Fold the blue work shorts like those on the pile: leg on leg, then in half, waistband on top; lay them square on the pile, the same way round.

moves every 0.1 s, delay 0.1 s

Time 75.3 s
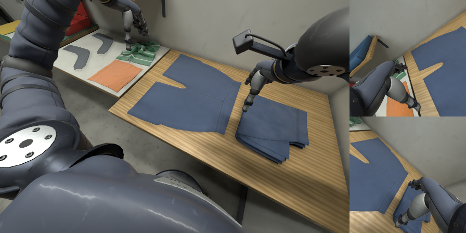C558 R556569315500600500541500591096t515488623i521606624m504606625r487607622l472604602e619530259 L464557373500600500459500409096t515512623i521394624m504394625r487393622l472396602e395556324

hold
B504500494
B513500480
B524499462
R504502503 L505502504 B533498447
B539498439
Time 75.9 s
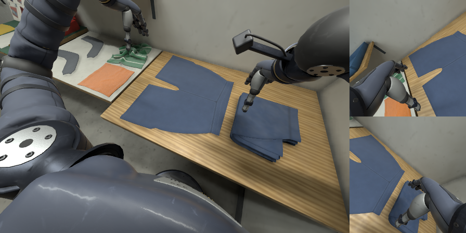C557 R556569315500600500541500591096t515488623i521606624m504606625r487607622l472604602e620530260 L464557373501600500459500409096t515512623i521394624m504394625r487393622l472396602e396556324

L504500501 B540498439
B536498445
B527499457
B516499475
L496498497
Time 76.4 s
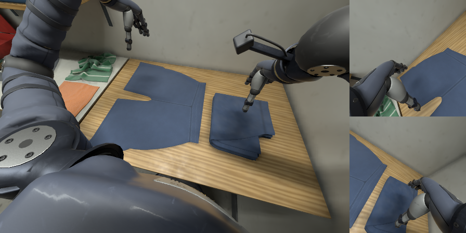C558 R555570314499600500541501591096t515488623i521606624m504606625r487607622l472604602e618530259 L464557373500600499459499409096t515512623i521394624m504394625r487393622l472396602e394556323

L495499497
R497498498
hold
L502500501
hold
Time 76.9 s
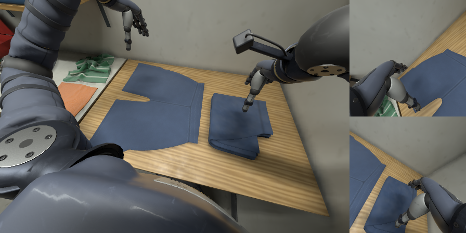C558 R555569315500600500541500591096t515488623i521606624m504606625r487607622l472604602e619530259 L464557373500600500459500409096t515512623i521394624m504394625r487393622l472396602e395556324

hold
hold
hold
hold
R499501504t500507501i500493501m500492500r500493500l500495503 L499502504t500493501i500507501m500508500r500508500l500505503
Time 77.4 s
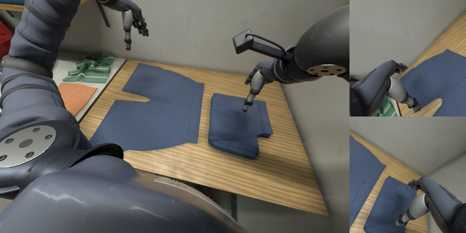C558 R556569315500600500541500591096t515488623i521606624m504606625r487607622l472604602e619530259 L464557373500600500459500409096t515512623i521394624m504394625r487393622l472396602e395556324

R497502508500499500500t500512501i500488501m500488500r500488500l500491505 L496504508500499500500t500489501i500512501m500512500r500512500l500509505
R494504514500498500500t500512501i500487501m500488500r500488500 L493507513500498500500t500488501i500513501m500512500r500512500
R492506520500498500500t500512500i500488500m500488500r500488500l501490504 L491510518500498500500t500487500i500512500m500512500r500512500l501510504
R490509526500498500500t500512500i500489500m500488500r500488500l501490503 L489513524500498500500t500488500i500511500m500512500r500512500l501510503
R489512531500497500500t500511500i500490500m500488500r500488500l501491502 L488516529500497500500t500488500i500510500m500512500r500512500l500509502
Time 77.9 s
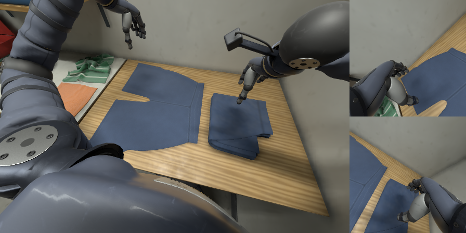C557 R552572323500600499538501592068t515505624i521587626m504589625r488589622l473591608e616532265 L460561381500600500462500408068t515495624i521413626m504412625r488411622l473409608e394557323

R488514534500496500500t500511500i500496500m500497500r500494500l500494501 L486520532500496500500t500489500i500505500m500503500r500506500l500506501
R487516536501496500500t500502500i500498500m500498500l500497500 L486522533500496500500t500498500m500502500l500503500
R487517536501496500500t500509499i500495499m500497499r500499500l500498500 L486523532501496500500t500491499i500505499m500503499r500501500l500502500
R488518535501496500500t501522496i500486498m500491498 L486524532501496500500t501478496i500513498m500509499
R489518534501497500500t500504500i500498500m500498500e482509518 L487525531501496500500t500497500i500502500m500501500l500501500
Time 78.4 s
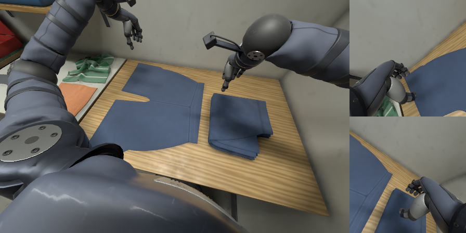C558 R546581342500600499531500595043t515520624i521577625m504580624r488582622l473584609e607538276 L453573398500600499468500405043t515479624i521423625m504420625r488418622l473416609e395561324

R490520534501497500500t500493501i500504501e483508516 L488525530501496500500t500508501i500496501m500499501
R490521534501496500500 L489526529500496500500
R491522533500496500500 L489526529500496501500m500499500
R491522532500496501500t500497500 L490527528501496501500
R492522531501496501500 L490528527501496500500
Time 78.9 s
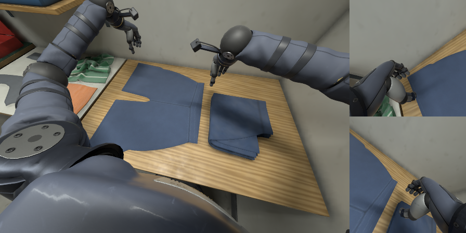C558 R540592360500600499525501597052t515514625i521581626m504581625r488582622l473584609e597544285 L447587414500600500475500403053t515487625i521419626m504419625r488418622l473417609e400565327

R493523530501497500500 L491529526500497500500
R493524530501498500500 L491529525500498500500
R493526530 L492531524
R494527529 L493533523
R495527526e476512510 L494533521
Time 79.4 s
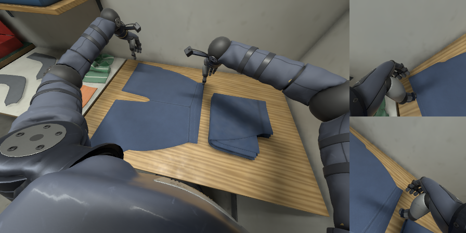C558 R537605377500600500521500598053t515513624i521581626m504581625r488582622l473584609e586553292 L442603428500600499478499402053t515487625i521419626m504419625r488418622l473417609e408570331

R496526523e476513510 L495530519
R497522519e480513507 L496525515e514505506
R498519514 L497521512
R499511511 L497513509
R499510506 L499510505
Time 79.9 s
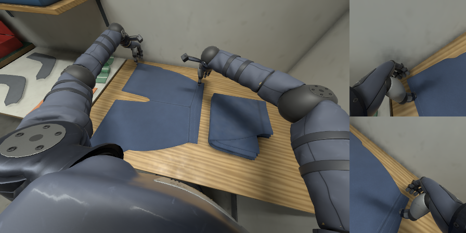C558 R535617386500600500522500598053t515513624i521581626m504581625r488582622l473584609e575559295 L440617436500600499478499402053t515487625i521419626m504419625r488418622l473417609e417572335

R499504503 L499504502
hold
hold
hold
R500501499 L501501499
R500503498e501505500 L501503499
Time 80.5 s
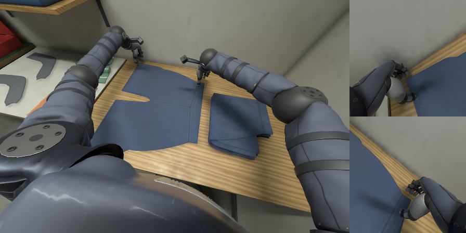C557 R535618387500600500522500598053t515513624i521581626m504581625r488582622l473584609e574560295 L440618436500600500478500402053t515487625i521419626m504419625r488418622l473417609e417573335

R499506496e502509499 L501505498
R499507495e503511498 L502507496
R499509495500499500500 L502509496501500500500
R499511496 L502510496
R499510498 L501510498
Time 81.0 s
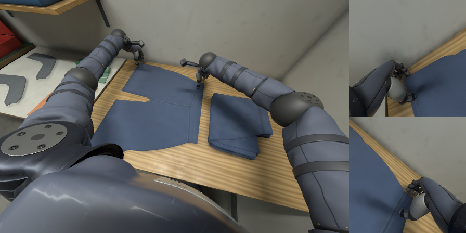C557 R534622385500600500521500598053t515513624i521581626m504581625r488582622l473584609e575565294 L441622435500600500478500402053t515487625i521419626m504419625r488418622l473417609e416575334

R499509498 L501508499
R500507499 L501507499
R501504500 L500504499
R500502500
L500500500
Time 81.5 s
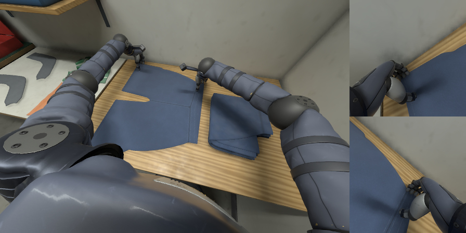C558 R534625385500600500521500598053t515513624i521581626m504581625r488582622l473584609e575566294 L441625434500600500478500402053t515487625i521419626m504419625r488418622l473417609e416577333

hold
hold
R500501500 L500501500
R500502500 L500502500
R500503500 L500503500
R500503499 L501502500
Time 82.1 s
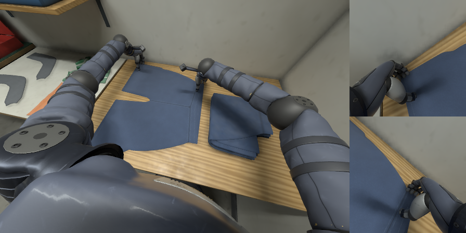C557 R534626385500600500521500598053t515513624i521581626m504581625r488582622l473584609e575567294 L441626435500600501479501402053t515487625i521419626m504419625r488418622l473417609e416577334

L501502500
hold
Rt500499500 L500502500
hold
Rt500504500i500496499m500496500r500496500l500496500 Lt500495500i500504500m500504501r500504500l500504500
R500503499t500505500i500495499m500495500r500495500 L500502499t500494500i500505500m500505500r500505500
R500503498501500499500i500495500r500495500l500496500 L500502497501500500500m500505500r500505500l500504500
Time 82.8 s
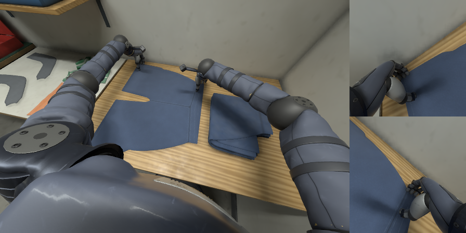C557 R534626384500600501521500598048t515515624i521578625m504577625r488578622l473580609e575567294 L441626434500600501479501402047t515485625i521423626m504423625r488422622l473420609e416577334

R500503497i500495500m500495500r500495500l500496500 L499503497t500495500i500506500m500506500r500505500l500505500
R500503497t500504500m500496500r500495500l500496500 L499503497501500500500t500495500i500506500m500505500r500505500
R500504497t500504500i500495500m500495500r500495500l500496500 L499503498t500496500i500506500m500505500r500505500l500505500
Rt500504500i500496500m500495500r500495500l500496500 L499503498t500495500i500507500m500505500r500505500l500505500
R500504498t500504500i500496500r500495500l500496500 L499504498t500495500i500507500m500505500r500505500l500505500
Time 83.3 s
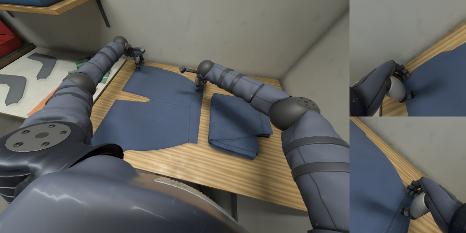C557 R534626383501600501521499598038t515520624i521572625m504572625r488572622l473575609e576567294 L441626433500600502479502402035t515480625i521430626m504429625r488429622l473426609e413578332

R500503497t500504500i500495500m500495500r500495500l500496500 L499504497t500495500i500507500m500505500r500505500l500505500
R500504497t500504500m500495500r500495500l500495500 L498504497t501494500i500507500m500505500r500505500l500505500
R500504498t500504500i500495500r500495500l500495500 L498504498t501494500i500507500m500505500r500505500l500505500
R500504497t500504500i500495500m500495500r500495500l500495500 L499504498t500494500i500508500m500505500r500505500l500505500
R500504497t500504500i500495500m500495500r500495500l500495500 L499504497t500494500i500508499m500506500r500505500l500505500
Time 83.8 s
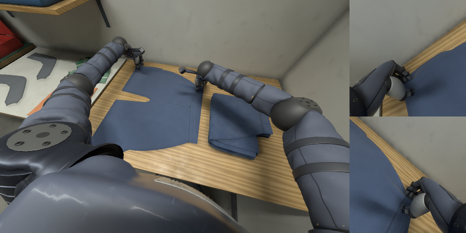C557 R533626382501600501521498598026t515525624i521567626m504566625r488564622l473568609e578567294 L441626432500600502479502402021t515474625i521439627m504437626r488436622l472434609e411578331

R500504497t500504500i500494500m500495500r500494500l500495500 L499504497t500494500i500509499m500506500r500505500l500505500
R500504497t500504500i500494500m500495500r500494500l500495500 L498504497t500494500i500508499m500506500r500505500l500505500
R500504497t500504500i500494500m500495500r500494500l500495500 L498504498t500494499i500507499m500506499r500505500l500505500
R500504497t500504500i500493499m500495500r500494500l500495500 L498504498t500493500i500507499m500506500r500505500l500506500
R500504497t500504500i500493499m500495500r500494500l500495500 L499504497t500493499m500505499r500505500l500506500
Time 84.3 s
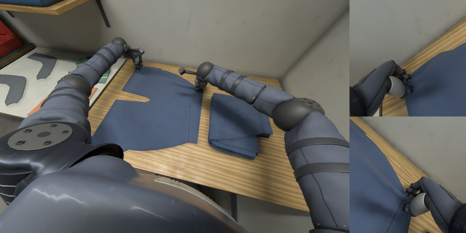C557 R533626380501600502521498598011t515532624i521558626m504558625r488555622l472559609e579567293 L440626430501600502479502402005t516467625i521448626m504446626r488445622l472443609e409578330

Rt500504500i500493499m500495500r500494500l500495500 L499504497t499493499m500505500r500505500l500506500
R501504498500500500500t500504500m500495500r500494499l500495500 Lt499496499i500502500m500505500r500505500l500506500
Rt500504500i500494500m500495500r500495499l500494500 Lm500505500r500506500l501505500
Rt500505500i500494500m500495500l500494500 Lt500488497i499506498m500501499
R501504500t500506500i500493499m500494500l500495500 Lt502473490i498515494m500505496
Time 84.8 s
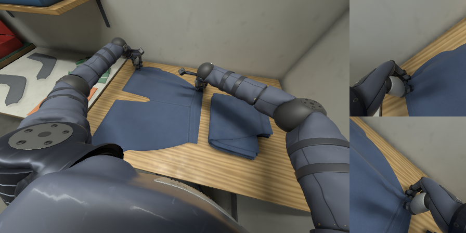C557 R533626380500600502520498598005t515533625i522553626m504553626r487548622l472551610e579567293 L440626430501600502479502402002t516466625i522449626m504450626r488452622l473451610e409578330

Rt500503499m500498499 Lt505459480i497523489m501509494
Rt502520493i498487495m500494496 L499505500t505456476i496525487m501511494
Rt504535485i497479491m501489494 Lm501511494
Rt506545476i496473487m501486493 Lt505457476
hold
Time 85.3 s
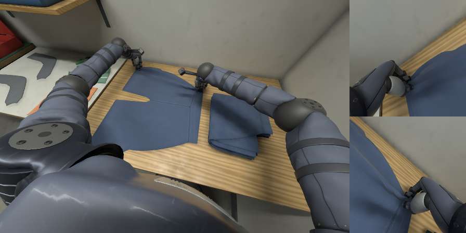C557 R533626380500600502521498598002t514534625i521551626m505552626r487548622l472549609e579567293 L440626429501600502479502402000t515464625i521451625m502451625r488453622l473451609e408578330

hold
hold
R501502499 L499501499
R501499497499501500500t507544476 L498496496499500501500
R500494495498501500500 L497489491498500501500
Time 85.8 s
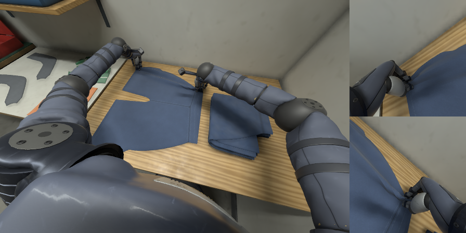C558 R533625379500600502521498598002t514534625i522550626m503552626r487548622l472549609e580567293 L440625428500600502478502402000t515464625i521451625m502451624r488453622l473451609e408578328

R499489492498501500500 L496481487
R498484490e507488499 L496476483499500500500
R498483488 L496475480
R498486488 L496477479
R498488489 L496481481
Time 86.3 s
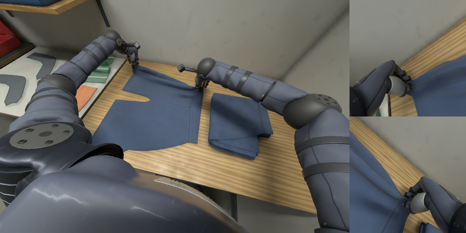C558 R532618374500600500522500598002t514534625i522550626m503552626r487548622l472549609e583562292 L438613419499600500479500402000t515464625i521451625m502452624r488453622l473451609e398573323

R499491491 L497487485
R499494493 L498491490
L499495495
hold
hold
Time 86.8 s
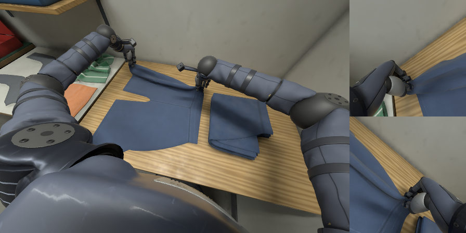C558 R531616371500600500522500598002t514534625i522550626m503552626r487548622l472549609e585561291 L437609414500600500478500402000t515464625i521450625m502452624r488453622l473451609e394571320

hold
L500500500
R500499499 L500499499
R500497498 L499496497
R500495496 L498492493
R499492492 L498485487
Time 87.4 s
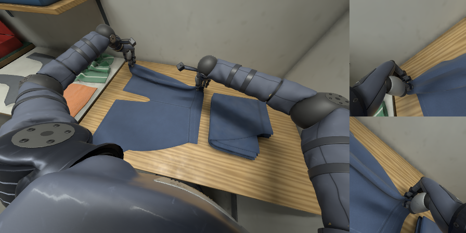C558 R531615370500600500522500598002t514534625i522550626m503552626r487548622l472549609e586560291 L436608413500600500478500402000t515463625i521450625m502452624r488453622l473451609e393570319

R498488489 L497480482
R497486486 L495476476
R497486484 L494475472
R497487483500500501500 L494476469500499499500
R496488482e507492497 L494479468
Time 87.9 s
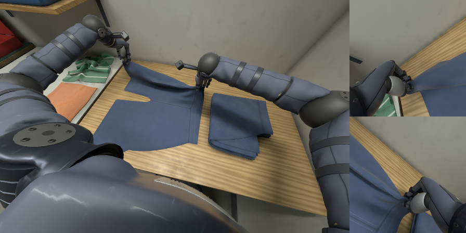C558 R529608363500600500522500598002t514534625i522550626m503552626r487548622l472549609e589558290 L434596400500600500479500402000t515463625i521450625m502452624r488453622l473451609e384562311

R496491481e507491497 L493482467
R496492480 L493484466
R496493479 L493487464
R496492480500499500500 L492487464
R497495481m502486492 L493490466
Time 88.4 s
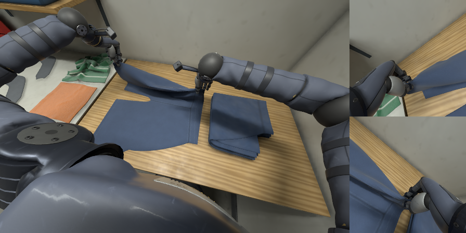C558 R527603351500600500521500598002t514534625i522550626m503552626r487548622l472549609e593554288 L430587380500600500479500402000t515463625i521450625m502452624r488453622l473451609e374546295

R497497483 L494492471
R497499488 L496496479
R498499493 L497498486
R499500496 L498499493
hold
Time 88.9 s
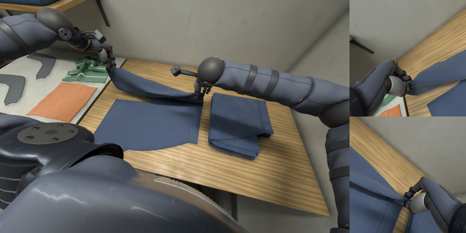C558 R526602346500600500521500598002t515534625i522550626m507552626r487548622l472549609e594554287 L428585371500600500479500402000t515463625i521450625m502452624r488453622l473451609e372537285

R501500500
hold
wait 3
L500500500
Re499498500 Le499501501
hold
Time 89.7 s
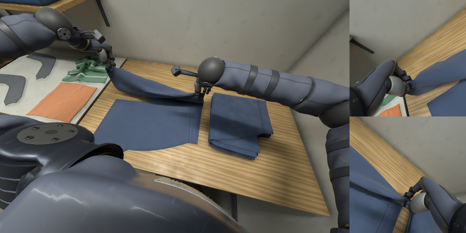C558 R526603347500600500521500598002t515534625i522550626m507552626r487548622l472549609e594554287 L428586372500600500479500402000t515463625i521450625m502452624r488453622l473451609e372538285

R500501499e499496500 Le500493500
Re499495500 Le500490500
R500500500e499494500 L501500500e500487500
Re499494500 Le500486501
Re499493500 Le500485501
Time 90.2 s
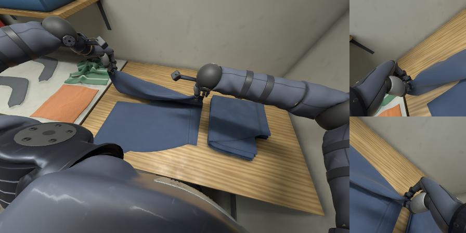C558 R525608346500600500521500598002t515534625i522550626m507552626r487548622l472549609e594557287 L428591372500600500479500402000t516463625i521450625m502452624r488453622l473451609e372538285

Re499492500 Le500483501
Re499492499 L500501499e501482502
Re499491499 Le500481502
Re499491499 Le501481503
Re499491499 Le501483503
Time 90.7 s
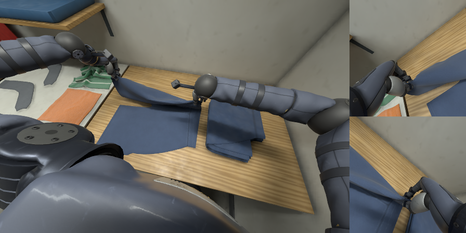C557 R526619347500600500521500598002t515534625i522550626m507552626r487548622l472549609e594563287 L428602372500600500479500402000t516463625i521450625m502452624r488453622l473451609e372539287

Re498492499 Le501484503
Re498492499 Le501484504
Re498492499 Le501485504
Re498492499 Le501486504
Re498492499 Le501487504
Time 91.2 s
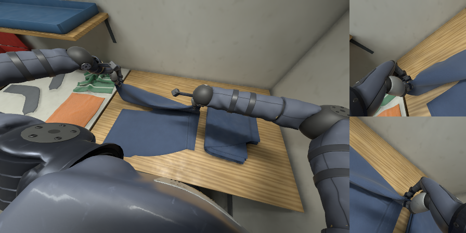C558 R526628347500600500521500598002t515534625i522550626m507552626r487548622l472549609e593567286 L428611372500600500479500402000t516463625i521450625m502452624r488453622l473451609e372540289

Re498492499 Le501487504
Re498492499 Le501488504
Re498492498 Le501489504
Re497491498 L500499499e501487505
Re497490498 Le501485506
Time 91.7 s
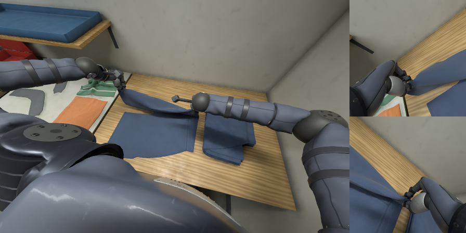C558 R525637346500600500521500598002t515534625i522550626m507552626r487548622l472549609e591572286 L428620371500600500479500402000t516463625i521450625m502452624r488453622l473451609e373542291

R501499500e497491499 L500499500e501487505
Re498494499 Le501491504
Re499496499 Le501494502
Re499497500 Le500496501
R500499499e499497500 Le500497501
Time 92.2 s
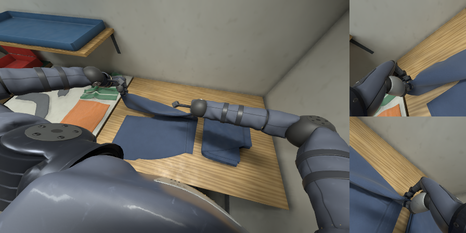C558 R526645347500600500521500598002t515534625i522550626m507552626r487548622l472549609e590577285 L428628372500600500479500402000t516463625i521450625m502452624r488453622l473451609e373546293

hold
hold
hold
hold
R500499498 L499499495
R499500495 L498500489
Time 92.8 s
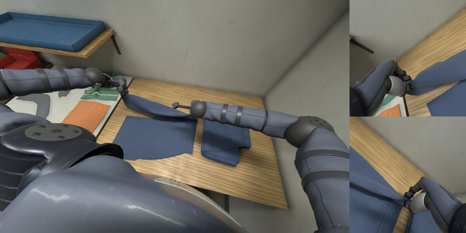C558 R526646346500600500521500598002t515534625i522550626m507552626r487548622l472549609e590577285 L428629371500600500479500402000t516463625i521450625m502452624r488453622l473451609e373546293

R498501491 L496502481500501500500
R498502487 L494504475
R498503484 L493507468
R497505482 L492509464
R496506482 L492511462
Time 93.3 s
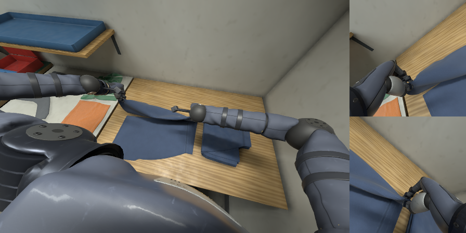C558 R524647340500600500521500598002t515534625i522550626m507552626r487548622l472549609e592579283 L425631359500600500479500402000t516463625i521450626m502452624r488453622l473451609e372538286

R496507482500501499500 L492513461
R496507482e499504499 L492515462
R496508482 L492517464
R496509483 L491519465
R497511483 L492521465500501501500
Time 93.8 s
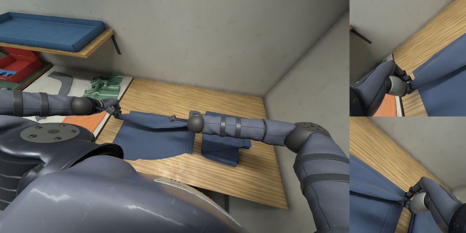C558 R522652330500600500522500598002t515534625i522550626m507552626r487548622l472549609e592583282 L420640337501600500479500402000t516463625i521450626m502452624r488453622l473451609e370536277

R497511484 L493523466
R497511485 L494524468
R498510487 L494522473499500500500
R498509489 L495519478
R498507493 L497514484
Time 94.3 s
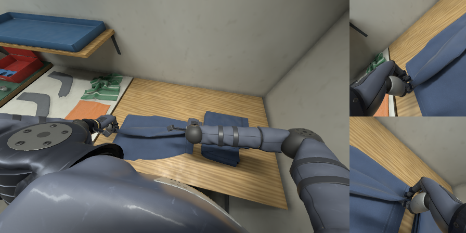C557 R520657323501600500522500598002t515534625i522550626m507552626r487548622l472549609e591588280 L417652322500600500478500402000t516463625i521450626m502452624r488453622l473451609e368541272

R499505496 L498509490
R500502498e500498501 L498505495e499505495
Le499503495
hold
hold
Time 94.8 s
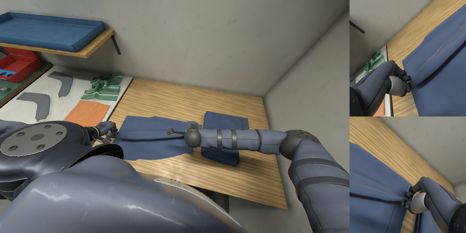C557 R520659321501600500522500598002t515534625i522550626m507552626r487548622l472549609e591588280 L416655319500600500478500402000t516463625i521450626m502452624r488453622l473451609e368543270

hold
L501499500
hold
R500501499 L500501498
R500502497 L499504496e500501502
R500505495500499501500 L498507493501500500500e500501505
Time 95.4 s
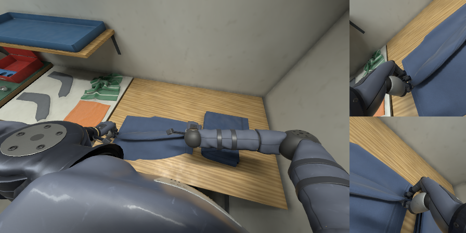C557 R520659321500600500522500598002t515534625i522550626m507552626r487548622l472549609e591588280 L416656318500600500478500402000t516463625i521450626m502452624r488453622l473451609e368543271

R500507493 L498512489e501504511
R499509492 L498515486e501506513
R499511492 L497516486e502507516
R499510494 L497514488e503506519
R499507495 L498511491e503505517
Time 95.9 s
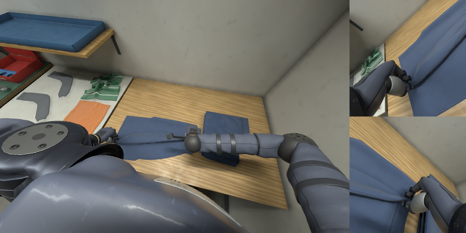C558 R519664317500600500521500598002t515534625i522550626m507552626r487548622l472549609e590592278 L415664312500600500478500402000t516463625i521450626m502452624r488453622l473451609e369546278

R500504497 L498507494
hold
hold
L500500500
hold
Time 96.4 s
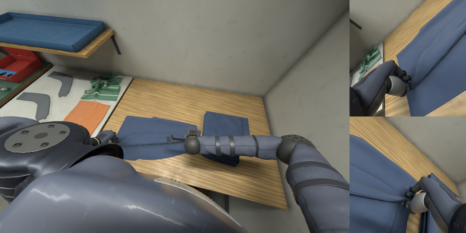C557 R519665317500600500521500598002t515534625i522550626m507552626r487548622l472549609e590592278 L414665311500600500478500402000t516463625i521450626m502452624r488453622l473451609e369547281

R500500500t505540479i497479489m497488493r500501500l500502500 L500500499t505462480i497522489m503507496r499498500l499498500
R500500498t502519492i499500499m497502498r499513502l498511502 L499500498t502482492i499504498m501495500r498485503l497490502
R500500497t500490500i500520501m498519500r499523501l497525502 L499500497t500511500i500479502m500476502r499475502l497477502e502499506
R500500496t501476500i499526500m501523500r500532500l500530500 L499501496t499525500i500471500m500473501r499470500l500470500
R499500496t501472500i499528498m501526499r501522499 L500501496t499530501i499473499m501476500r501479498
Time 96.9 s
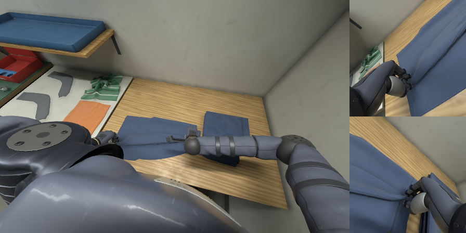C557 R519665315500600500521500598033t515522625i521571626m504571626r486575623l470575611e590593278 L414665309500600500478500402033t515476625i521429627m503428626r486426623l470425611e370547283

R499500496t500482500i499517499m500515499r501512498 L500500496t499519500i499483498m501486499r501489498
R499500495t500495499i500506499m500506499r501503499l502505499 L499500495t500506500i500494499r501496499l501495499e501499503
R499500495 L499500495i500499500e502499506
R499500496m500499500 L500500496t500499500e502500506
R499500496 L500500496e501499505
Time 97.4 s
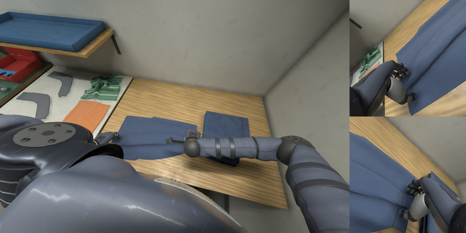C558 R518665313500600500521500598054t515512624i521581625m504581625r488582622l473583610e590593277 L413665307500600500478500402054t515488625i521419626m504419625r487419622l472417610e370547284

R499500496 L499500496e501499504
R499500495 L499500496500499500500e501500503
R499500495 L499500496e501500503
R499500496 L500500496e501500504
R500500497 L500500495e501500504
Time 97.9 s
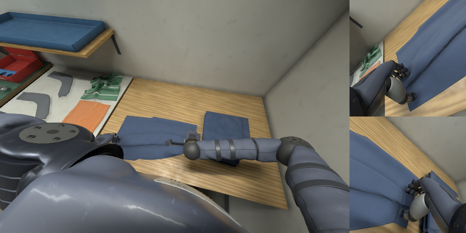C558 R518665311500600500521500598054t515512624i521581625m504581625r488582622l473583610e590594277 L413665305500600500479500402054t515487625i521419626m504419625r487419622l472417610e371547286

R499500496 L499500496e501500503
R499500496 L499500496e501499504
R499499497 L499500496
R500499498
L500500499
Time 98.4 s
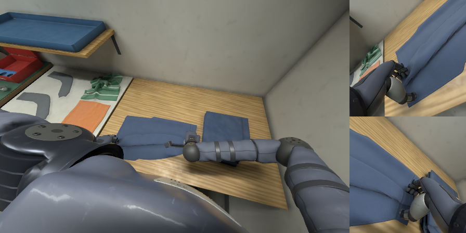C558 R518665310500600500521500598054t515512624i521581625m504581625r488582622l473583610e590594276 L412665303500600500479500402054t515487625i521419626m504419625r487419622l472417610e371547288

hold
hold
R500500498 L500498501
R500500497 L501496503
R500500496 L502495505e500494500
R500500496499501499500 L502496507500501499500e501495502
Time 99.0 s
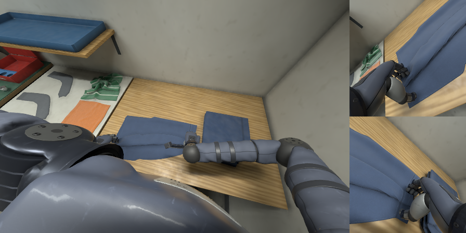C557 R518665308500600500521500598054t515512624i521581625m504581625r488582622l473583610e590595276 L413664305500600500479500402054t515487625i521419626m504419625r487419622l472417610e371545287

R500501497 L502499509
R500502498500500500500 L502502511500500500500
R500504498 L502506508
R500505499 L501508503
R500504500 L500507501
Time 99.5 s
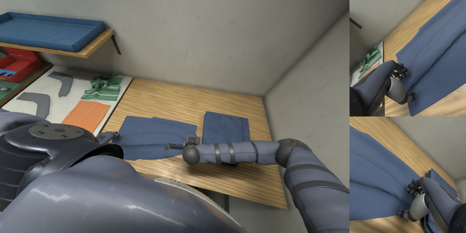C558 R518667307500600500522500598054t515512624i521581625m504581625r488582622l473583610e590596276 L414666308500600500479500402054t515487625i521419626m504419625r487419622l472417610e372547289

R500503500 L500506500
R500502499
hold
hold
Lm500501501
hold
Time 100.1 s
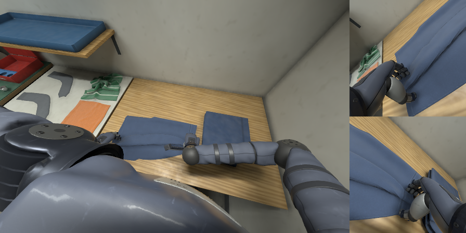C557 R517667307500600500522500598054t515512624i521581625m504581625r488582622l473583610e589596275 L414667308500600500479500402054t515487625i521419626m504419625r487419622l472417610e372548290

R500500498 L500500497m500501500
R500500496 L499500494
R499500493 L498500490i501501500
R499500491 L498500488i501501499
R499500490 L498500486
R498500490 L498500486
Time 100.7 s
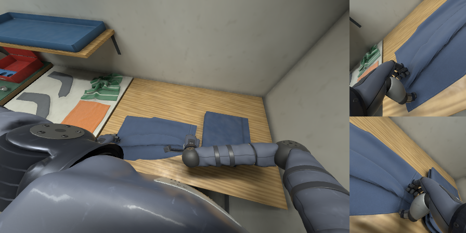C558 R517667304500600500522500598054t515512624i521581625m504581625r488582622l473583610e590597274 L413667304500600500479500402053t515487625i522419625m504419625r487419622l472417610e372549290

R498500490m501499501e500510492 L498500486
R498501490e501512490 L498501486
R499501490 L498500486i499501500
R498500490 L498500486
R498500490 L497500486i499500501
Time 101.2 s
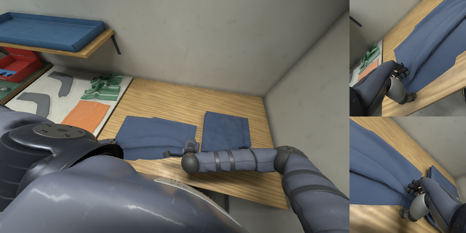C557 R516667298500600500522500598054t515512624i521581625m505581626r488582622l473583610e590601271 L412667296500600500479500402053t515487625i521420625m504419625r487419622l472417610e372550291

R498500491m499500500 L498501487499500500500
R499500492m499500499e500502498 L498501489e502504505
R500501494 L499500492
Li500502500
Ri500499501m500499500
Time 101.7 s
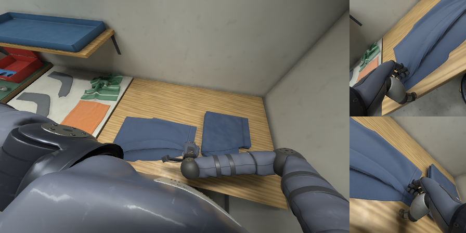C558 R516667295500600500521500598054t515512624i521581625m504581625r488582622l473583610e589603270 L411667291500600500479500402054t515487625i521418626m504419625r487419622l472417610e373551293

R500500500 Lm500500501
Li500502500
R500500499i501499500 L500501499
R499500497 L499500497i501503500
R499499495 L499500494
R498499492 L498499491500500501500i501502499m500501499
R498498490 L498499488
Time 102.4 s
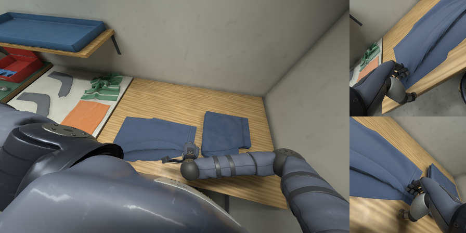C558 R515667294500600500521500598053t515512624i522580626m504581625r488582622l473583610e589603270 L411667290500600500479500402053t515487625i521420626m504419626r487419622l472417610e373552293

R498498488i499500500 L498499487
R498499488e500509492 L498500488i499500500
R498500488e500511488 L497500488i499499500m500499500
R497500488e499510489 L497499488i499498501
R498500489501500500500e499508492 L498499487
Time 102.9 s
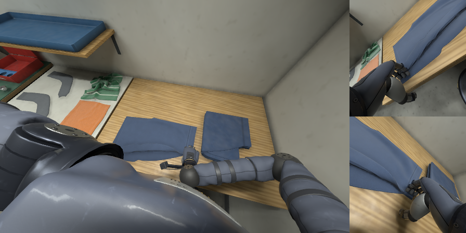C558 R514667287500600500521500598053t515512624i521581626m504580625r488582622l473583610e589608265 L409667283499600500479500402052t515487625i521421625m504419625r487419622l472417610e373554294

R498500489e499506495 L498500488
R498500491e498504498 L498500491
R498500493 L499500493
L499500496
hold
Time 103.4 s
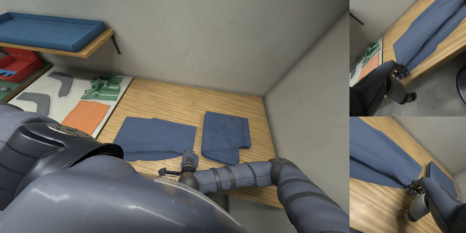C558 R513666283500600501521499598053t515512624i521580626m504580625r488582622l473583610e588610264 L408666278499600500479500402053t515487624i521419626m504419625r487419622l472417610e374557294

hold
hold
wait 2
R500497500499499501500 L501497500499499500500
R499493501498498501500 L502493501498498500500
R498488503496498501500 L503488503497497500500
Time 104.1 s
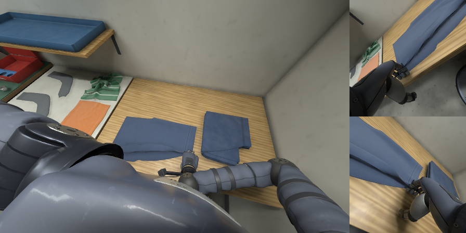C558 R513666283499600499520501598053t515512624i521580626m504580625r488582622l473583610e588609264 L408666278500600499480499402053t515487624i521419626m504419625r487419622l472417610e373555294

R496485504494497501500 L503484505496497501500
R492484506493495501500 L504485508494496501500
R489487509493495501500 L507488511493495501500e499473494
R483491514493495501500 L511491516493495501500e501480496
R477495518493495501500e482494517 L514494520493495501500
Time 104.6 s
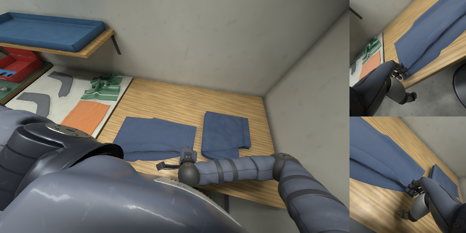C557 R509659286498599488513512598053t515512624i521580626m504580625r488582622l473583610e586605270 L411659282498599489487488402053t515487624i521419626m504419625r487419622l472417610e373542290

R470497521493495501500e475495519 L517497524493495500500
R467497523493495500500e471495518 L518497527493495500500
R466498523494495500500e469500513 L518498528494495500500
R467498523494495501500e468508504 L517498527494495500500
R470500521494496501500e469515496 L516500524494496500500
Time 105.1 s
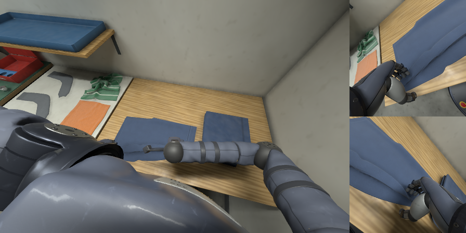C558 R492657297499597475504525597053t515512624i521580626m504580625r488582622l473583610e571605277 L420657295499597476496476403053t515487624i521419626m504419625r487419622l472417610e373539290

R475501519495497501500e470516492 L513501521494496501500
R478505517496497500500e472513493 L511505519496496501500
R480508516497497500500e475506498 L509508518497497500500
R485510512498498500500 L507510513497498500500
R490511507499499500500 L504511508498499500500
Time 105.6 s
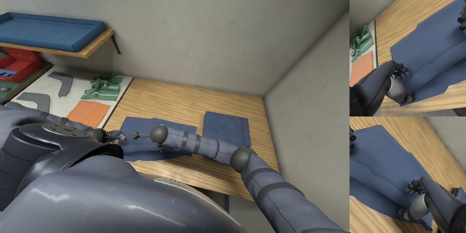C558 R479660307501594466498534594053t515512624i521580626m504580625r488582622l473583610e557610275 L427660306501594467502467406053t515487624i521419626m504419625r487419622l472417610e374546293

R495511502 L502510503499499500500
R497510499 L500509499
R499508498 L499508497
R500505498 L499506497
R500503499
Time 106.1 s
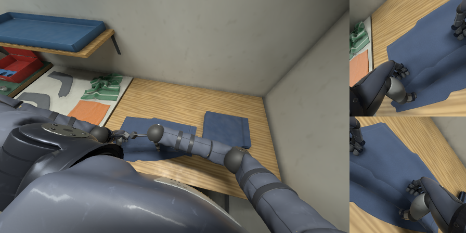C557 R477664307501594466497534594053t515512624i521580626m504580625r488582622l473583610e554611274 L427664306501594466503466406053t515487624i521419626m504419625r487419622l472417610e374550295

hold
hold
hold
R500499497 L500500497
R500499494e500506494 L500500494
R500500490e499511488 L499500490
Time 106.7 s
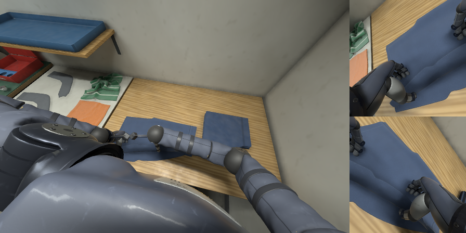C558 R477665306501594466497534594053t515512624i521580626m504580625r488582622l473583610e555612273 L427665305501594466503466406053t515487624i521419626m504419625r487419622l472417610e374550295

R500500486e500510488 L499499486
R500500484 L499499484
R499500484 L499500484
R500500485 L498501484
R500500485e500509490 L499500484
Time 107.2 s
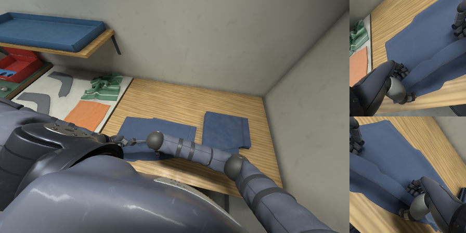C557 R477665299501594466497534594053t515512624i521580626m504580625r488582622l473583610e555616268 L426665298501594466503466406053t515487624i521419626m504419625r487419622l472417610e374550295

R499500484e498513485 L498500484
R499499484e498511486 L498500484
R499499484e500506491 L498499483
R500500484e501504493 L499500484
R500500485e499508488 L499500485
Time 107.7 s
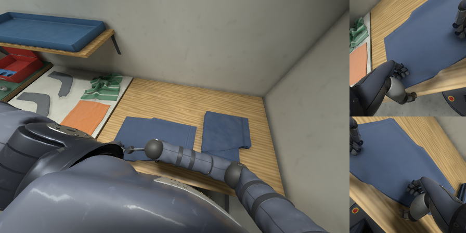C557 R476664290501594466497534594053t515512624i521580626m504580625r488582622l473583610e555621262 L425665288501594466503466406053t515487624i521419626m504419625r487419622l472417610e374551295

R499500486e497511483 L499500486
R499500489e497508487 L499500488
R500500492 L499500492
R500500496 L500500496
hold
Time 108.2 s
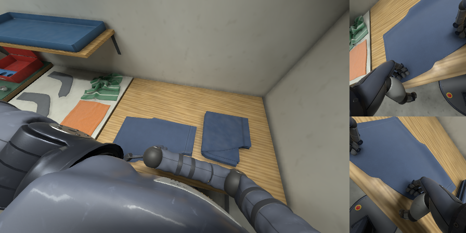C557 R476665284501594466497534594053t515512624i521580626m504580625r488582622l473583610e554624257 L425665283501594466503466406053t515487624i521419626m504419625r487419622l472417610e374552295

hold
hold
R501498501500499500500t500497501i500504500m500504500r500504500l500504500 L500498500500502500500t500505500i500496500m500496500r500495500l500495500
R501497502500498500500t500494501i500507500m500507500r500507500 L501497501500503499500t500507500i500494500m500493500r500493500l501495500
R502495503500498501500r500506500 L501495502500504499500m500494500
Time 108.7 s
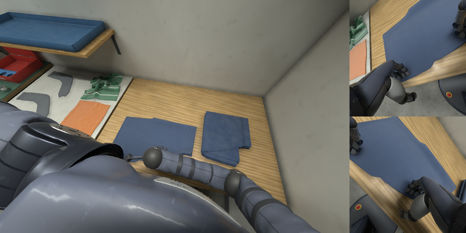C557 R476664285501594466496534594059t515510624i521584626m504584625r488585622l472587610e554624258 L425664283501594466501466406060t515491625i521416626m504416625r487415622l472412610e374551295

R502493505501497501500l500503499 L502493503500505499500l501498499
R503491506502496501500 L503491503501507499500
R503489508502495501500 L504491504501509499500
R504490510502494501500 L505491505501511498500l499497499
R505491512502493501500 L506492507501512497500
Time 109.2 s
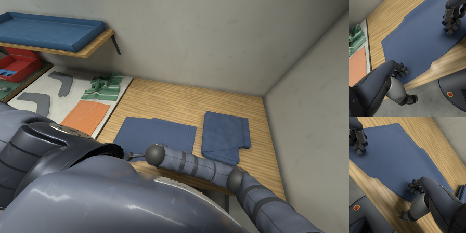C557 R477660288502595468489532594066t515506625i521587626m504587625r488588622l472590609e557622261 L426660285498594467489467406066t515494625i521413626m504413625r487412622l474414610e373545293

R507493514502493501500 L507493507502514497500
R508494516502492502500 L509495508502516497500
R508495518502492502500 L511496508502517497500
R509495519503492502500 L512497508502517497500
R510496521503492501500 L514497508502517497500
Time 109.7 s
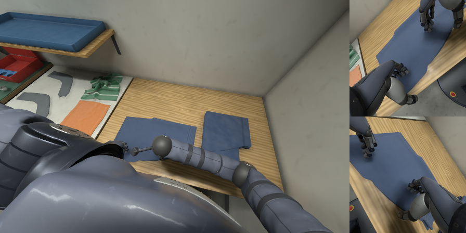C557 R481656297504596472475527593066t515506625i521587626m504587625r488588622l472590609e563618265 L431657289495596471461471413066t515494624i521413626m504412625r487412622l473413610e374542293

R510496521503492501500e515490510 L515497509502518497500
R511497522503492502500 L516497509501518497500
R512497523502492502500 L517498509501517497500
R512497523502492502500 L518498509502517497500
R512498523503492502500 L518498509502517496500
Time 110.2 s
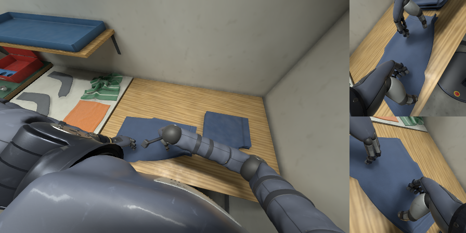C558 R487654309505597478460522589066t515506625i521587626m504587625r488588622l472590609e570613269 L439656294491597476433476429066t515494624i521413626m504412625r487412622l473413610e374543294

R512499522503492502500 L518498508502517497500
R512498522503492501500 L518499508502518497500
R512499521503492501500 L519499507502518497500
R511500521503492502500 L518499507502517497500
R510500520502492502500 L518499506502517497500
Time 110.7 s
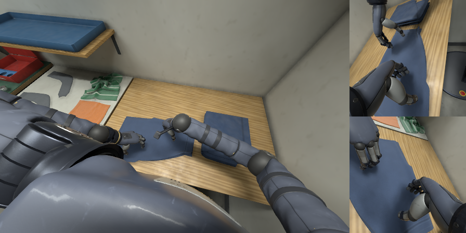C558 R493654321505599484446516583066t515506625i521587626m504587625r488588622l472590609e576609271 L449655298490598483413483454066t515494624i521413626m504412625r487412622l473413610e375548297

R511499519502492502500 L518499506502518497500
R511500518503492502500 L518499506502518497500
R510500519503493501500e508490505 L518499505502518497500
R510500519503493501500 L519499505502518497500
R510500518502492502500 L519500505502517496500
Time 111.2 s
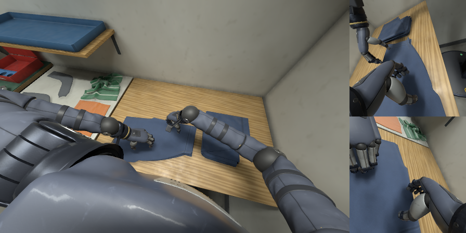C557 R499654332504599489435511575066t515506625i521587626m504587625r488588622l472590609e580604274 L458655302491599489402489484066t515494624i521413626m504412625r487412622l473413610e376558299

R511501518502492502500 L520500504501517496500
R511501518503493501500 L520500503502518497500
R511500518503493501500 L521499503502518497500
R511500517503492502500 L521499504502518497500
R510501517503492502500 L521499504502518497500
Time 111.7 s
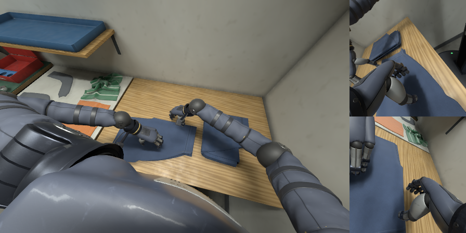C557 R504654342503600494424506565066t515506625i521587626m504587625r488588622l472590609e581601276 L470655304494600495401495516066t515494624i521413626m504412625r487412622l473413610e380572302

R510502517502492501500 L521500503502517497500
R509501516502493501500 L520500502501515497500
R508501514502494502500 L518500501501514497500
R507501510502495501500 L515499501501512498500
R506500508502496501500 L512499501501509499500
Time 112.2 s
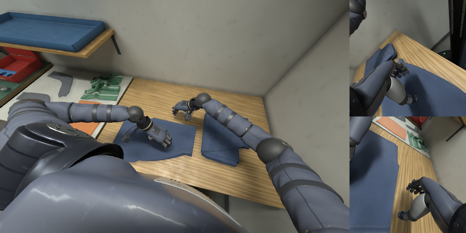C558 R510655350500600498416501554066t515506625i521587626m504587625r488588622l472590609e580599278 L481655306499600499411500546066t515494624i521413626m504412625r487412622l473413610e387584306

R504500506501497501500 L509500501501506499500
R502500504 L506500500501504499500
R501500502500499500500 L503500500
L501500500500501500500
hold
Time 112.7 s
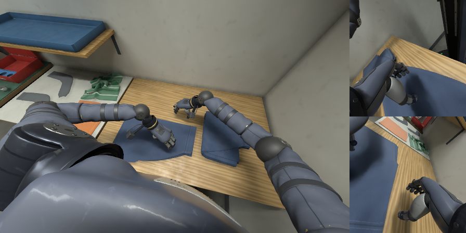C558 R511655352500600499414500551066t515506625i521587626m504587625r488588622l472590609e579598279 L484654306500600500414500552066t515494624i521413626m504412625r487412622l473413610e390587307

L500500500
R500500500 B500500501
B499500510
B497500526
B495500544
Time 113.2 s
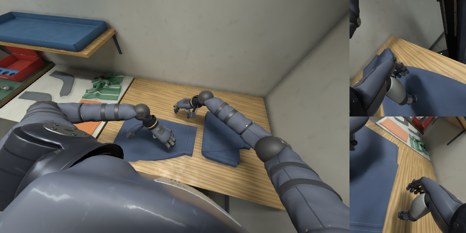C558 R511655352499600499414500551066t515506625i521587626m504587625r488588622l472590609e579598278 L483655306500600499415500552066t515494624i521413626m504412625r487412622l473413610e391587309

R497499499 L497500499 B493500556
B493500561
B493500560
R501500500 B494500554
B495500543
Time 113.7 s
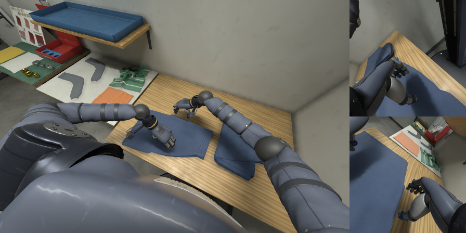C557 R511655353500600499414500551066t515506625i521587626m504587625r488588622l472590609e579598279 L484655306500600499415500552066t515494624i521413626m504412625r487412622l473413610e390587307

B498500526
R501500500 L501500500
R503500500
hold
L501500500
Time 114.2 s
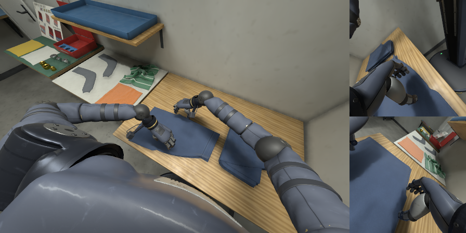C558 R511655352500600499414500551066t515506625i521587626m504587625r488588622l472590609e579598279 L483655306500600499415500552066t515494624i521413626m504412625r487412622l473413610e389587307

hold
hold
hold
hold
R500501500 L501501500
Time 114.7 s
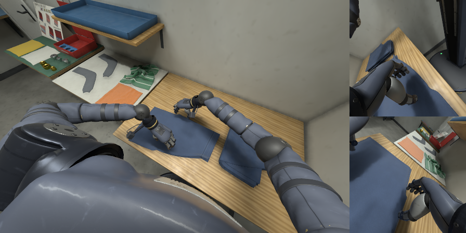C558 R511655352500600499414500551066t515506625i521587626m504587625r488588622l472590609e579598279 L484655306500600499415500552066t515494624i521413626m504412625r487412622l473413610e390587307

R500503499 L500503500
R499506498 L500506501
R500508498 L501508502
R499510498501500500500 L501510502
R499512498 L501512502
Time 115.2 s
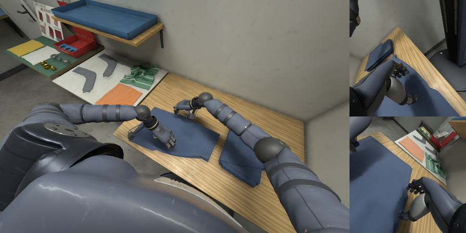C558 R511658352500600500414500551066t515506625i521587626m504587625r488588622l472590609e579600278 L484658307500600499415500552066t515494624i521413626m504412625r487412622l473413610e391589307

R500514498 L501514501500499499500
R500514499 L501514501
R499514499501500501500 L500514501
R499513499 L500513500
R501511500 L500511500
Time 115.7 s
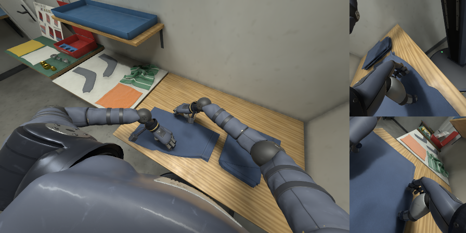C558 R510666351499600501414499551066t515506625i521587626m504587625r488588622l472590609e577603276 L484666307501600499414501551066t515494624i521413626m504412625r487412622l473413610e392592306

R500509500 L500509500
R500507500 L500506500
R500504500 L500504500
Rm500501500
L500502500t500499500
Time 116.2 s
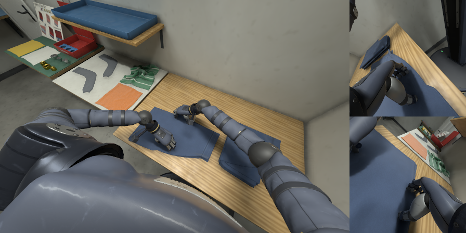C557 R510668352499600501414498551066t515506625i521587626m504587625r488588622l472590609e575604277 L484668308501600500414501551067t515495624i521413626m504413625r487412622l473413610e393593306

Rt500500499i500500499
Li501499500
R500503499t500503500i500498500m500496501r500496500l500494501 Lt500495500i501502500m500504501r500504500l499500499
Rt500507500i500494500m500495500r500495500l500493501 Li500503500m500505501l499501499
R501503500m500495500l500494500 L500503500t500495500i500504500m500505500r500505500l499501499
Ri500495500m500495500r500495500l500496500 Lt500495500i500504500m500505500r500505500l499499499
Rt500506500i500495500m500495500r500495500l500496500 Lt500495500i500504500m500505500r500505500l499497498
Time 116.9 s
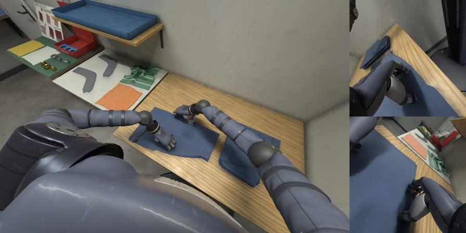C557 R510668352499600501414498551059t515508624i521582625m504582625r488583622l472582609e575604277 L485668308501600500414501551061t515493624i521416626m504417625r487417622l473418611e393593306

Ri500495500m500495500r500495500l500495500 Lt500495500i500504500m500505500r500505500
Rt500506500i500495500m500495500r500495500 Lt500495500i500505500m500505500r500505500l499492498
Ri500495500m500495500r500495500l500496500 Lt500494500m500505500r500505500
Rt500506500i500495500m500495500r500495500l500495500 Li500505500m500505500r500506500
Ri500495500m500495500r500495500 Lt500494500i500505500m500505500r500506500
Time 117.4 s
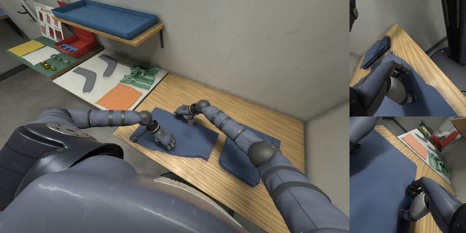C557 R510668352499600501414498551050t515511624i521576625m504576625r488576622l472576609e575604277 L485668308501600500414501551054t515489624i521420626m504421625r487425622l472411609e393593306

Rt500506500i500495500m500495500r500495500l500496500 Li500505500m500505500r500506500
Rt500506500i500495500m500495500r500494500l500495500 Lt500495500i500506500m500505500r500506500
Rt500506500i500495500m500495500r500494500l500495500 Lt501495500i500506500m500505500r500506500
Rt500506500i500495500m500495500r500494500l500495500 Lt501495500i500506500m500505500r500506500
Rt500506500i500495500m500495500r500494500l500495500 Lt501495500i500507500m500506500r500506500
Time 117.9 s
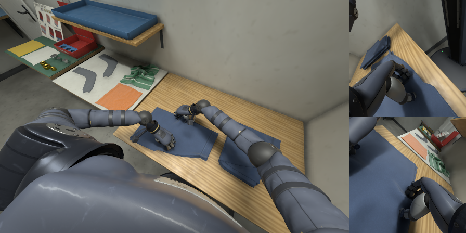C557 R510668352499600501414498551040t515514624i521569626m504569625r488567622l472568609e575604277 L485668308501600500414501551044t515486624i521427626m504428626r487435622l472410609e393593306

Rt500506500i500494500m500495500r500494500l500495500 Lt501495500i500507500m500506500r500506500
Rt500507500i500494500m500495500r500494499l500494500 Lt501500500i500508500m500506500r500506500
Rt500507500i500494500m500495500r500494499l500494500 Li500508499m500506500r500506499
R501504500t500507500i500493500m500495500r500494500l500494500 Lt500501500i500508499m500506500r500507499
Rt500508500i500493500m500495500r500495500l500494500 Li500508499m500506500r500506500
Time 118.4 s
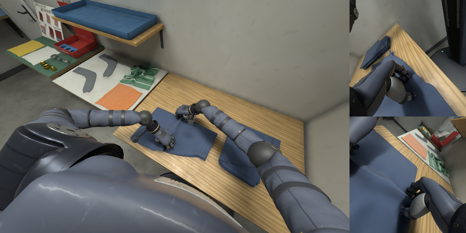C557 R510668352499600501414498551029t515518625i521563626m504563625r488560622l472560609e575604277 L485668308502600500414502551036t515486624i521435626m504435626r487443622l472410609e393593306

Rt500508500i500493500m500495500r500495500l501494500 Lm500506500r500505500
Rt500509500i500492499m500495500r500494500l501494500 Li500506500m500506500r500505500
Rt500504500i500491499m500494500r500494500l500494500 Li500506500m500506500r500506500
Ri500491499m500494500r500494500l500495500 Li500506500m500506500
Rt500503499i500492499m500494500r500493499 Li500507499m500506499
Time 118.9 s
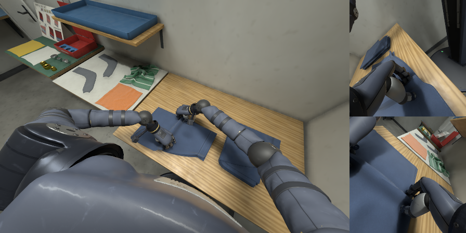C557 R510668352499600501414498551019t515522625i521555627m504556626r487552622l472551610e575604277 L485668308502600500414502551030t514487624i521442626m504443626r487451622l472410609e393594306

Ri500492498m500494499 Li500508499m500507499
Rm500493499 Li500507499m500506499
Rt500508499i500497499m500498499 Li500506499m500506500
Rt502524495i499490496m501496498 Li500506499m500506500
Rt504539487i498482492m501492495 Lt501488499m500502499
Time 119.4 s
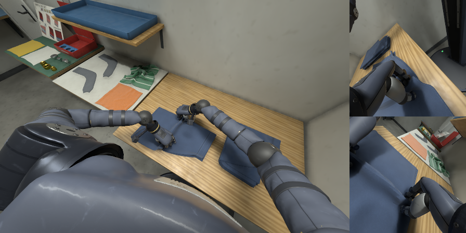C557 R510668352499600501414498551008t515526625i521548625m504550625r487548622l472549610e575604277 L485668308502600500414501551021t514487624i521451625m504451626r487453622l472410609e393593306

Rt505547479i497477488m501489494 Lt502471494i499512495m501506496l501501500
Rt505544479m501489494 Lt504457486i498518490m501509494
R502504500 Lt505458483i497520489m501512494l501502500
Rt505543479i497477488m503489495 Li496520489l500502501
Rt505544479m503488495 Lt505464485m502512495l500503501
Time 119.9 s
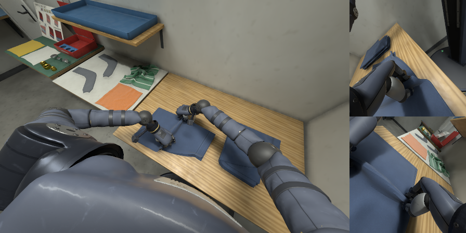C557 R510668352499600501414498551004t515529624i521548625m502548624r487549622l472549610e575604277 L485668308501600500414501551005t515472623i521453624m505452624r487453622l472412609e393593306

Lt505463484i497522488
Rt505545478m503488494 Lt505462483l501500500
Rm502487493 Lt505460482l500499500
hold
Rt505545478 Ll500499500
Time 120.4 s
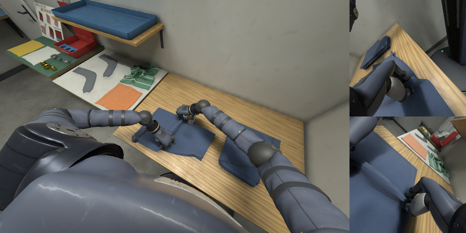C557 R510668352499600502414498551004t516530624i521549625m505549626r487548622l472549610e575604277 L485668308501600500414501551004t514472623i521453625m503453625r487452622l472412610e393593306

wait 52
R501502500 L498501500
R501499501 L499498500
R500493501499500499500 L500493500m503512493
R500487502499501499500 L501487499500500501500
R499482502499501499500 L502482498500500501500
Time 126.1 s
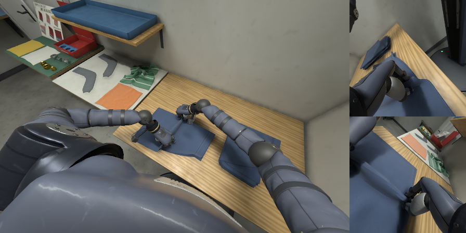C558 R510666351499600501414499551004t516530624i521548625m505549626r487549622l472549610e576603277 L485666307501600500414501551004t514472623i521453625m503453626r487452622l472412610e392592306

R499479502499500499500 L502479498500500501500
R499477502 L502477499
R499477501 L502477499
R499477501 L503478499
R499478501e506489506 L502479499
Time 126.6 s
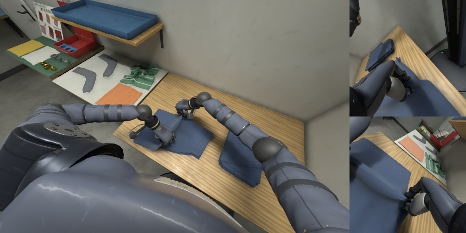C558 R509654352500600500414501551004t516530624i521548625m505549626r487549622l472549610e578599279 L486654307500600500414500552004t514472623i521453625m503453626r487452622l472412610e391588308

R500480501 L502480500
R500484501 L501483499
R500488500 L501488499
R500492500 L501492500
hold
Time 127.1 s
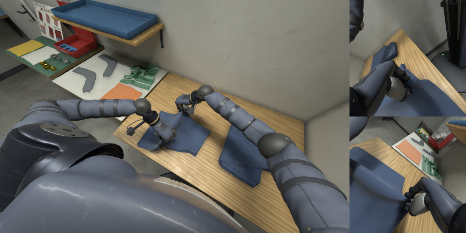C558 R509645353500600499414501551004t516530624i521548625m505549626r487549622l472549610e581595281 L487645307500600500414500552004t514471623i521453625m503453626r487452622l472412610e391586309

R500499500
hold
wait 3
R500496500 L500496499
R500492500 L500492499
R501486500 L500486500
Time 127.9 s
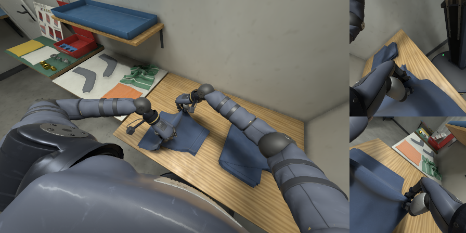C558 R509644353500600499414501551004t516530624i521548625m505549626r487549622l472549610e581594281 L487644307500600500414500552004t514471623i521453625m503453626r487452622l472412610e391585309

R501481500 L501482500
R502476501 L502476501
R502472501 L503471501
R503469502 L504469501
R503468502 L505469502
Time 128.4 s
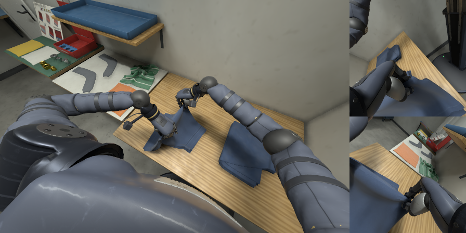C558 R510632353500600500414501551003t516530624i521548625m505549626r487549622l472549610e583589283 L488632307500600500414500552004t514471623i521453625m503453626r487452622l472412610e391581312

R504468503 L505469502
R505470503 L506469502
R506470503e505482506 L508469503500499500500
R508470504500499499500 L509470503499499499500
R510470505 L512471504499499498500
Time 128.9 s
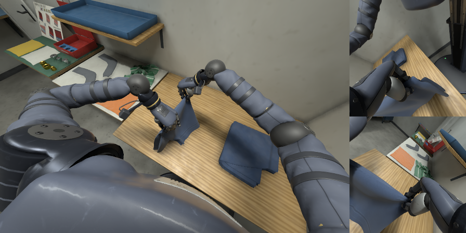C558 R513616355501600500414501551003t516530624i521548625m505549626r487549622l472549610e586580286 L491615309500600500414500551004t514471623i521453625m503453626r487452622l472412610e395580317

R512471505499499498500 L514472505499499498500
R515473506 L515473505499499499500
R515475506499499498500 L516475505499499499500
R515479505 L515479504
R512482504499499499500 L512483503499499499500
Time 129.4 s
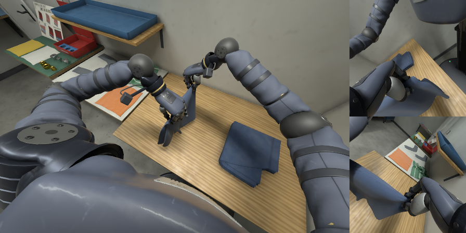C558 R520601358503600498413504550003t516530625i521548625m505549626r487549622l472549610e587572288 L499601311503600498413504550004t514471623i521453625m503453626r487452622l472412610e405580325

R509487503 L509488502
R505491502 L506492501
L503496501
hold
R500500500500500499500
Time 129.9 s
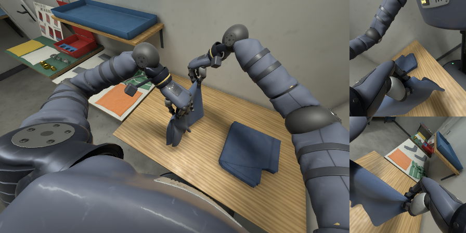C558 R523597359504600498413505549003t516530625i521548625m505549626r487549622l472549610e587569289 L502596312504600497413505549004t514471623i521453625m503453626r487452622l472412610e408580328

hold
R500499499 L499499499
hold
hold
hold
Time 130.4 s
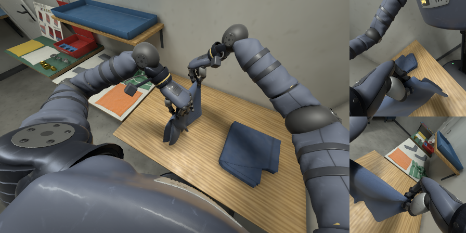C558 R523597359505600498413505549003t516530625i521548625m505549626r487549622l472549610e587569289 L502596312504600497413505549004t514471623i521453625m503453626r487452622l472412610e408580328

hold
hold
hold
hold
hold
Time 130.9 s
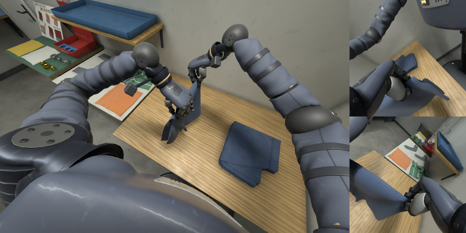C558 R523597359505600498413505549003t516530625i521548625m505549626r487549622l472549610e587569289 L502596312504600497413505549004t514471623i521453625m503453626r487452622l472412610e408580328

hold
hold
hold
hold
hold
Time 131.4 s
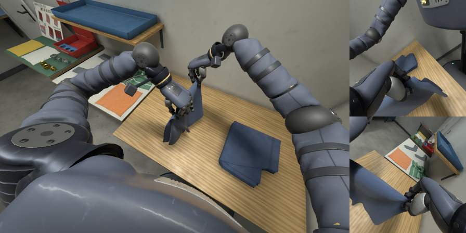C558 R523597359505600498413505549003t516530625i521548625m505549626r487549622l472549610e587569289 L502596312504600497413505549004t514471623i521453625m503453626r487452622l472412610e408580328

hold
hold
hold
hold
hold
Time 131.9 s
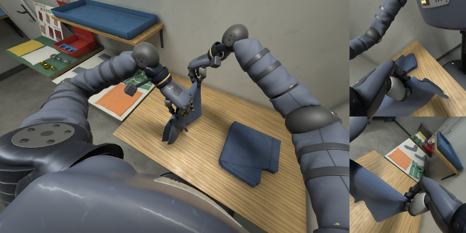C558 R523597359505600498413505549003t516530625i521548625m505549626r487549622l472549610e587569289 L502596312504600497413505549004t514471623i521453625m503453626r487452622l472412610e408580328

hold
hold
hold
hold
hold
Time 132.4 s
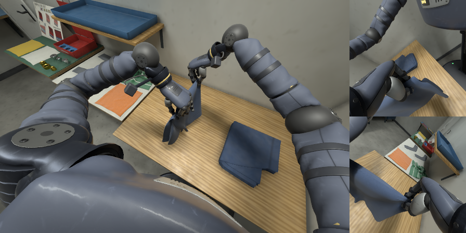C558 R523597359505600498413505549003t516530625i521548625m505549626r487549622l472549610e587569289 L502596312504600497413505549004t514471623i521453625m503453626r487452622l472412610e408580328

hold
hold
hold
hold
hold
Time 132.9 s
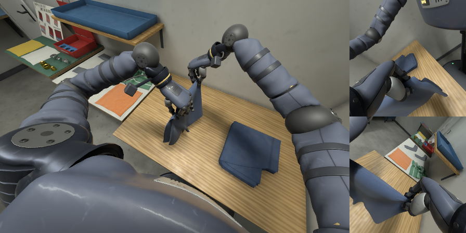C558 R523597359505600498413505549003t516530625i521548625m505549626r487549622l472549610e587569289 L502596312504600497413505549004t514471623i521453625m503453626r487452622l472412610e408580328

hold
hold
hold
B500500499
B501500491
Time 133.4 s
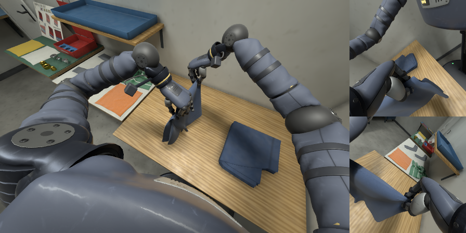C558 R523597359505600498413505549003t516530625i521548625m505549626r487549622l472549610e587569289 L502596312504600497413505549004t514471623i521453625m503453626r487452622l472412610e408580328

B502500475
L502500500 B504500457
R504500500 B506500443
B507500436
B506500433
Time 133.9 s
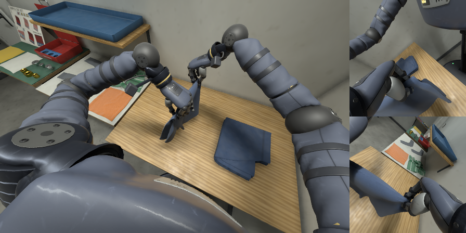C558 R523597359505600498413505549003t515530625i521548625m505549626r487549622l472549610e587569289 L502597312504600497413505549004t514471623i521453625m503453626r487452622l472412610e408580328

R500499499 B506500436
R499498498 B505500444
B504500457
L499499499 B503500474
R498499500 Lt505461482
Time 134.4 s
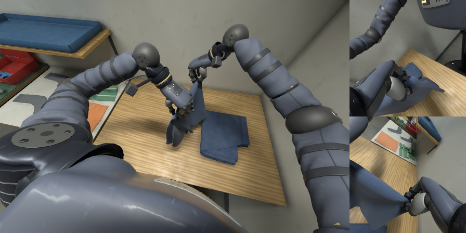C558 R523597359504600498413505549003t515530624i521548625m505549626r487549622l472549610e587569289 L502597312504600497413505549004t515471623i521453625m503453626r487452622l472412610e409580329

R496499500 L497499500
R496499500
hold
hold
L502500499
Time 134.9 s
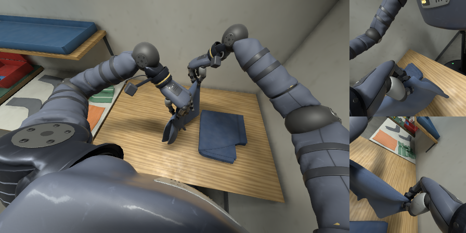C558 R523597359505600498413505549003t515530624i521548625m505549626r487549623l472549610e587569289 L502596312504600497413505549004t515471623i521452625m503453626r487452622l472412610e408580328

hold
hold
hold
hold
hold
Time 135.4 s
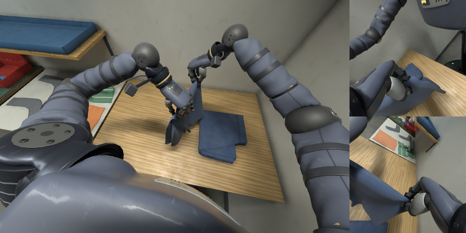C558 R523597359505600498413505549003t515530624i521548625m505549626r487549623l472549610e587569289 L502596312504600497413505549004t515471623i521452625m503453626r487452622l472412610e408580328

hold
hold
hold
hold
hold
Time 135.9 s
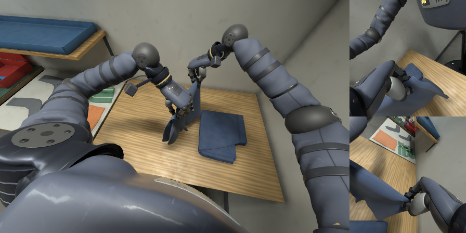C558 R523597359505600498413505549003t515530624i521548625m505549626r487549623l472549610e587569289 L502596312504600497413505549004t515471623i521452625m503453626r487452622l472412610e408580328

hold
hold
hold
hold
hold
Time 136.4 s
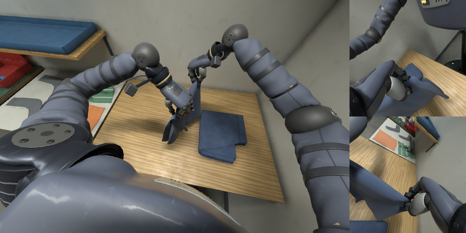C558 R523597359505600498413505549003t515530624i521548625m505549626r487549623l472549610e587569289 L502596312504600497413505549004t515471623i521452625m503453626r487452622l472412610e408580328

hold
hold
hold
hold
hold
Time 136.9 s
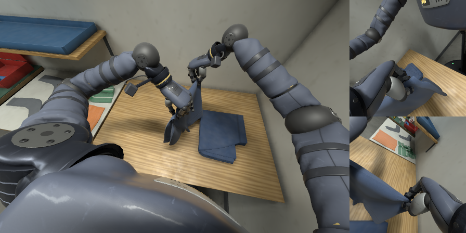C558 R523597359505600498413505549003t515530624i521548625m505549626r487549623l472549610e587569289 L502596312504600497413505549004t515471623i521452625m503453626r487452622l472412610e408580328

hold
hold
hold
hold
hold
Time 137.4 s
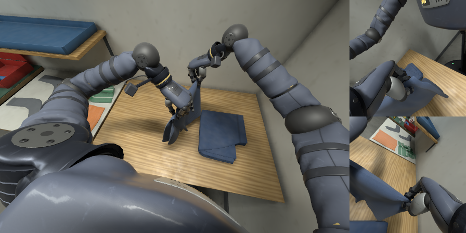C558 R523597359505600498413505549003t515530624i521548625m505549626r487549623l472549610e587569289 L502596312504600497413505549004t515471623i521452625m503453626r487452622l472412610e408580328

hold
hold
hold
hold
hold
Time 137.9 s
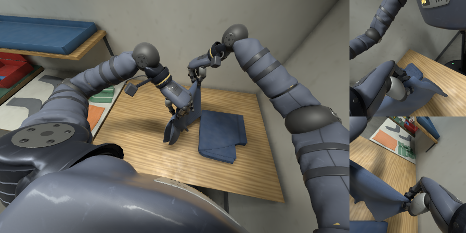C558 R523597359505600498413505549003t515530624i521548625m505549626r487549623l472549610e587569289 L502596312504600497413505549004t515471623i521452625m503453626r487452622l472412610e408580328

hold
hold
R502499499 L502499499
R504499499 L505499498
R507500498500499499500 L509499498500499499500
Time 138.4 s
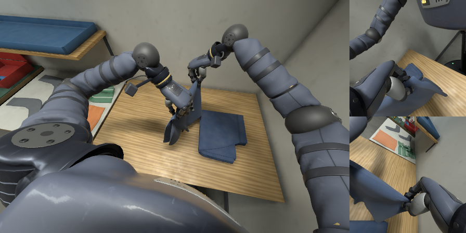C558 R524596359505600498413505549003t515530624i521548625m505549626r487549623l472549610e588569289 L503596312504600497413505549004t515471623i521452625m503453626r487452622l472412610e410580328

R510500498 L511499497
R512499498499498498500 L514499496499498499500
R514499497499498498500 L516499496499498498500
R516499497499498498500 L519499496499498498500
R519500496499498498500 L522499495499498498500
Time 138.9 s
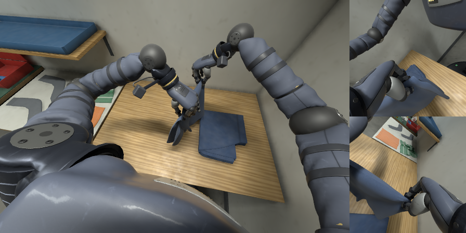C558 R530597358507600497412508547003t515530624i521548625m505549626r487549623l472549610e591569287 L510596311507600496412508546004t515471623i521452625m503453626r487452622l472412610e417583331

R521499496499498498500 L526499494499498497500
R524500496499497497500 L528499494499497497500
R526500496498497497500 L531499493499497497500
R528500495498497496500 L533499493499497496500
R529499495498497496500 L534500493499496496500
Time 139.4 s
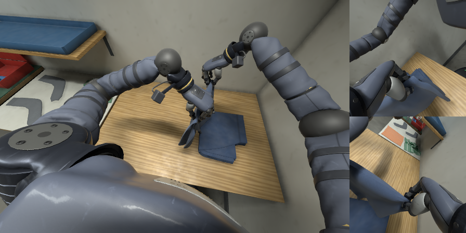C558 R542597356512599495410513542003t515530625i521548625m505549626r487549623l472549610e596568284 L525596307512599494410513542004t515471623i521452625m503452626r487452622l472412610e431587335

R529499494498496496500 L535499492499496496500
R530500495498496497500 L536499492499496496500
R530500495499497496500 L536499493498496496500
R530500495499497496500 L536499494498496496500
R530500495498496496500e509493495 L535499494499497496500
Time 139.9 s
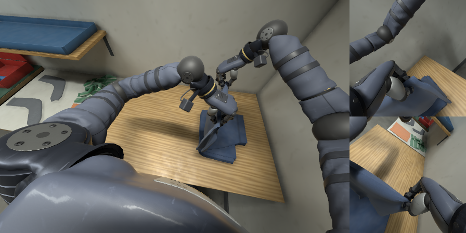C558 R558597353519598493409520536003t515530625i521548625m505549626r487549623l472549610e602566281 L545596304519598492409520535004t515471623i521452625m503452626r487452622l472412610e448590335

R530500496498496496500e509492494 L535500494499497496500
R530500496499497496500 L535500494499496496500
R529501495499497496500 L535500494499496495500
R530500495499497496500 L536499494499496495500
R530500496499496495500 L536500494499496495500
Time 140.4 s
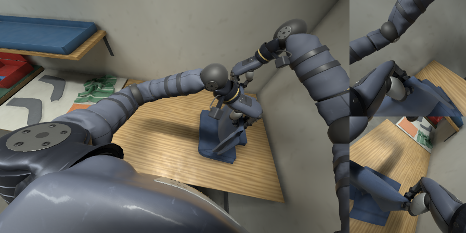C558 R575597350526596492408527529003t515530625i521548625m505549626r487549623l472549610e607564277 L564596301526596492408528529004t515471623i521452625m503452626r487452622l472412610e463593333

R529501496499496495500 L535500494499496495500
R529501496498497495500 L534501495499496495500
R528501496498497496500 L533501495499497496500
R526501496499497496500 L531500495499497496500
R524501496499497496500 L529500496499497496500
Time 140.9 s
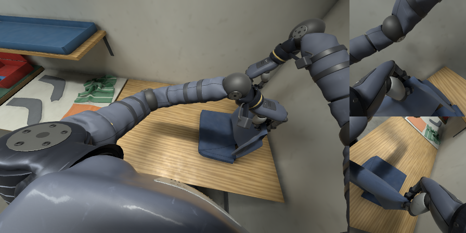C558 R592598348535593492409536522003t516530625i521548625m505549626r487549622l472549610e609562275 L585596298535593491409536522004t514471623i521452625m503452626r487452622l472412610e477594328

R521501497499497496500 L526501496500497497500
R518501498499497497500 L523500497500497497500
R516500498500498498500 L520500497499498497500e512495497
R514500498500498498500 L517500498499498497500e508489503
R512500498500499497500 L514500498e506489504
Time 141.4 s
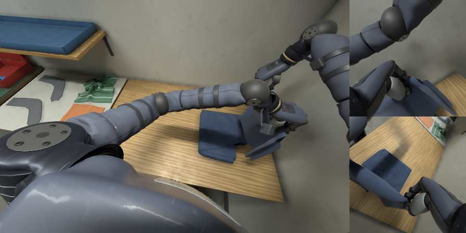C558 R603599347539592492410540518003t516530625i521548625m505549626r487549622l472549610e611561274 L597597296539592492410540518004t514471623i521452625m503452626r487452622l472412610e485592325

R510500499500499498500 L511499498500499498500e506491502
R507499499500499499500 L508499498500499498500e504493502
R504499499499499499500 L506499499e502493502
R502500500 Le501496501
L500499500
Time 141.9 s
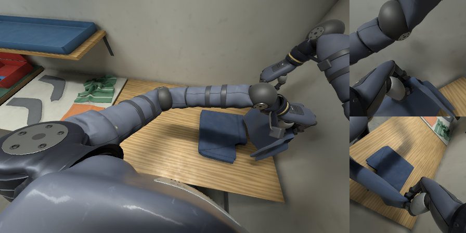C557 R607599346541591492411542516003t516530625i521548625m505549626r487549622l472549610e611560274 L602597296542591493411542517004t514471623i521452625m503452626r487452622l472412610e488588326

hold
R499499499
hold
hold
hold
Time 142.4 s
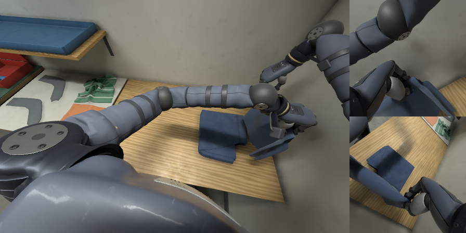C558 R607599346542591492411542516003t516530625i521548625m505549626r487549622l472549610e611560274 L602597296542591492411542517004t514471623i521452625m503452626r487452622l472412610e488588326

hold
hold
hold
hold
hold
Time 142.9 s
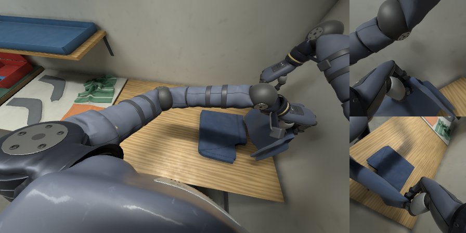C558 R607599346541591492411542516003t516530625i521548625m505549626r487549622l472549610e611560274 L602597296542591492411542516004t514471623i521452625m503452626r487452622l472412610e487588326

hold
hold
hold
hold
hold
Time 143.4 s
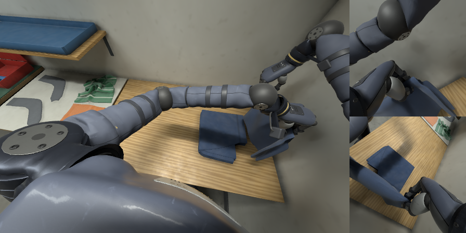C558 R607599346542591492411542516003t516530625i521548625m505549626r487549622l472549610e611560274 L602597296541591492411542516004t514471623i521452625m503452626r487452622l472412610e487588326

hold
hold
hold
hold
hold
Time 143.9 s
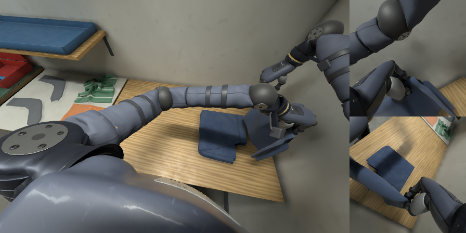C558 R607599346542591492411542516003t516530625i521548625m505549626r487549622l472549610e611560274 L602597296542591492411542516004t514471623i521452625m503452626r487452622l472412610e487588326

hold
hold
hold
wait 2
R501501500 L502501500e501496502
R504503499 L504503499e502493503
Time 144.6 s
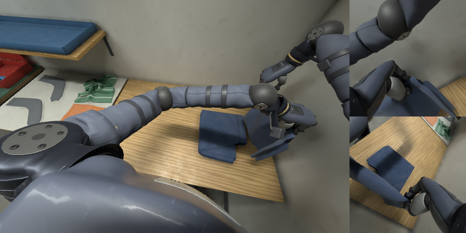C558 R607599346542591492411542516003t516530625i521548625m505549626r487549622l472549610e611560274 L602597296542591493411542517004t514471623i521452625m503452626r487452622l472412610e488587326

R507507499500500499500 L507506498e503491503
R510509499 L509509498499499499500e504491502
R511512498 L510512498e504491502
R511515498501500499500 L510515498500500499500e505491501
R509517499 L509516498500500499500e505492501
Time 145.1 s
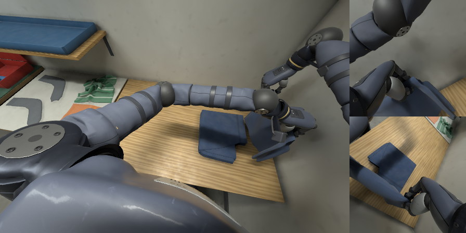C558 R612605346542590492411543516003t516530625i521548625m505549626r487549622l472549610e612562272 L607603295542590492411543516004t514471623i521452625m503452626r487452622l472412610e490582327

R507517499500500499500 L507517498e504492501
R505518499 L505518499e503495500
R502518499 L503518500e501501498
R497515500 L497514500e497506499
R491509502 L490510501e492508502
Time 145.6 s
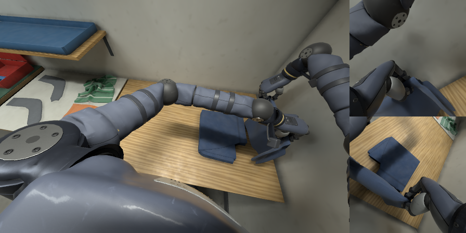C558 R614615345543590492411544516003t516530625i521548625m505549626r487549622l472549610e612566271 L609613295543590492411543516004t514471623i521452625m503452626r487452622l472412610e491582327

R481505503 L481506503e483508507
R474504504 L474504504e477508509
R472504505 L472504504e475508509
R474505505500500499500 L474505504500500499500e476508508
R477507504e494502505 L477507504
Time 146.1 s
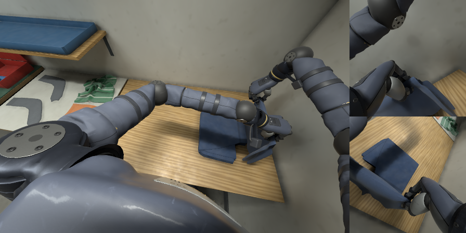C558 R602618348544590492412544516003t516530625i521548625m505549626r487549622l472549610e609569273 L597615297544590492412544515004t514471623i521452625m503452626r487452622l472412610e480586331

R477507504 L478508503
R477508504 L478508503
R478509503500500499500 L478509503499500500500
R480508503 L480508503499500499500e479512500
R483507503 L483507503e481512499
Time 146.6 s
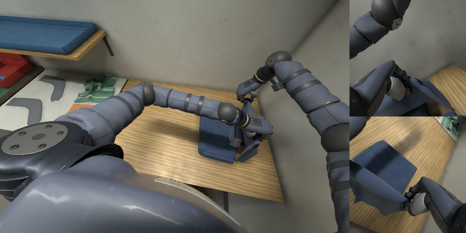C558 R590623350544589492412545516003t516530625i521548625m505549626r487549622l472549610e606571276 L585621299545589492412546515004t514471623i521452625m503452626r487452622l472412610e468591333

R488505502 L488505502
R492503501 L492504501
L496502500
R499500500
hold
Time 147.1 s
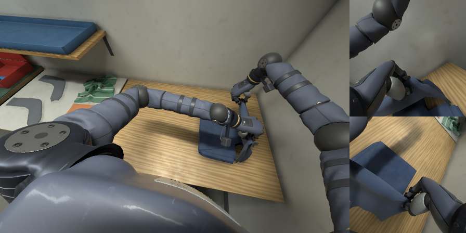C558 R587624350544589492412545516003t516530625i521548625m505549626r487549622l472549610e604572277 L582622299545589492412545515004t514471623i521452625m503452626r487452622l472412610e463593333

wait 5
R497499500 L497499500
R494500501500500499500 L494500500
R490500502 L490500501
R487500502 L487500502
R484501503 L484501503500500499500
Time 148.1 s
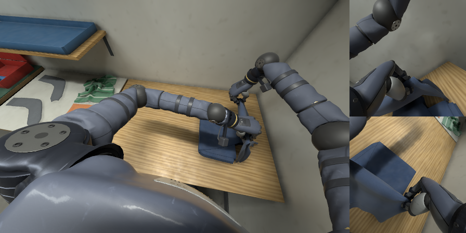C558 R583624351545589492413546516003t516530625i521548625m505549626r487549622l472549610e602573278 L579622300545589492412545515004t514471623i521452625m503452626r487452622l472412610e460593333

R481502503500499499500 L481502503
R479504503 L479503503
R476505504499500499500 L477505503
R476506504 L476507504
R477507504500500499500 L477508504500501499500
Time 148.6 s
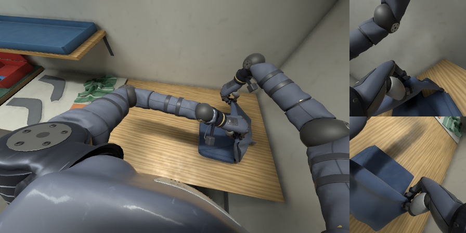C558 R571627353546588491413547515003t516530625i521548625m505549626r487549622l472549610e596574282 L566625302546589492413546515004t514471623i521452625m503452626r487452622l472412610e448593334

R479509503e489501507 L479509503
R480511503 L480511503
R481513503500499499500 L481514503
R482517503 L481517503500500499500
R482519503500500499500 L482519503
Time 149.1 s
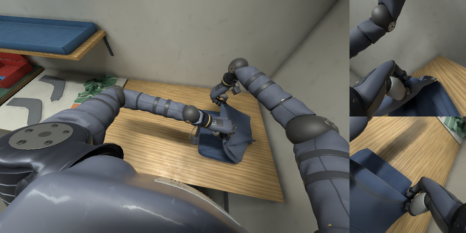C557 R562634355547588492414548515003t516530625i521548625m505549626r487549622l472549610e589577286 L557632304547588492414548516004t514471623i521452625m503452626r487452622l472412610e437594333

R482521503 L482520503
R483521503500500499500 L483521503
R484521502500500499500 L484521503500500499500
R485522502500500499500 L485522502
R487522502 L486522502499499499500
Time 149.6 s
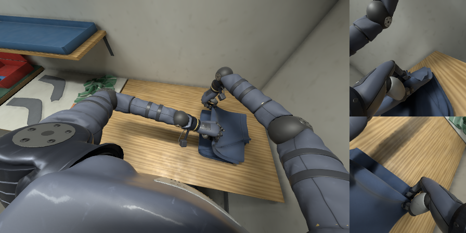C558 R553646356549587491414550515003t516530625i521548625m505549626r487549622l472549610e580581288 L548643305548587491414549516004t514471623i521452625m503452626r487452622l472412610e429595330

R488520502e486503504 L488520502
R489516502e488498505 L489517502500500499500
R491512502501500499500 L491513501
R493510501 L493510501
R495508500 L495507500
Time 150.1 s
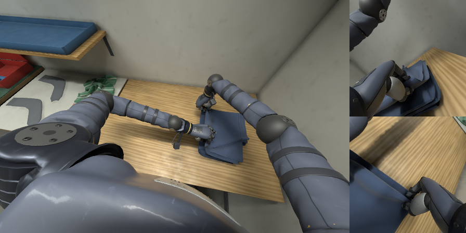C558 R548654357550586491415550515003t516530625i521548625m505549626r487549622l472549610e573583290 L543652306550586491415550515004t514471623i521452625m503452626r487452622l472412610e425595328

R496505500 L496505501
R498503500 L498503501
hold
hold
R499502500 L498501500
R497503500499500501500 L497503500500500501500
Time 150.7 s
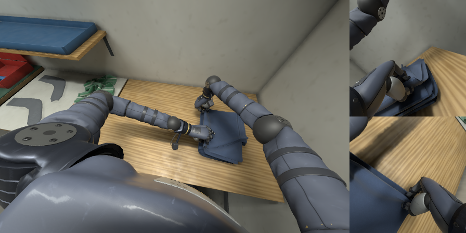C557 R547656358550586492415551515004t516530625i521548625m505549626r487549622l472549610e572583290 L542653307549586491415550516004t514471623i521452625m503452626r487452622l472412610e425595328

R496505500 L496504501
R495505500 L496504501
R496505501 L495504501
R496505500 L496504501
R497504500 L497503501
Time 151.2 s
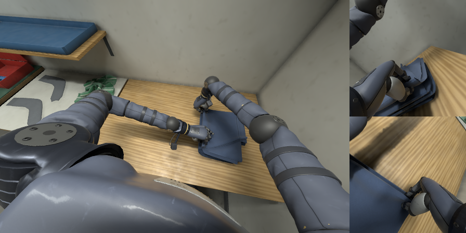C557 R546657358550586491415551515004t516530625i522549625m505550627r487549622l472549610e569584291 L540654307549587491415550516004t514471623i521452625m503452626r487452622l472412610e424595329

L498503501
hold
R498503500
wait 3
R497503500499500502500t504541481i497479489m500488493r500501500l499502500 L498502501t505464485i497520490m502510494r500499500
R496503500t502523492i499496498m499503498r499512501l498511501 L497502501t503480494i499500499m501495498r498488501l501502500
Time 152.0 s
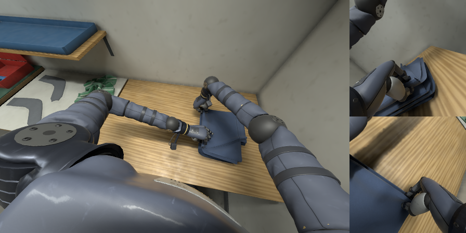C557 R545657358550586491415550515004t516530625i522550625m506550627r487549622l472549610e568584291 L540654307549587491415550516005t514471624i521452625m503452626r487452622l472412610e424595329

R494502501t499496499i500519501m499518499r499522501l498524501 L495501501t501504500i500478502m500480500r499472502l501505500
R493502501500500502500t499483500i501525501m498527499r500529500l500526500 L494500502500499502500t500515501i500474501m500472500r499472500l502509500
R493502501t499480500i501528499m499523499r501519499 L495499502t500520501i500474498m501476499r500478499
R495502500t499482499i499524498m499520499r502511498l501510499 L496498502m501485499r501492498l500499499
R496499501500500501500t500495500i499508499m499507500r501503499l501506499 L496498501t500505500i500493499m500495500r501497499l499496498
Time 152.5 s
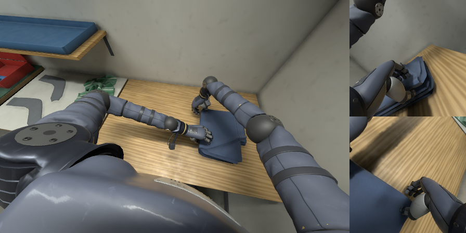C558 R543657358548587491414549515049t515514624i522578625m504577625r487578622l471578610e567584291 L538655307548588492414548515049t515485624i521422625m504422625r486421622l473421610e422594328

R496498500t500501500i499501500m500502500l501504499 L496498500500500501500i500499500r501499499l499497499
R495498500500500501500 L495498500t500499500m500501500
R495498501 L495499501t500499500m500501500
R495498501500500501500i500499500m500499500 L495499501
R495498501 L495499501500500501500
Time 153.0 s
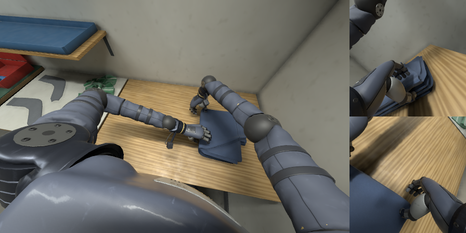C558 R540656359546588491413547515050t515514624i521579625m504579625r487579622l472582609e565584291 L535654308547588492413548515050t515486624i521421625m504421625r487420621l472418609e420592328

R495499501501500501500 L496499501
R495499501 L496499500
R497499500500500501500 L497498500
R497499500 L497499500500500501500
hold
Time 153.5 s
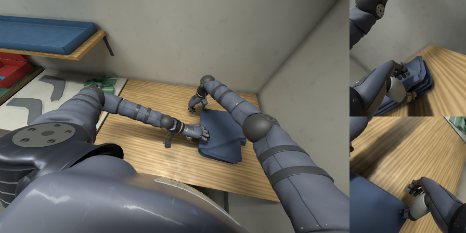C558 R538656359545589491412546515049t515515624i521579625m504579625r487579622l472582609e564583292 L533653308545589492413546515050t515485624i521421625m504421625r487420621l472418609e419590329

hold
hold
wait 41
R500496500500500501500t500498500i500502500m500502500r500502500l500502500 L499497500t500502500i500498500m500498500r500498500l500498500
R500492500t500490500i500510500m500510500r500511500l501507500 L499493500t500510500i500490500m500490500r500490500l500493500
R499487500501500502500t500482500i500518500m500519500r500518500l501514498 L498489500500501501500t500518500i500483501m500482500r500482500l500486497
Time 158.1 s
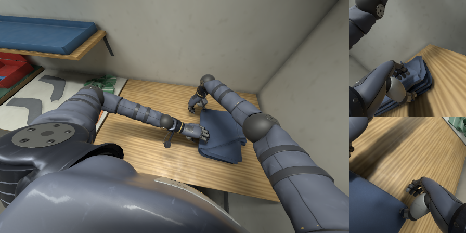C558 R537654359544589491412545515055t515512624i521582625m504582625r487582622l472584609e565583292 L533652308545589492412546515055t515488624i521418625m504418625r487418621l472415609e418589329

R499483500501501503500t500477499i500521500m500524500r500524500l500517495 L496485500501501502500t500523499i500479500m500476500r500478500l500483494
R499477500502501504500t500482499i500515500m500518500l500513495e520489500 L494481501501500503500t500518499m500482500l500487495
R497473500502500505500r500510499l499509495e521484501 L492478501500500503500i500492499l500492496
R495471500501500507500i500504499e517484501 L489477500500501504500i500496499r500495500
R494470500501500507500e515483501 L488477500501501505500l500497499
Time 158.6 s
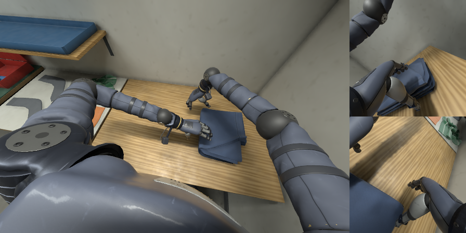C558 R535642359537593494409537517096t515488623i521603625m504606625r487606622l472601604e574577292 L528642309541591492410541516096t515511623i521396625m504394626r487395621l472398603e414580332

R494470500501500507500e515484499 L487478501501500505500
R493470499501500507500 L486478500501500505500
R491470499501500508500 L484478500501500505500
R490470500501500507500 L483479501501500505500
R489471499501500507500 L481481500501500506500
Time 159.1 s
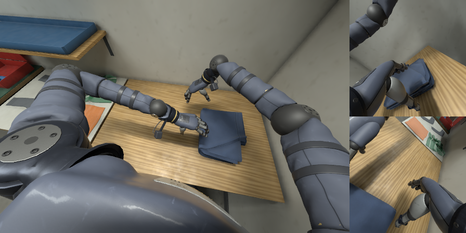C557 R531626359524597496405524517096t515488623i521606624m504606625r487607621l473601604e580571291 L520630309532595494407533517096t515512623i521396625m504394626r487393622l472397603e408567332

R488471499501500507500 L480481500501500506500e488469498
R488472499501500507500 L480482501501500505500e487472495
R488474499501500507500 L480484501500500505500
R489479499501500506500 L482487499500500504500
R490483499501500504500 L485490499500501503500
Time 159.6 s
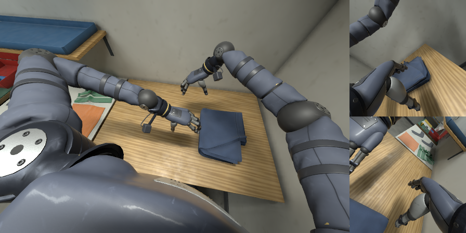C557 R524612359512599498402512517096t515488623i521606624m504606625r487607621l473601604e582568292 L509621310524597496404524517096t515512623i521396625m504394626r487393622l472397603e401555329

R493488500500501503500 L489494500500501503500
R496492500500500502500 L493496500500500502500
R498496500500500501500 L496498500
hold
hold
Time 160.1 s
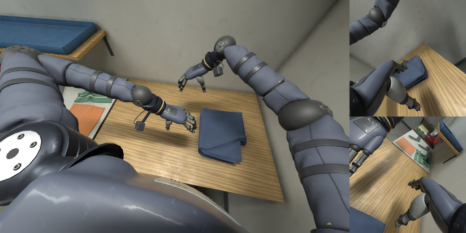C558 R521608359509600498402509518096t515488623i521606624m504606625r487607621l473601604e582567292 L505619310521598496404521518096t515512623i521396625m504394626r487393622l472397603e397553326

hold
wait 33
L503500500t500490502i500506501m500505500r501506500l500505503
L507501501t500484502i500512501m500511500r501512500l500510505
L511502501500500501500t500485501m500511500r500512500l500510505
R501500500 L515503501t500490500i500506499m500511500r500512500l500511503
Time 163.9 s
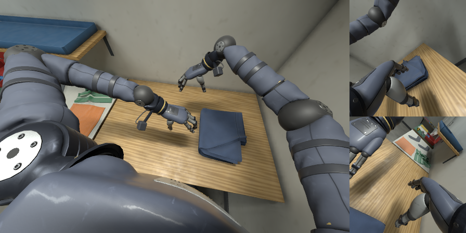C557 R521608359509600498402509518096t515488623i521606624m504606625r487607621l473601604e582567292 L508620310520598496404521518078t515498625i521407627m504403626r488403622l472406607e401553329

L519504502501500501500t500492500i500507499m500511500r500512500l500511502
L522505502t500489500i500509500m500511500r500512500l500513501
L525506502500500501500t500488500i500510500m500512500r500512500l500512500
L529506503500500501500i500511500m500512500r500512500l500511500
L533507504t500491500i500511500m500512500r500512500l500511500
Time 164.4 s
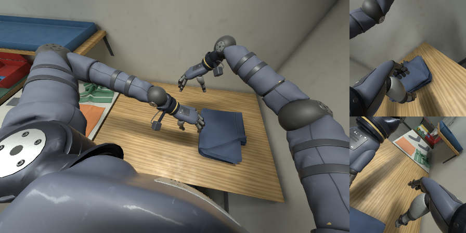C557 R522608359509600498402509518096t515488623i521606624m504606625r487607621l473601604e582567292 L520623311518598496403519518049t515484625i521419626m504421626r488421622l472425609e415557337

L536509504501500501500t500491500i500512500m500513500r500512500l500512500
L538510504t500490500i500513500m500513500r500512500l500507500
L538510504501499501500t500489499i500514499m500512499r500511500l500506500e541507511
L537510505501499502500t500495499i500507499m500506499r500505500e541504509
L537510505t500495500i500505500m500504500r500504500
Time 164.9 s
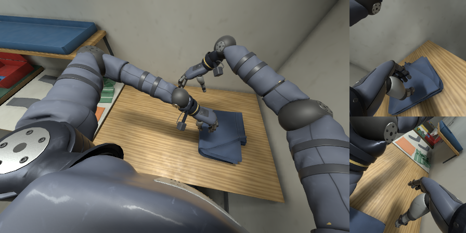C558 R522608359509600498402509518096t515488623i521606624m504606625r487607621l473601604e582567292 L540628314516599497403516518017t515470624i521438625m504439625r488438622l472437610e437561343

L537510505500500501500t500497500i500502500
L536511505500500501500t500497500
L536511505501500501500t500496499i500503499m500502499
L536511506501500501500t500498500i500501500m500500499
L537511507501500502500t500499500i500499500
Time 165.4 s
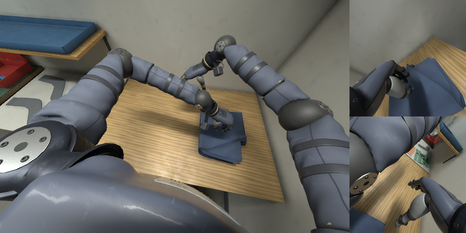C558 R522608359509600498402509518096t515488623i521606624m504606625r487607621l473601604e582567292 L560634316513599498402513518010t515466624i521441625m504441625r488440622l472438610e458564344

L538512507i500499500m500499500
L539512507501500501500
L538512508501500501500e539504489
Re501497500 L537512508501500502500e537507486
L535513508e534513484
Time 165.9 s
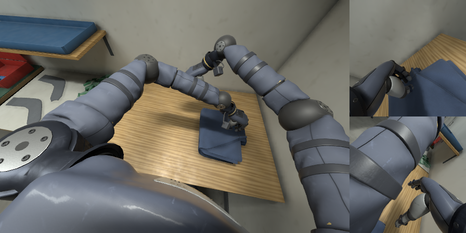C558 R521608359509600498402509518096t515488623i521606624m504606625r487607621l473601604e582567292 L580641321509600499402509518011t515466624i521440625m504440625r488440622l472438610e479567338

L531514506500500501500
L527514505501500501500e525521482
L521514503501499501500e519523483
L515514502e513524484
L510514501e509522486
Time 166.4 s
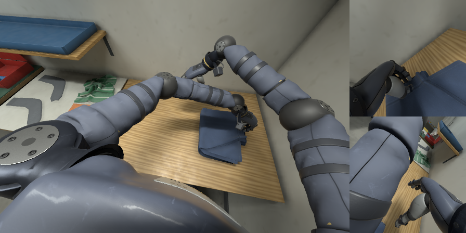C558 R521608359509600498402509518096t515488623i521606624m504606625r487607621l473601604e582566292 L593648323507600499402507518011t515466624i521440625m504440625r488440622l472438610e491579329

L507514500e507518488
L505513501e505516489
L503511500500500500500e504513491
L502509500e503508494
L502506500e503504496
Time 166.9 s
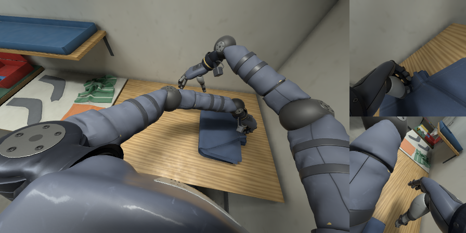C557 R522608359509600498402509518096t515488623i521606624m504606625r487607621l473601604e582566292 L596655323507600499402507518011t515466624i521440625m504440625r488440622l472438610e494586323

Le502502498
L500503500
hold
hold
L499503498
L499504494
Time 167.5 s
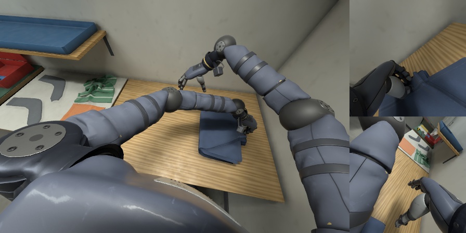C557 R522608359509600498402509518096t515488623i521606624m504606625r487607621l473601604e582566292 L596655323507600499402507517011t514466624i521440625m504440625r488440622l472438610e494586323

L498504490
L497504487e495506500
L497505485t504500501e495509498
L497505484t506501501e495509498
L496505485
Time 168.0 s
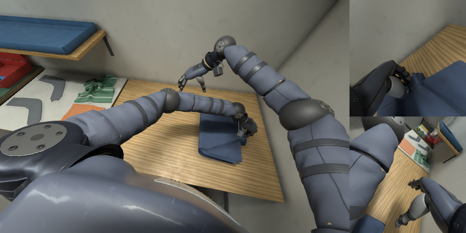C558 R522608359509600498402509518096t515488623i521606624m504606625r487607621l473601604e582566292 L595655317507600500402507518009t510464623i521440625m504440625r488440622l472438610e492588323

L497505486t508503501
L497506488t509504502
L498507490t510504502
L498509493t510505502
L498510494t511506502
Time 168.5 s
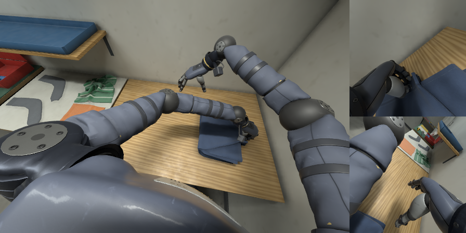C557 R522608359509600498402509518096t515488623i521606624m504606625r487607621l473601604e583566292 L595656314507600500402507518008t511463623i521440625m504440625r488440622l472438610e492589323

Lt512506502
Lt513507502
Lt514507502
Lt514508502
Lt514508502i500500501
Lt515509502
hold
Lt515510502
hold
Lt514510503
Lt514511502
hold
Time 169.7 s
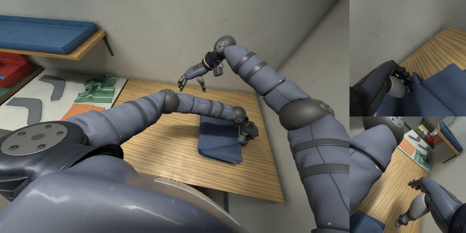C557 R522608359509600498402509518096t515488623i521606624m504606625r487607621l473601604e583566292 L595655314507600500402507518009t516464624i521440626m504440625r488440622l472438610e492589323

L497509496t514511502i500500499
L497507497t513511502
L498505499t512511502
L498504501t507510502m500499500l500501500
L499504502t498498500i500502500m500501500r500505500l500505500
L499504504t495490497i500505498m500502499
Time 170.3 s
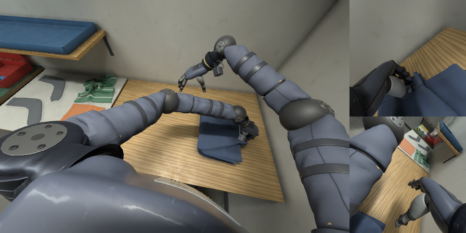C557 R522608359509600498402509518096t515488623i521606624m504606625r487607621l473601604e582566292 L595655314507600499402507518011t522466624i521441625m504440625r488441622l472439610e492589323

L499503506t495483494i499509497m500504498
L500503508t496487495i499506498m500503499l501502500
L501502508t498495498i500502500
L502501507t499499500r500501500
L501501507t499502501i500501500m500500501
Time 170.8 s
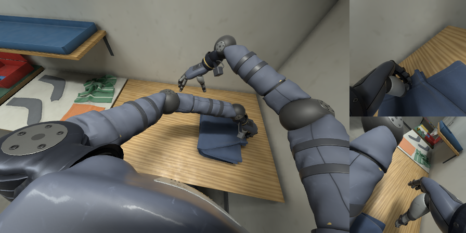C558 R521608359509600498402509518096t515488623i521606624m504606625r487607621l473601604e582566292 L595656317507600499402507518000t517456621i521445624m504443624r488445622l473443610e492589323

L501501508t499503501m500499501r500501500l500501500
L501501508t499504502i500500501r500501500
L501501508t498505502i500499501
L501501506r500501500l500501500
L500501504r500502500l500501500
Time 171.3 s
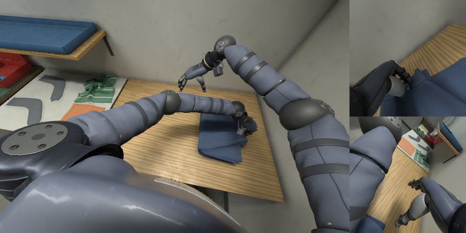C557 R522608359509600498402509518096t515488623i521606624m504606625r487607621l473601604e582566292 L596655321507600499402507518000t517458622i521445625m504443624r488446622l473444610e493589322

L500502502t498504501
L500502502
Lt498505501
hold
Lt498505502
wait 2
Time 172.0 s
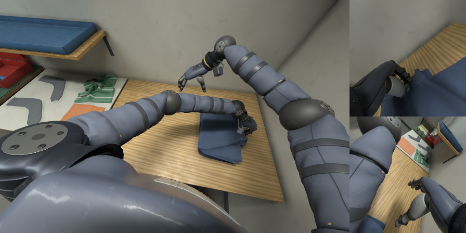C557 R522608359509600498402509518096t515488623i521606624m504606625r487607621l473601604e582566292 L596655322507600499402507518001t517459623i521444625m504443624r488448622l473445610e493589322

L499499501t498506502i500498501m500498501r500499500
L499495501t497518504i501485504m500486504r499486503l497488502
L499491501t498539503i501464503m500466504r499462504l495467500
L499486500t499547499i500462500m500461501r500451500l497457495
L499482500t500542495i500465495m500465497r501462497l501468493
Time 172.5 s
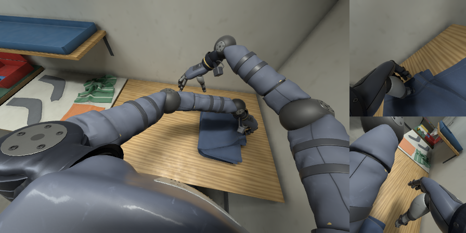C558 R521608359509600498402509518096t515488623i521606624m504606625r487607621l473601604e582566292 L596652322507600499402507518063t515491627i522413629m504414629r487415626l468416611e492587324

L498480500t500528493l503484494e497487509
L496480499t500509497i500489497r500492497l503491495
L492480498500501499500t500499500r500496499
L484481497499500498500
L477481496499500498500t500498501
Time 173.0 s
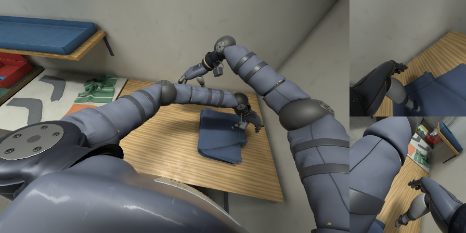C557 R521608359509600498402509518096t515488623i521606624m504606625r487607621l473601604e582567292 L591640321509600499402509518096t515513623i521394624m504394625r487393622l472396602e486582330

L470483494
L465484493500500499500
L461486493499500498500
L459487493e458493514
L457488492499500499500
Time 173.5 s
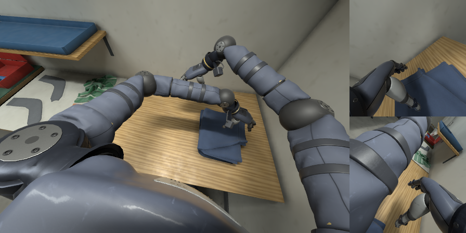C557 R522608359509600498402509518096t515488623i521606624m504606625r487607621l473601604e582567292 L573633318511599498402512518096t515513623i521394624m504394625r487393622l472396602e466579339

L457488492500500499500
L459489493499500499500
L461490494499501499500
L461491494499501499500
L461491495499500499500
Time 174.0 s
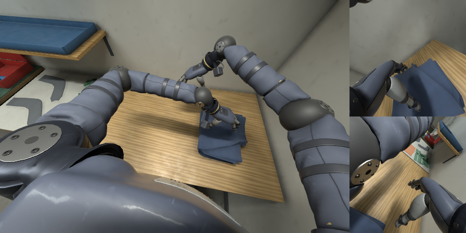C558 R522608359509600498402509518096t515488623i521606624m504606625r487607621l473601604e582566292 L551627314514599498403515518096t515513623i521394624m504394625r487393622l472396602e444577341

L461491495499500498500
L460492495e458490495
L459492495500500499500
L458492496500500499500
L458493496
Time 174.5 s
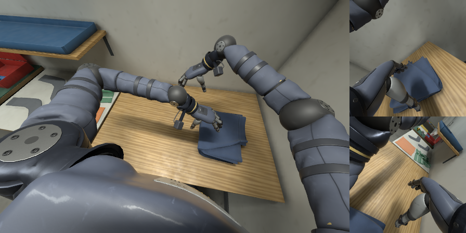C558 R522608359509600498402509518096t515488623i521606624m504606625r487607621l473601604e582566292 L529622312518598497403518518096t515512623i521394624m504394625r487393622l472396602e420572337

L459494496499500499500
L463496496499500499500
L467497497
L473497498
L478498499500500499500
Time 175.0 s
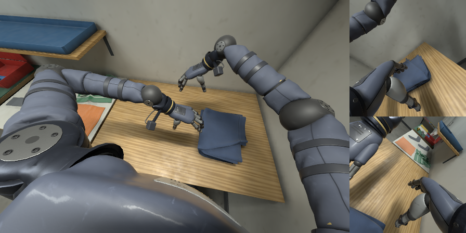C557 R522608359509600498402509518096t515488623i521606624m504606625r487607621l473601604e582566292 L510620310519598497403520517096t515513623i521394624m504394625r487393622l472396602e400566327

L484499499
L489499499
L495500499
L499500500
hold
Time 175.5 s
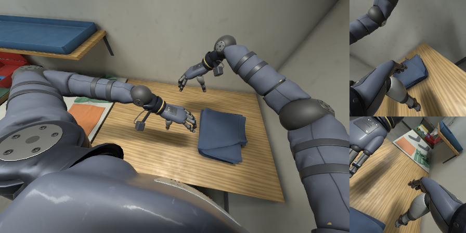C557 R522608359509600498402509518096t515488623i521606624m504606625r487607621l473601604e582566292 L505619310520598497404521517096t515512623i521394624m504394625r487393622l472396602e394564322

hold
R503502499t500512501i500492501m500492500r500491500l500492504
R507504499t500516501i500488501m500488500r500487500l500489505
R512507498500501501500t500515501i500487501m500488500r500488500l500489504
R515509498t500512500i500488500m500488500r500488500l500489502
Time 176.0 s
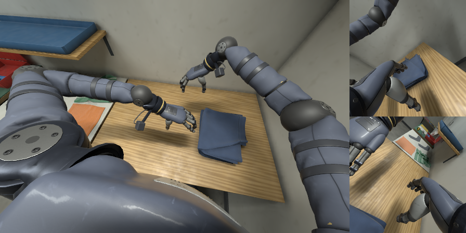C558 R524610358508600498402508519077t515503624i521594625m504595625r487595621l473591609e585568291 L505619310520598497404521517096t515512623i521394624m504394625r487393622l472396602e395564322

R519512497500501501500t500506500i500488500m500488500r500488500l500494501
R522515497501501501500t500506500i500490500m500488500r500489500l500496500
R525518496501502501500t500505500i500496500m500495500r500495500
R527520496500502502500t500501500m500501500r500497500
R530522496500502502500t501511499i500495499m500498499e517510487
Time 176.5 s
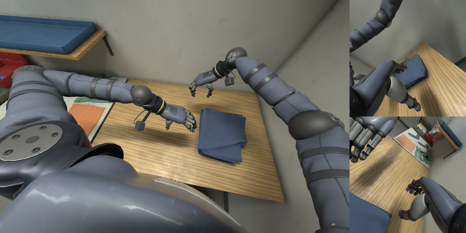C557 R536618357506600499402506521056t515511624i521582626m504583625r487583621l473583609e593574285 L505619310520598497404521517096t515512623i521394624m504394625r487393622l472396602e394564322

R531524496500502502500t500501500i500498500m500498500
R530525496500502501500t501510499i500495500m500496500
R528526496500503502500t500496500i500502500m500499500
R525526496501503502500
R522526496501502502500
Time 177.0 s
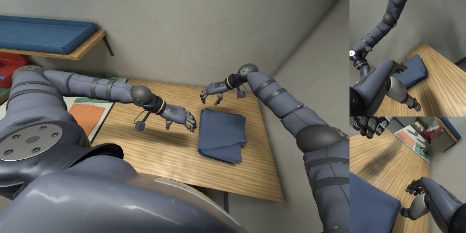C558 R551632355502600499403502526050t515515624i521580625m504580625r487582621l473583609e600581278 L505619310520598497404520517096t515512623i521394624m504394625r487393622l472396602e394564322

R520525497
R519525498500501501500
R517524498500501502500
R514523498501500502500
R509521499
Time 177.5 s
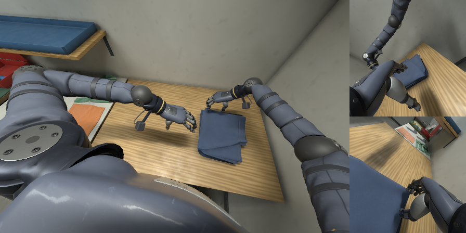C558 R561646353499600501404499527053t515513624i521581625m504581625r487582621l473583609e600587274 L505619310520598497404520517096t515512623i521394624m504394625r487393622l472396602e394564322

R505519499500500501500
R501516500
R500514500e497501500
R499511500e497501501
R500509500
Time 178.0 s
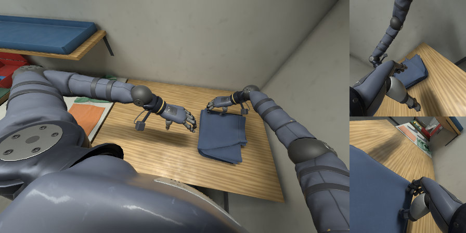C558 R562653353498600500404498527053t515513624i521581625m504581625r487582621l473583609e598590274 L505619310520598497404520517096t515513623i521394624m504394625r487393622l472396602e394564322

R500508499
R501505499
R500504499m500501501
Ri500499501
Rt500501501
hold
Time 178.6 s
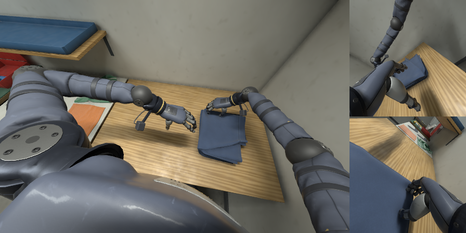C557 R562655354498600501404498527053t515512625i521581626m504581625r487581621l473583609e597591274 L505620310520598497404520517096t515512623i521394624m504394625r487393622l472396602e394564323

hold
R500504500500499500500
R499504501
R497504502500498500500i500500499
R496504503500497500500
R495504504500496500500t498502499
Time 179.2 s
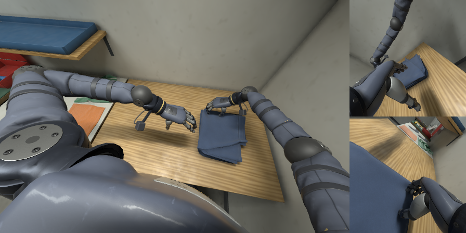C557 R561655355498600501403498525054t517511625i521579625m504580625r487581621l473583609e595590276 L505619310520598497404520517096t515512623i521394624m504394625r487393622l472396602e394564323

R494503504499496500500t498503499m500502500r501500501
R494503504499496500500t497504499
R493503504500496501500i500502500m500503500
R494503503t498504500i500503501
R496503502500498500500t498504500m500504501r499500499
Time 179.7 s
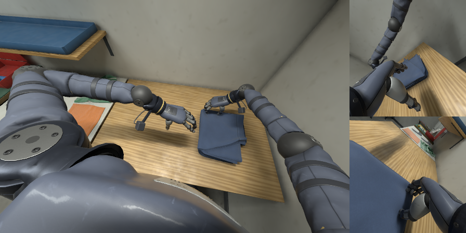C557 R559655356498600501402498519053t515512624i521579625m504579625r488581622l473583609e591589279 L505619310520598497404520517096t515512623i521394624m504394625r487393622l472396602e394564323

R497503502i501503501
Ri501504500m499504501r499501499
R498503501
Rt499503500i500504500m499505501
Ri500504500
hold
Rt499502500
Ri500504500m500504501
Rt500501500
Rt500499500i499506500m500506501r500501500l500502500
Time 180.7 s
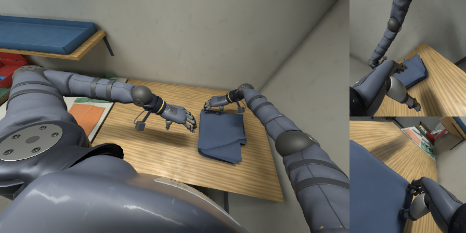C557 R559655356498600500402498518052t515514624i521581625m504581625r487582621l473584609e590589280 L505619310520598497404520517096t515512623i521394624m504394625r487393622l472396602e394564323

R498500501t500489500i499515500m500516501r500510500l500507499
R498496501t500478499i499526498m500528499r500518500l500513497
R498489500t500469496i500529495m500537497r501520500l500516494
R499482500t501472493i500519495m500532494l500512495 L500500500
R500476500t501490498i501503499m500513497r500507500l500508496
R499474499t500502501i500495502m500493501r500504500
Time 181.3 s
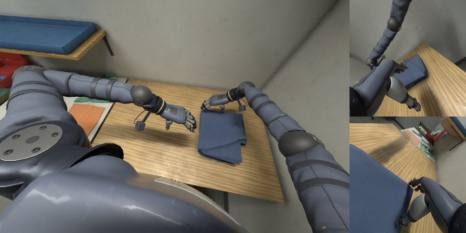C558 R558649356498600500402498518096t515482620i521613621m504620622r488603621l473600605e593587279 L505619310520598497404521517096t515512623i521394624m504394625r487393622l472396602e394564322

R495473500500500499500t500507503i500494503m500486504l499503498
R489472501500500498500i500496502e507485503
R483472501499500497500
R479472501499500497500
R476472501499500498500m500499500
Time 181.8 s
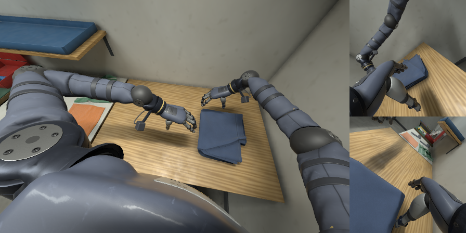C558 R553635356502600500402502518096t515488623i521606624m504607625r488607621l472601604e596580280 L505620310520598497404520517096t515512623i521394624m504394625r487393622l472396602e394564322

R475473501500500498500
R476475501500500498500
R477477501499500498500
R477478502
R476480502500500499500
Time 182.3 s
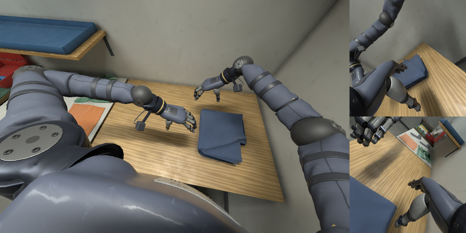C558 R539620357506600499402506518096t515488623i521606624m504607625r488607621l472601604e592574285 L505620310520598497404520517096t515512623i521394624m504394625r487393622l472396602e394564322

R475480502
R474481501500500499500
R474482502e487486510
R474484502500500499500
R479488502
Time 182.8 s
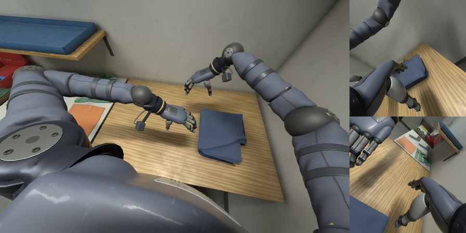C558 R525610359508600499402508518096t515488623i521606624m504607625r488607621l472601604e585568290 L505620310520598497404520517096t515512623i521394624m504394625r487393622l472396602e394564322

R485493501500500499500
R493496500
hold
hold
hold
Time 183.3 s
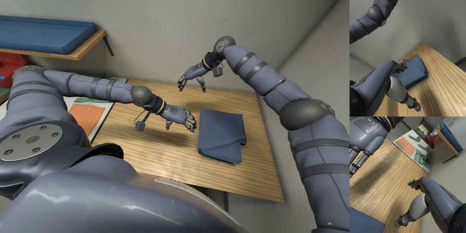C558 R521608359509600499402509518096t515488623i521606624m504607625r488607621l472601604e583566292 L505620310520598497404520517096t515512623i521394624m504394625r487393622l472396602e394564322

R500500500
hold
hold
hold
hold
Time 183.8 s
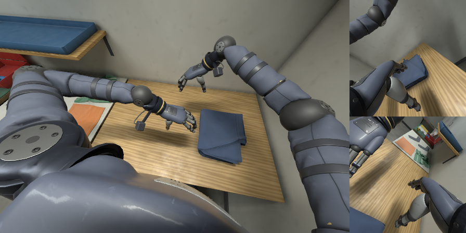C558 R521608359509600499402509518096t515488623i521606624m504607625r488607621l472602604e583566292 L505620310520598497404520517096t515513623i521394624m504394625r487393622l472396602e394564322

hold
hold
hold
hold
hold
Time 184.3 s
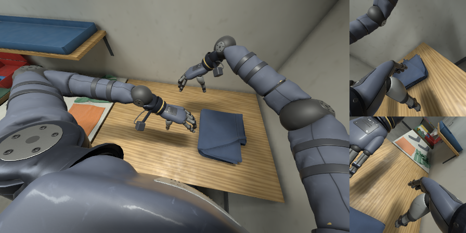C558 R521608359508600499402509518096t515488623i521606624m504607625r488607621l472602604e583566292 L505620310520598497404520517096t515512623i521394624m504394625r487393622l472396602e394564322

done
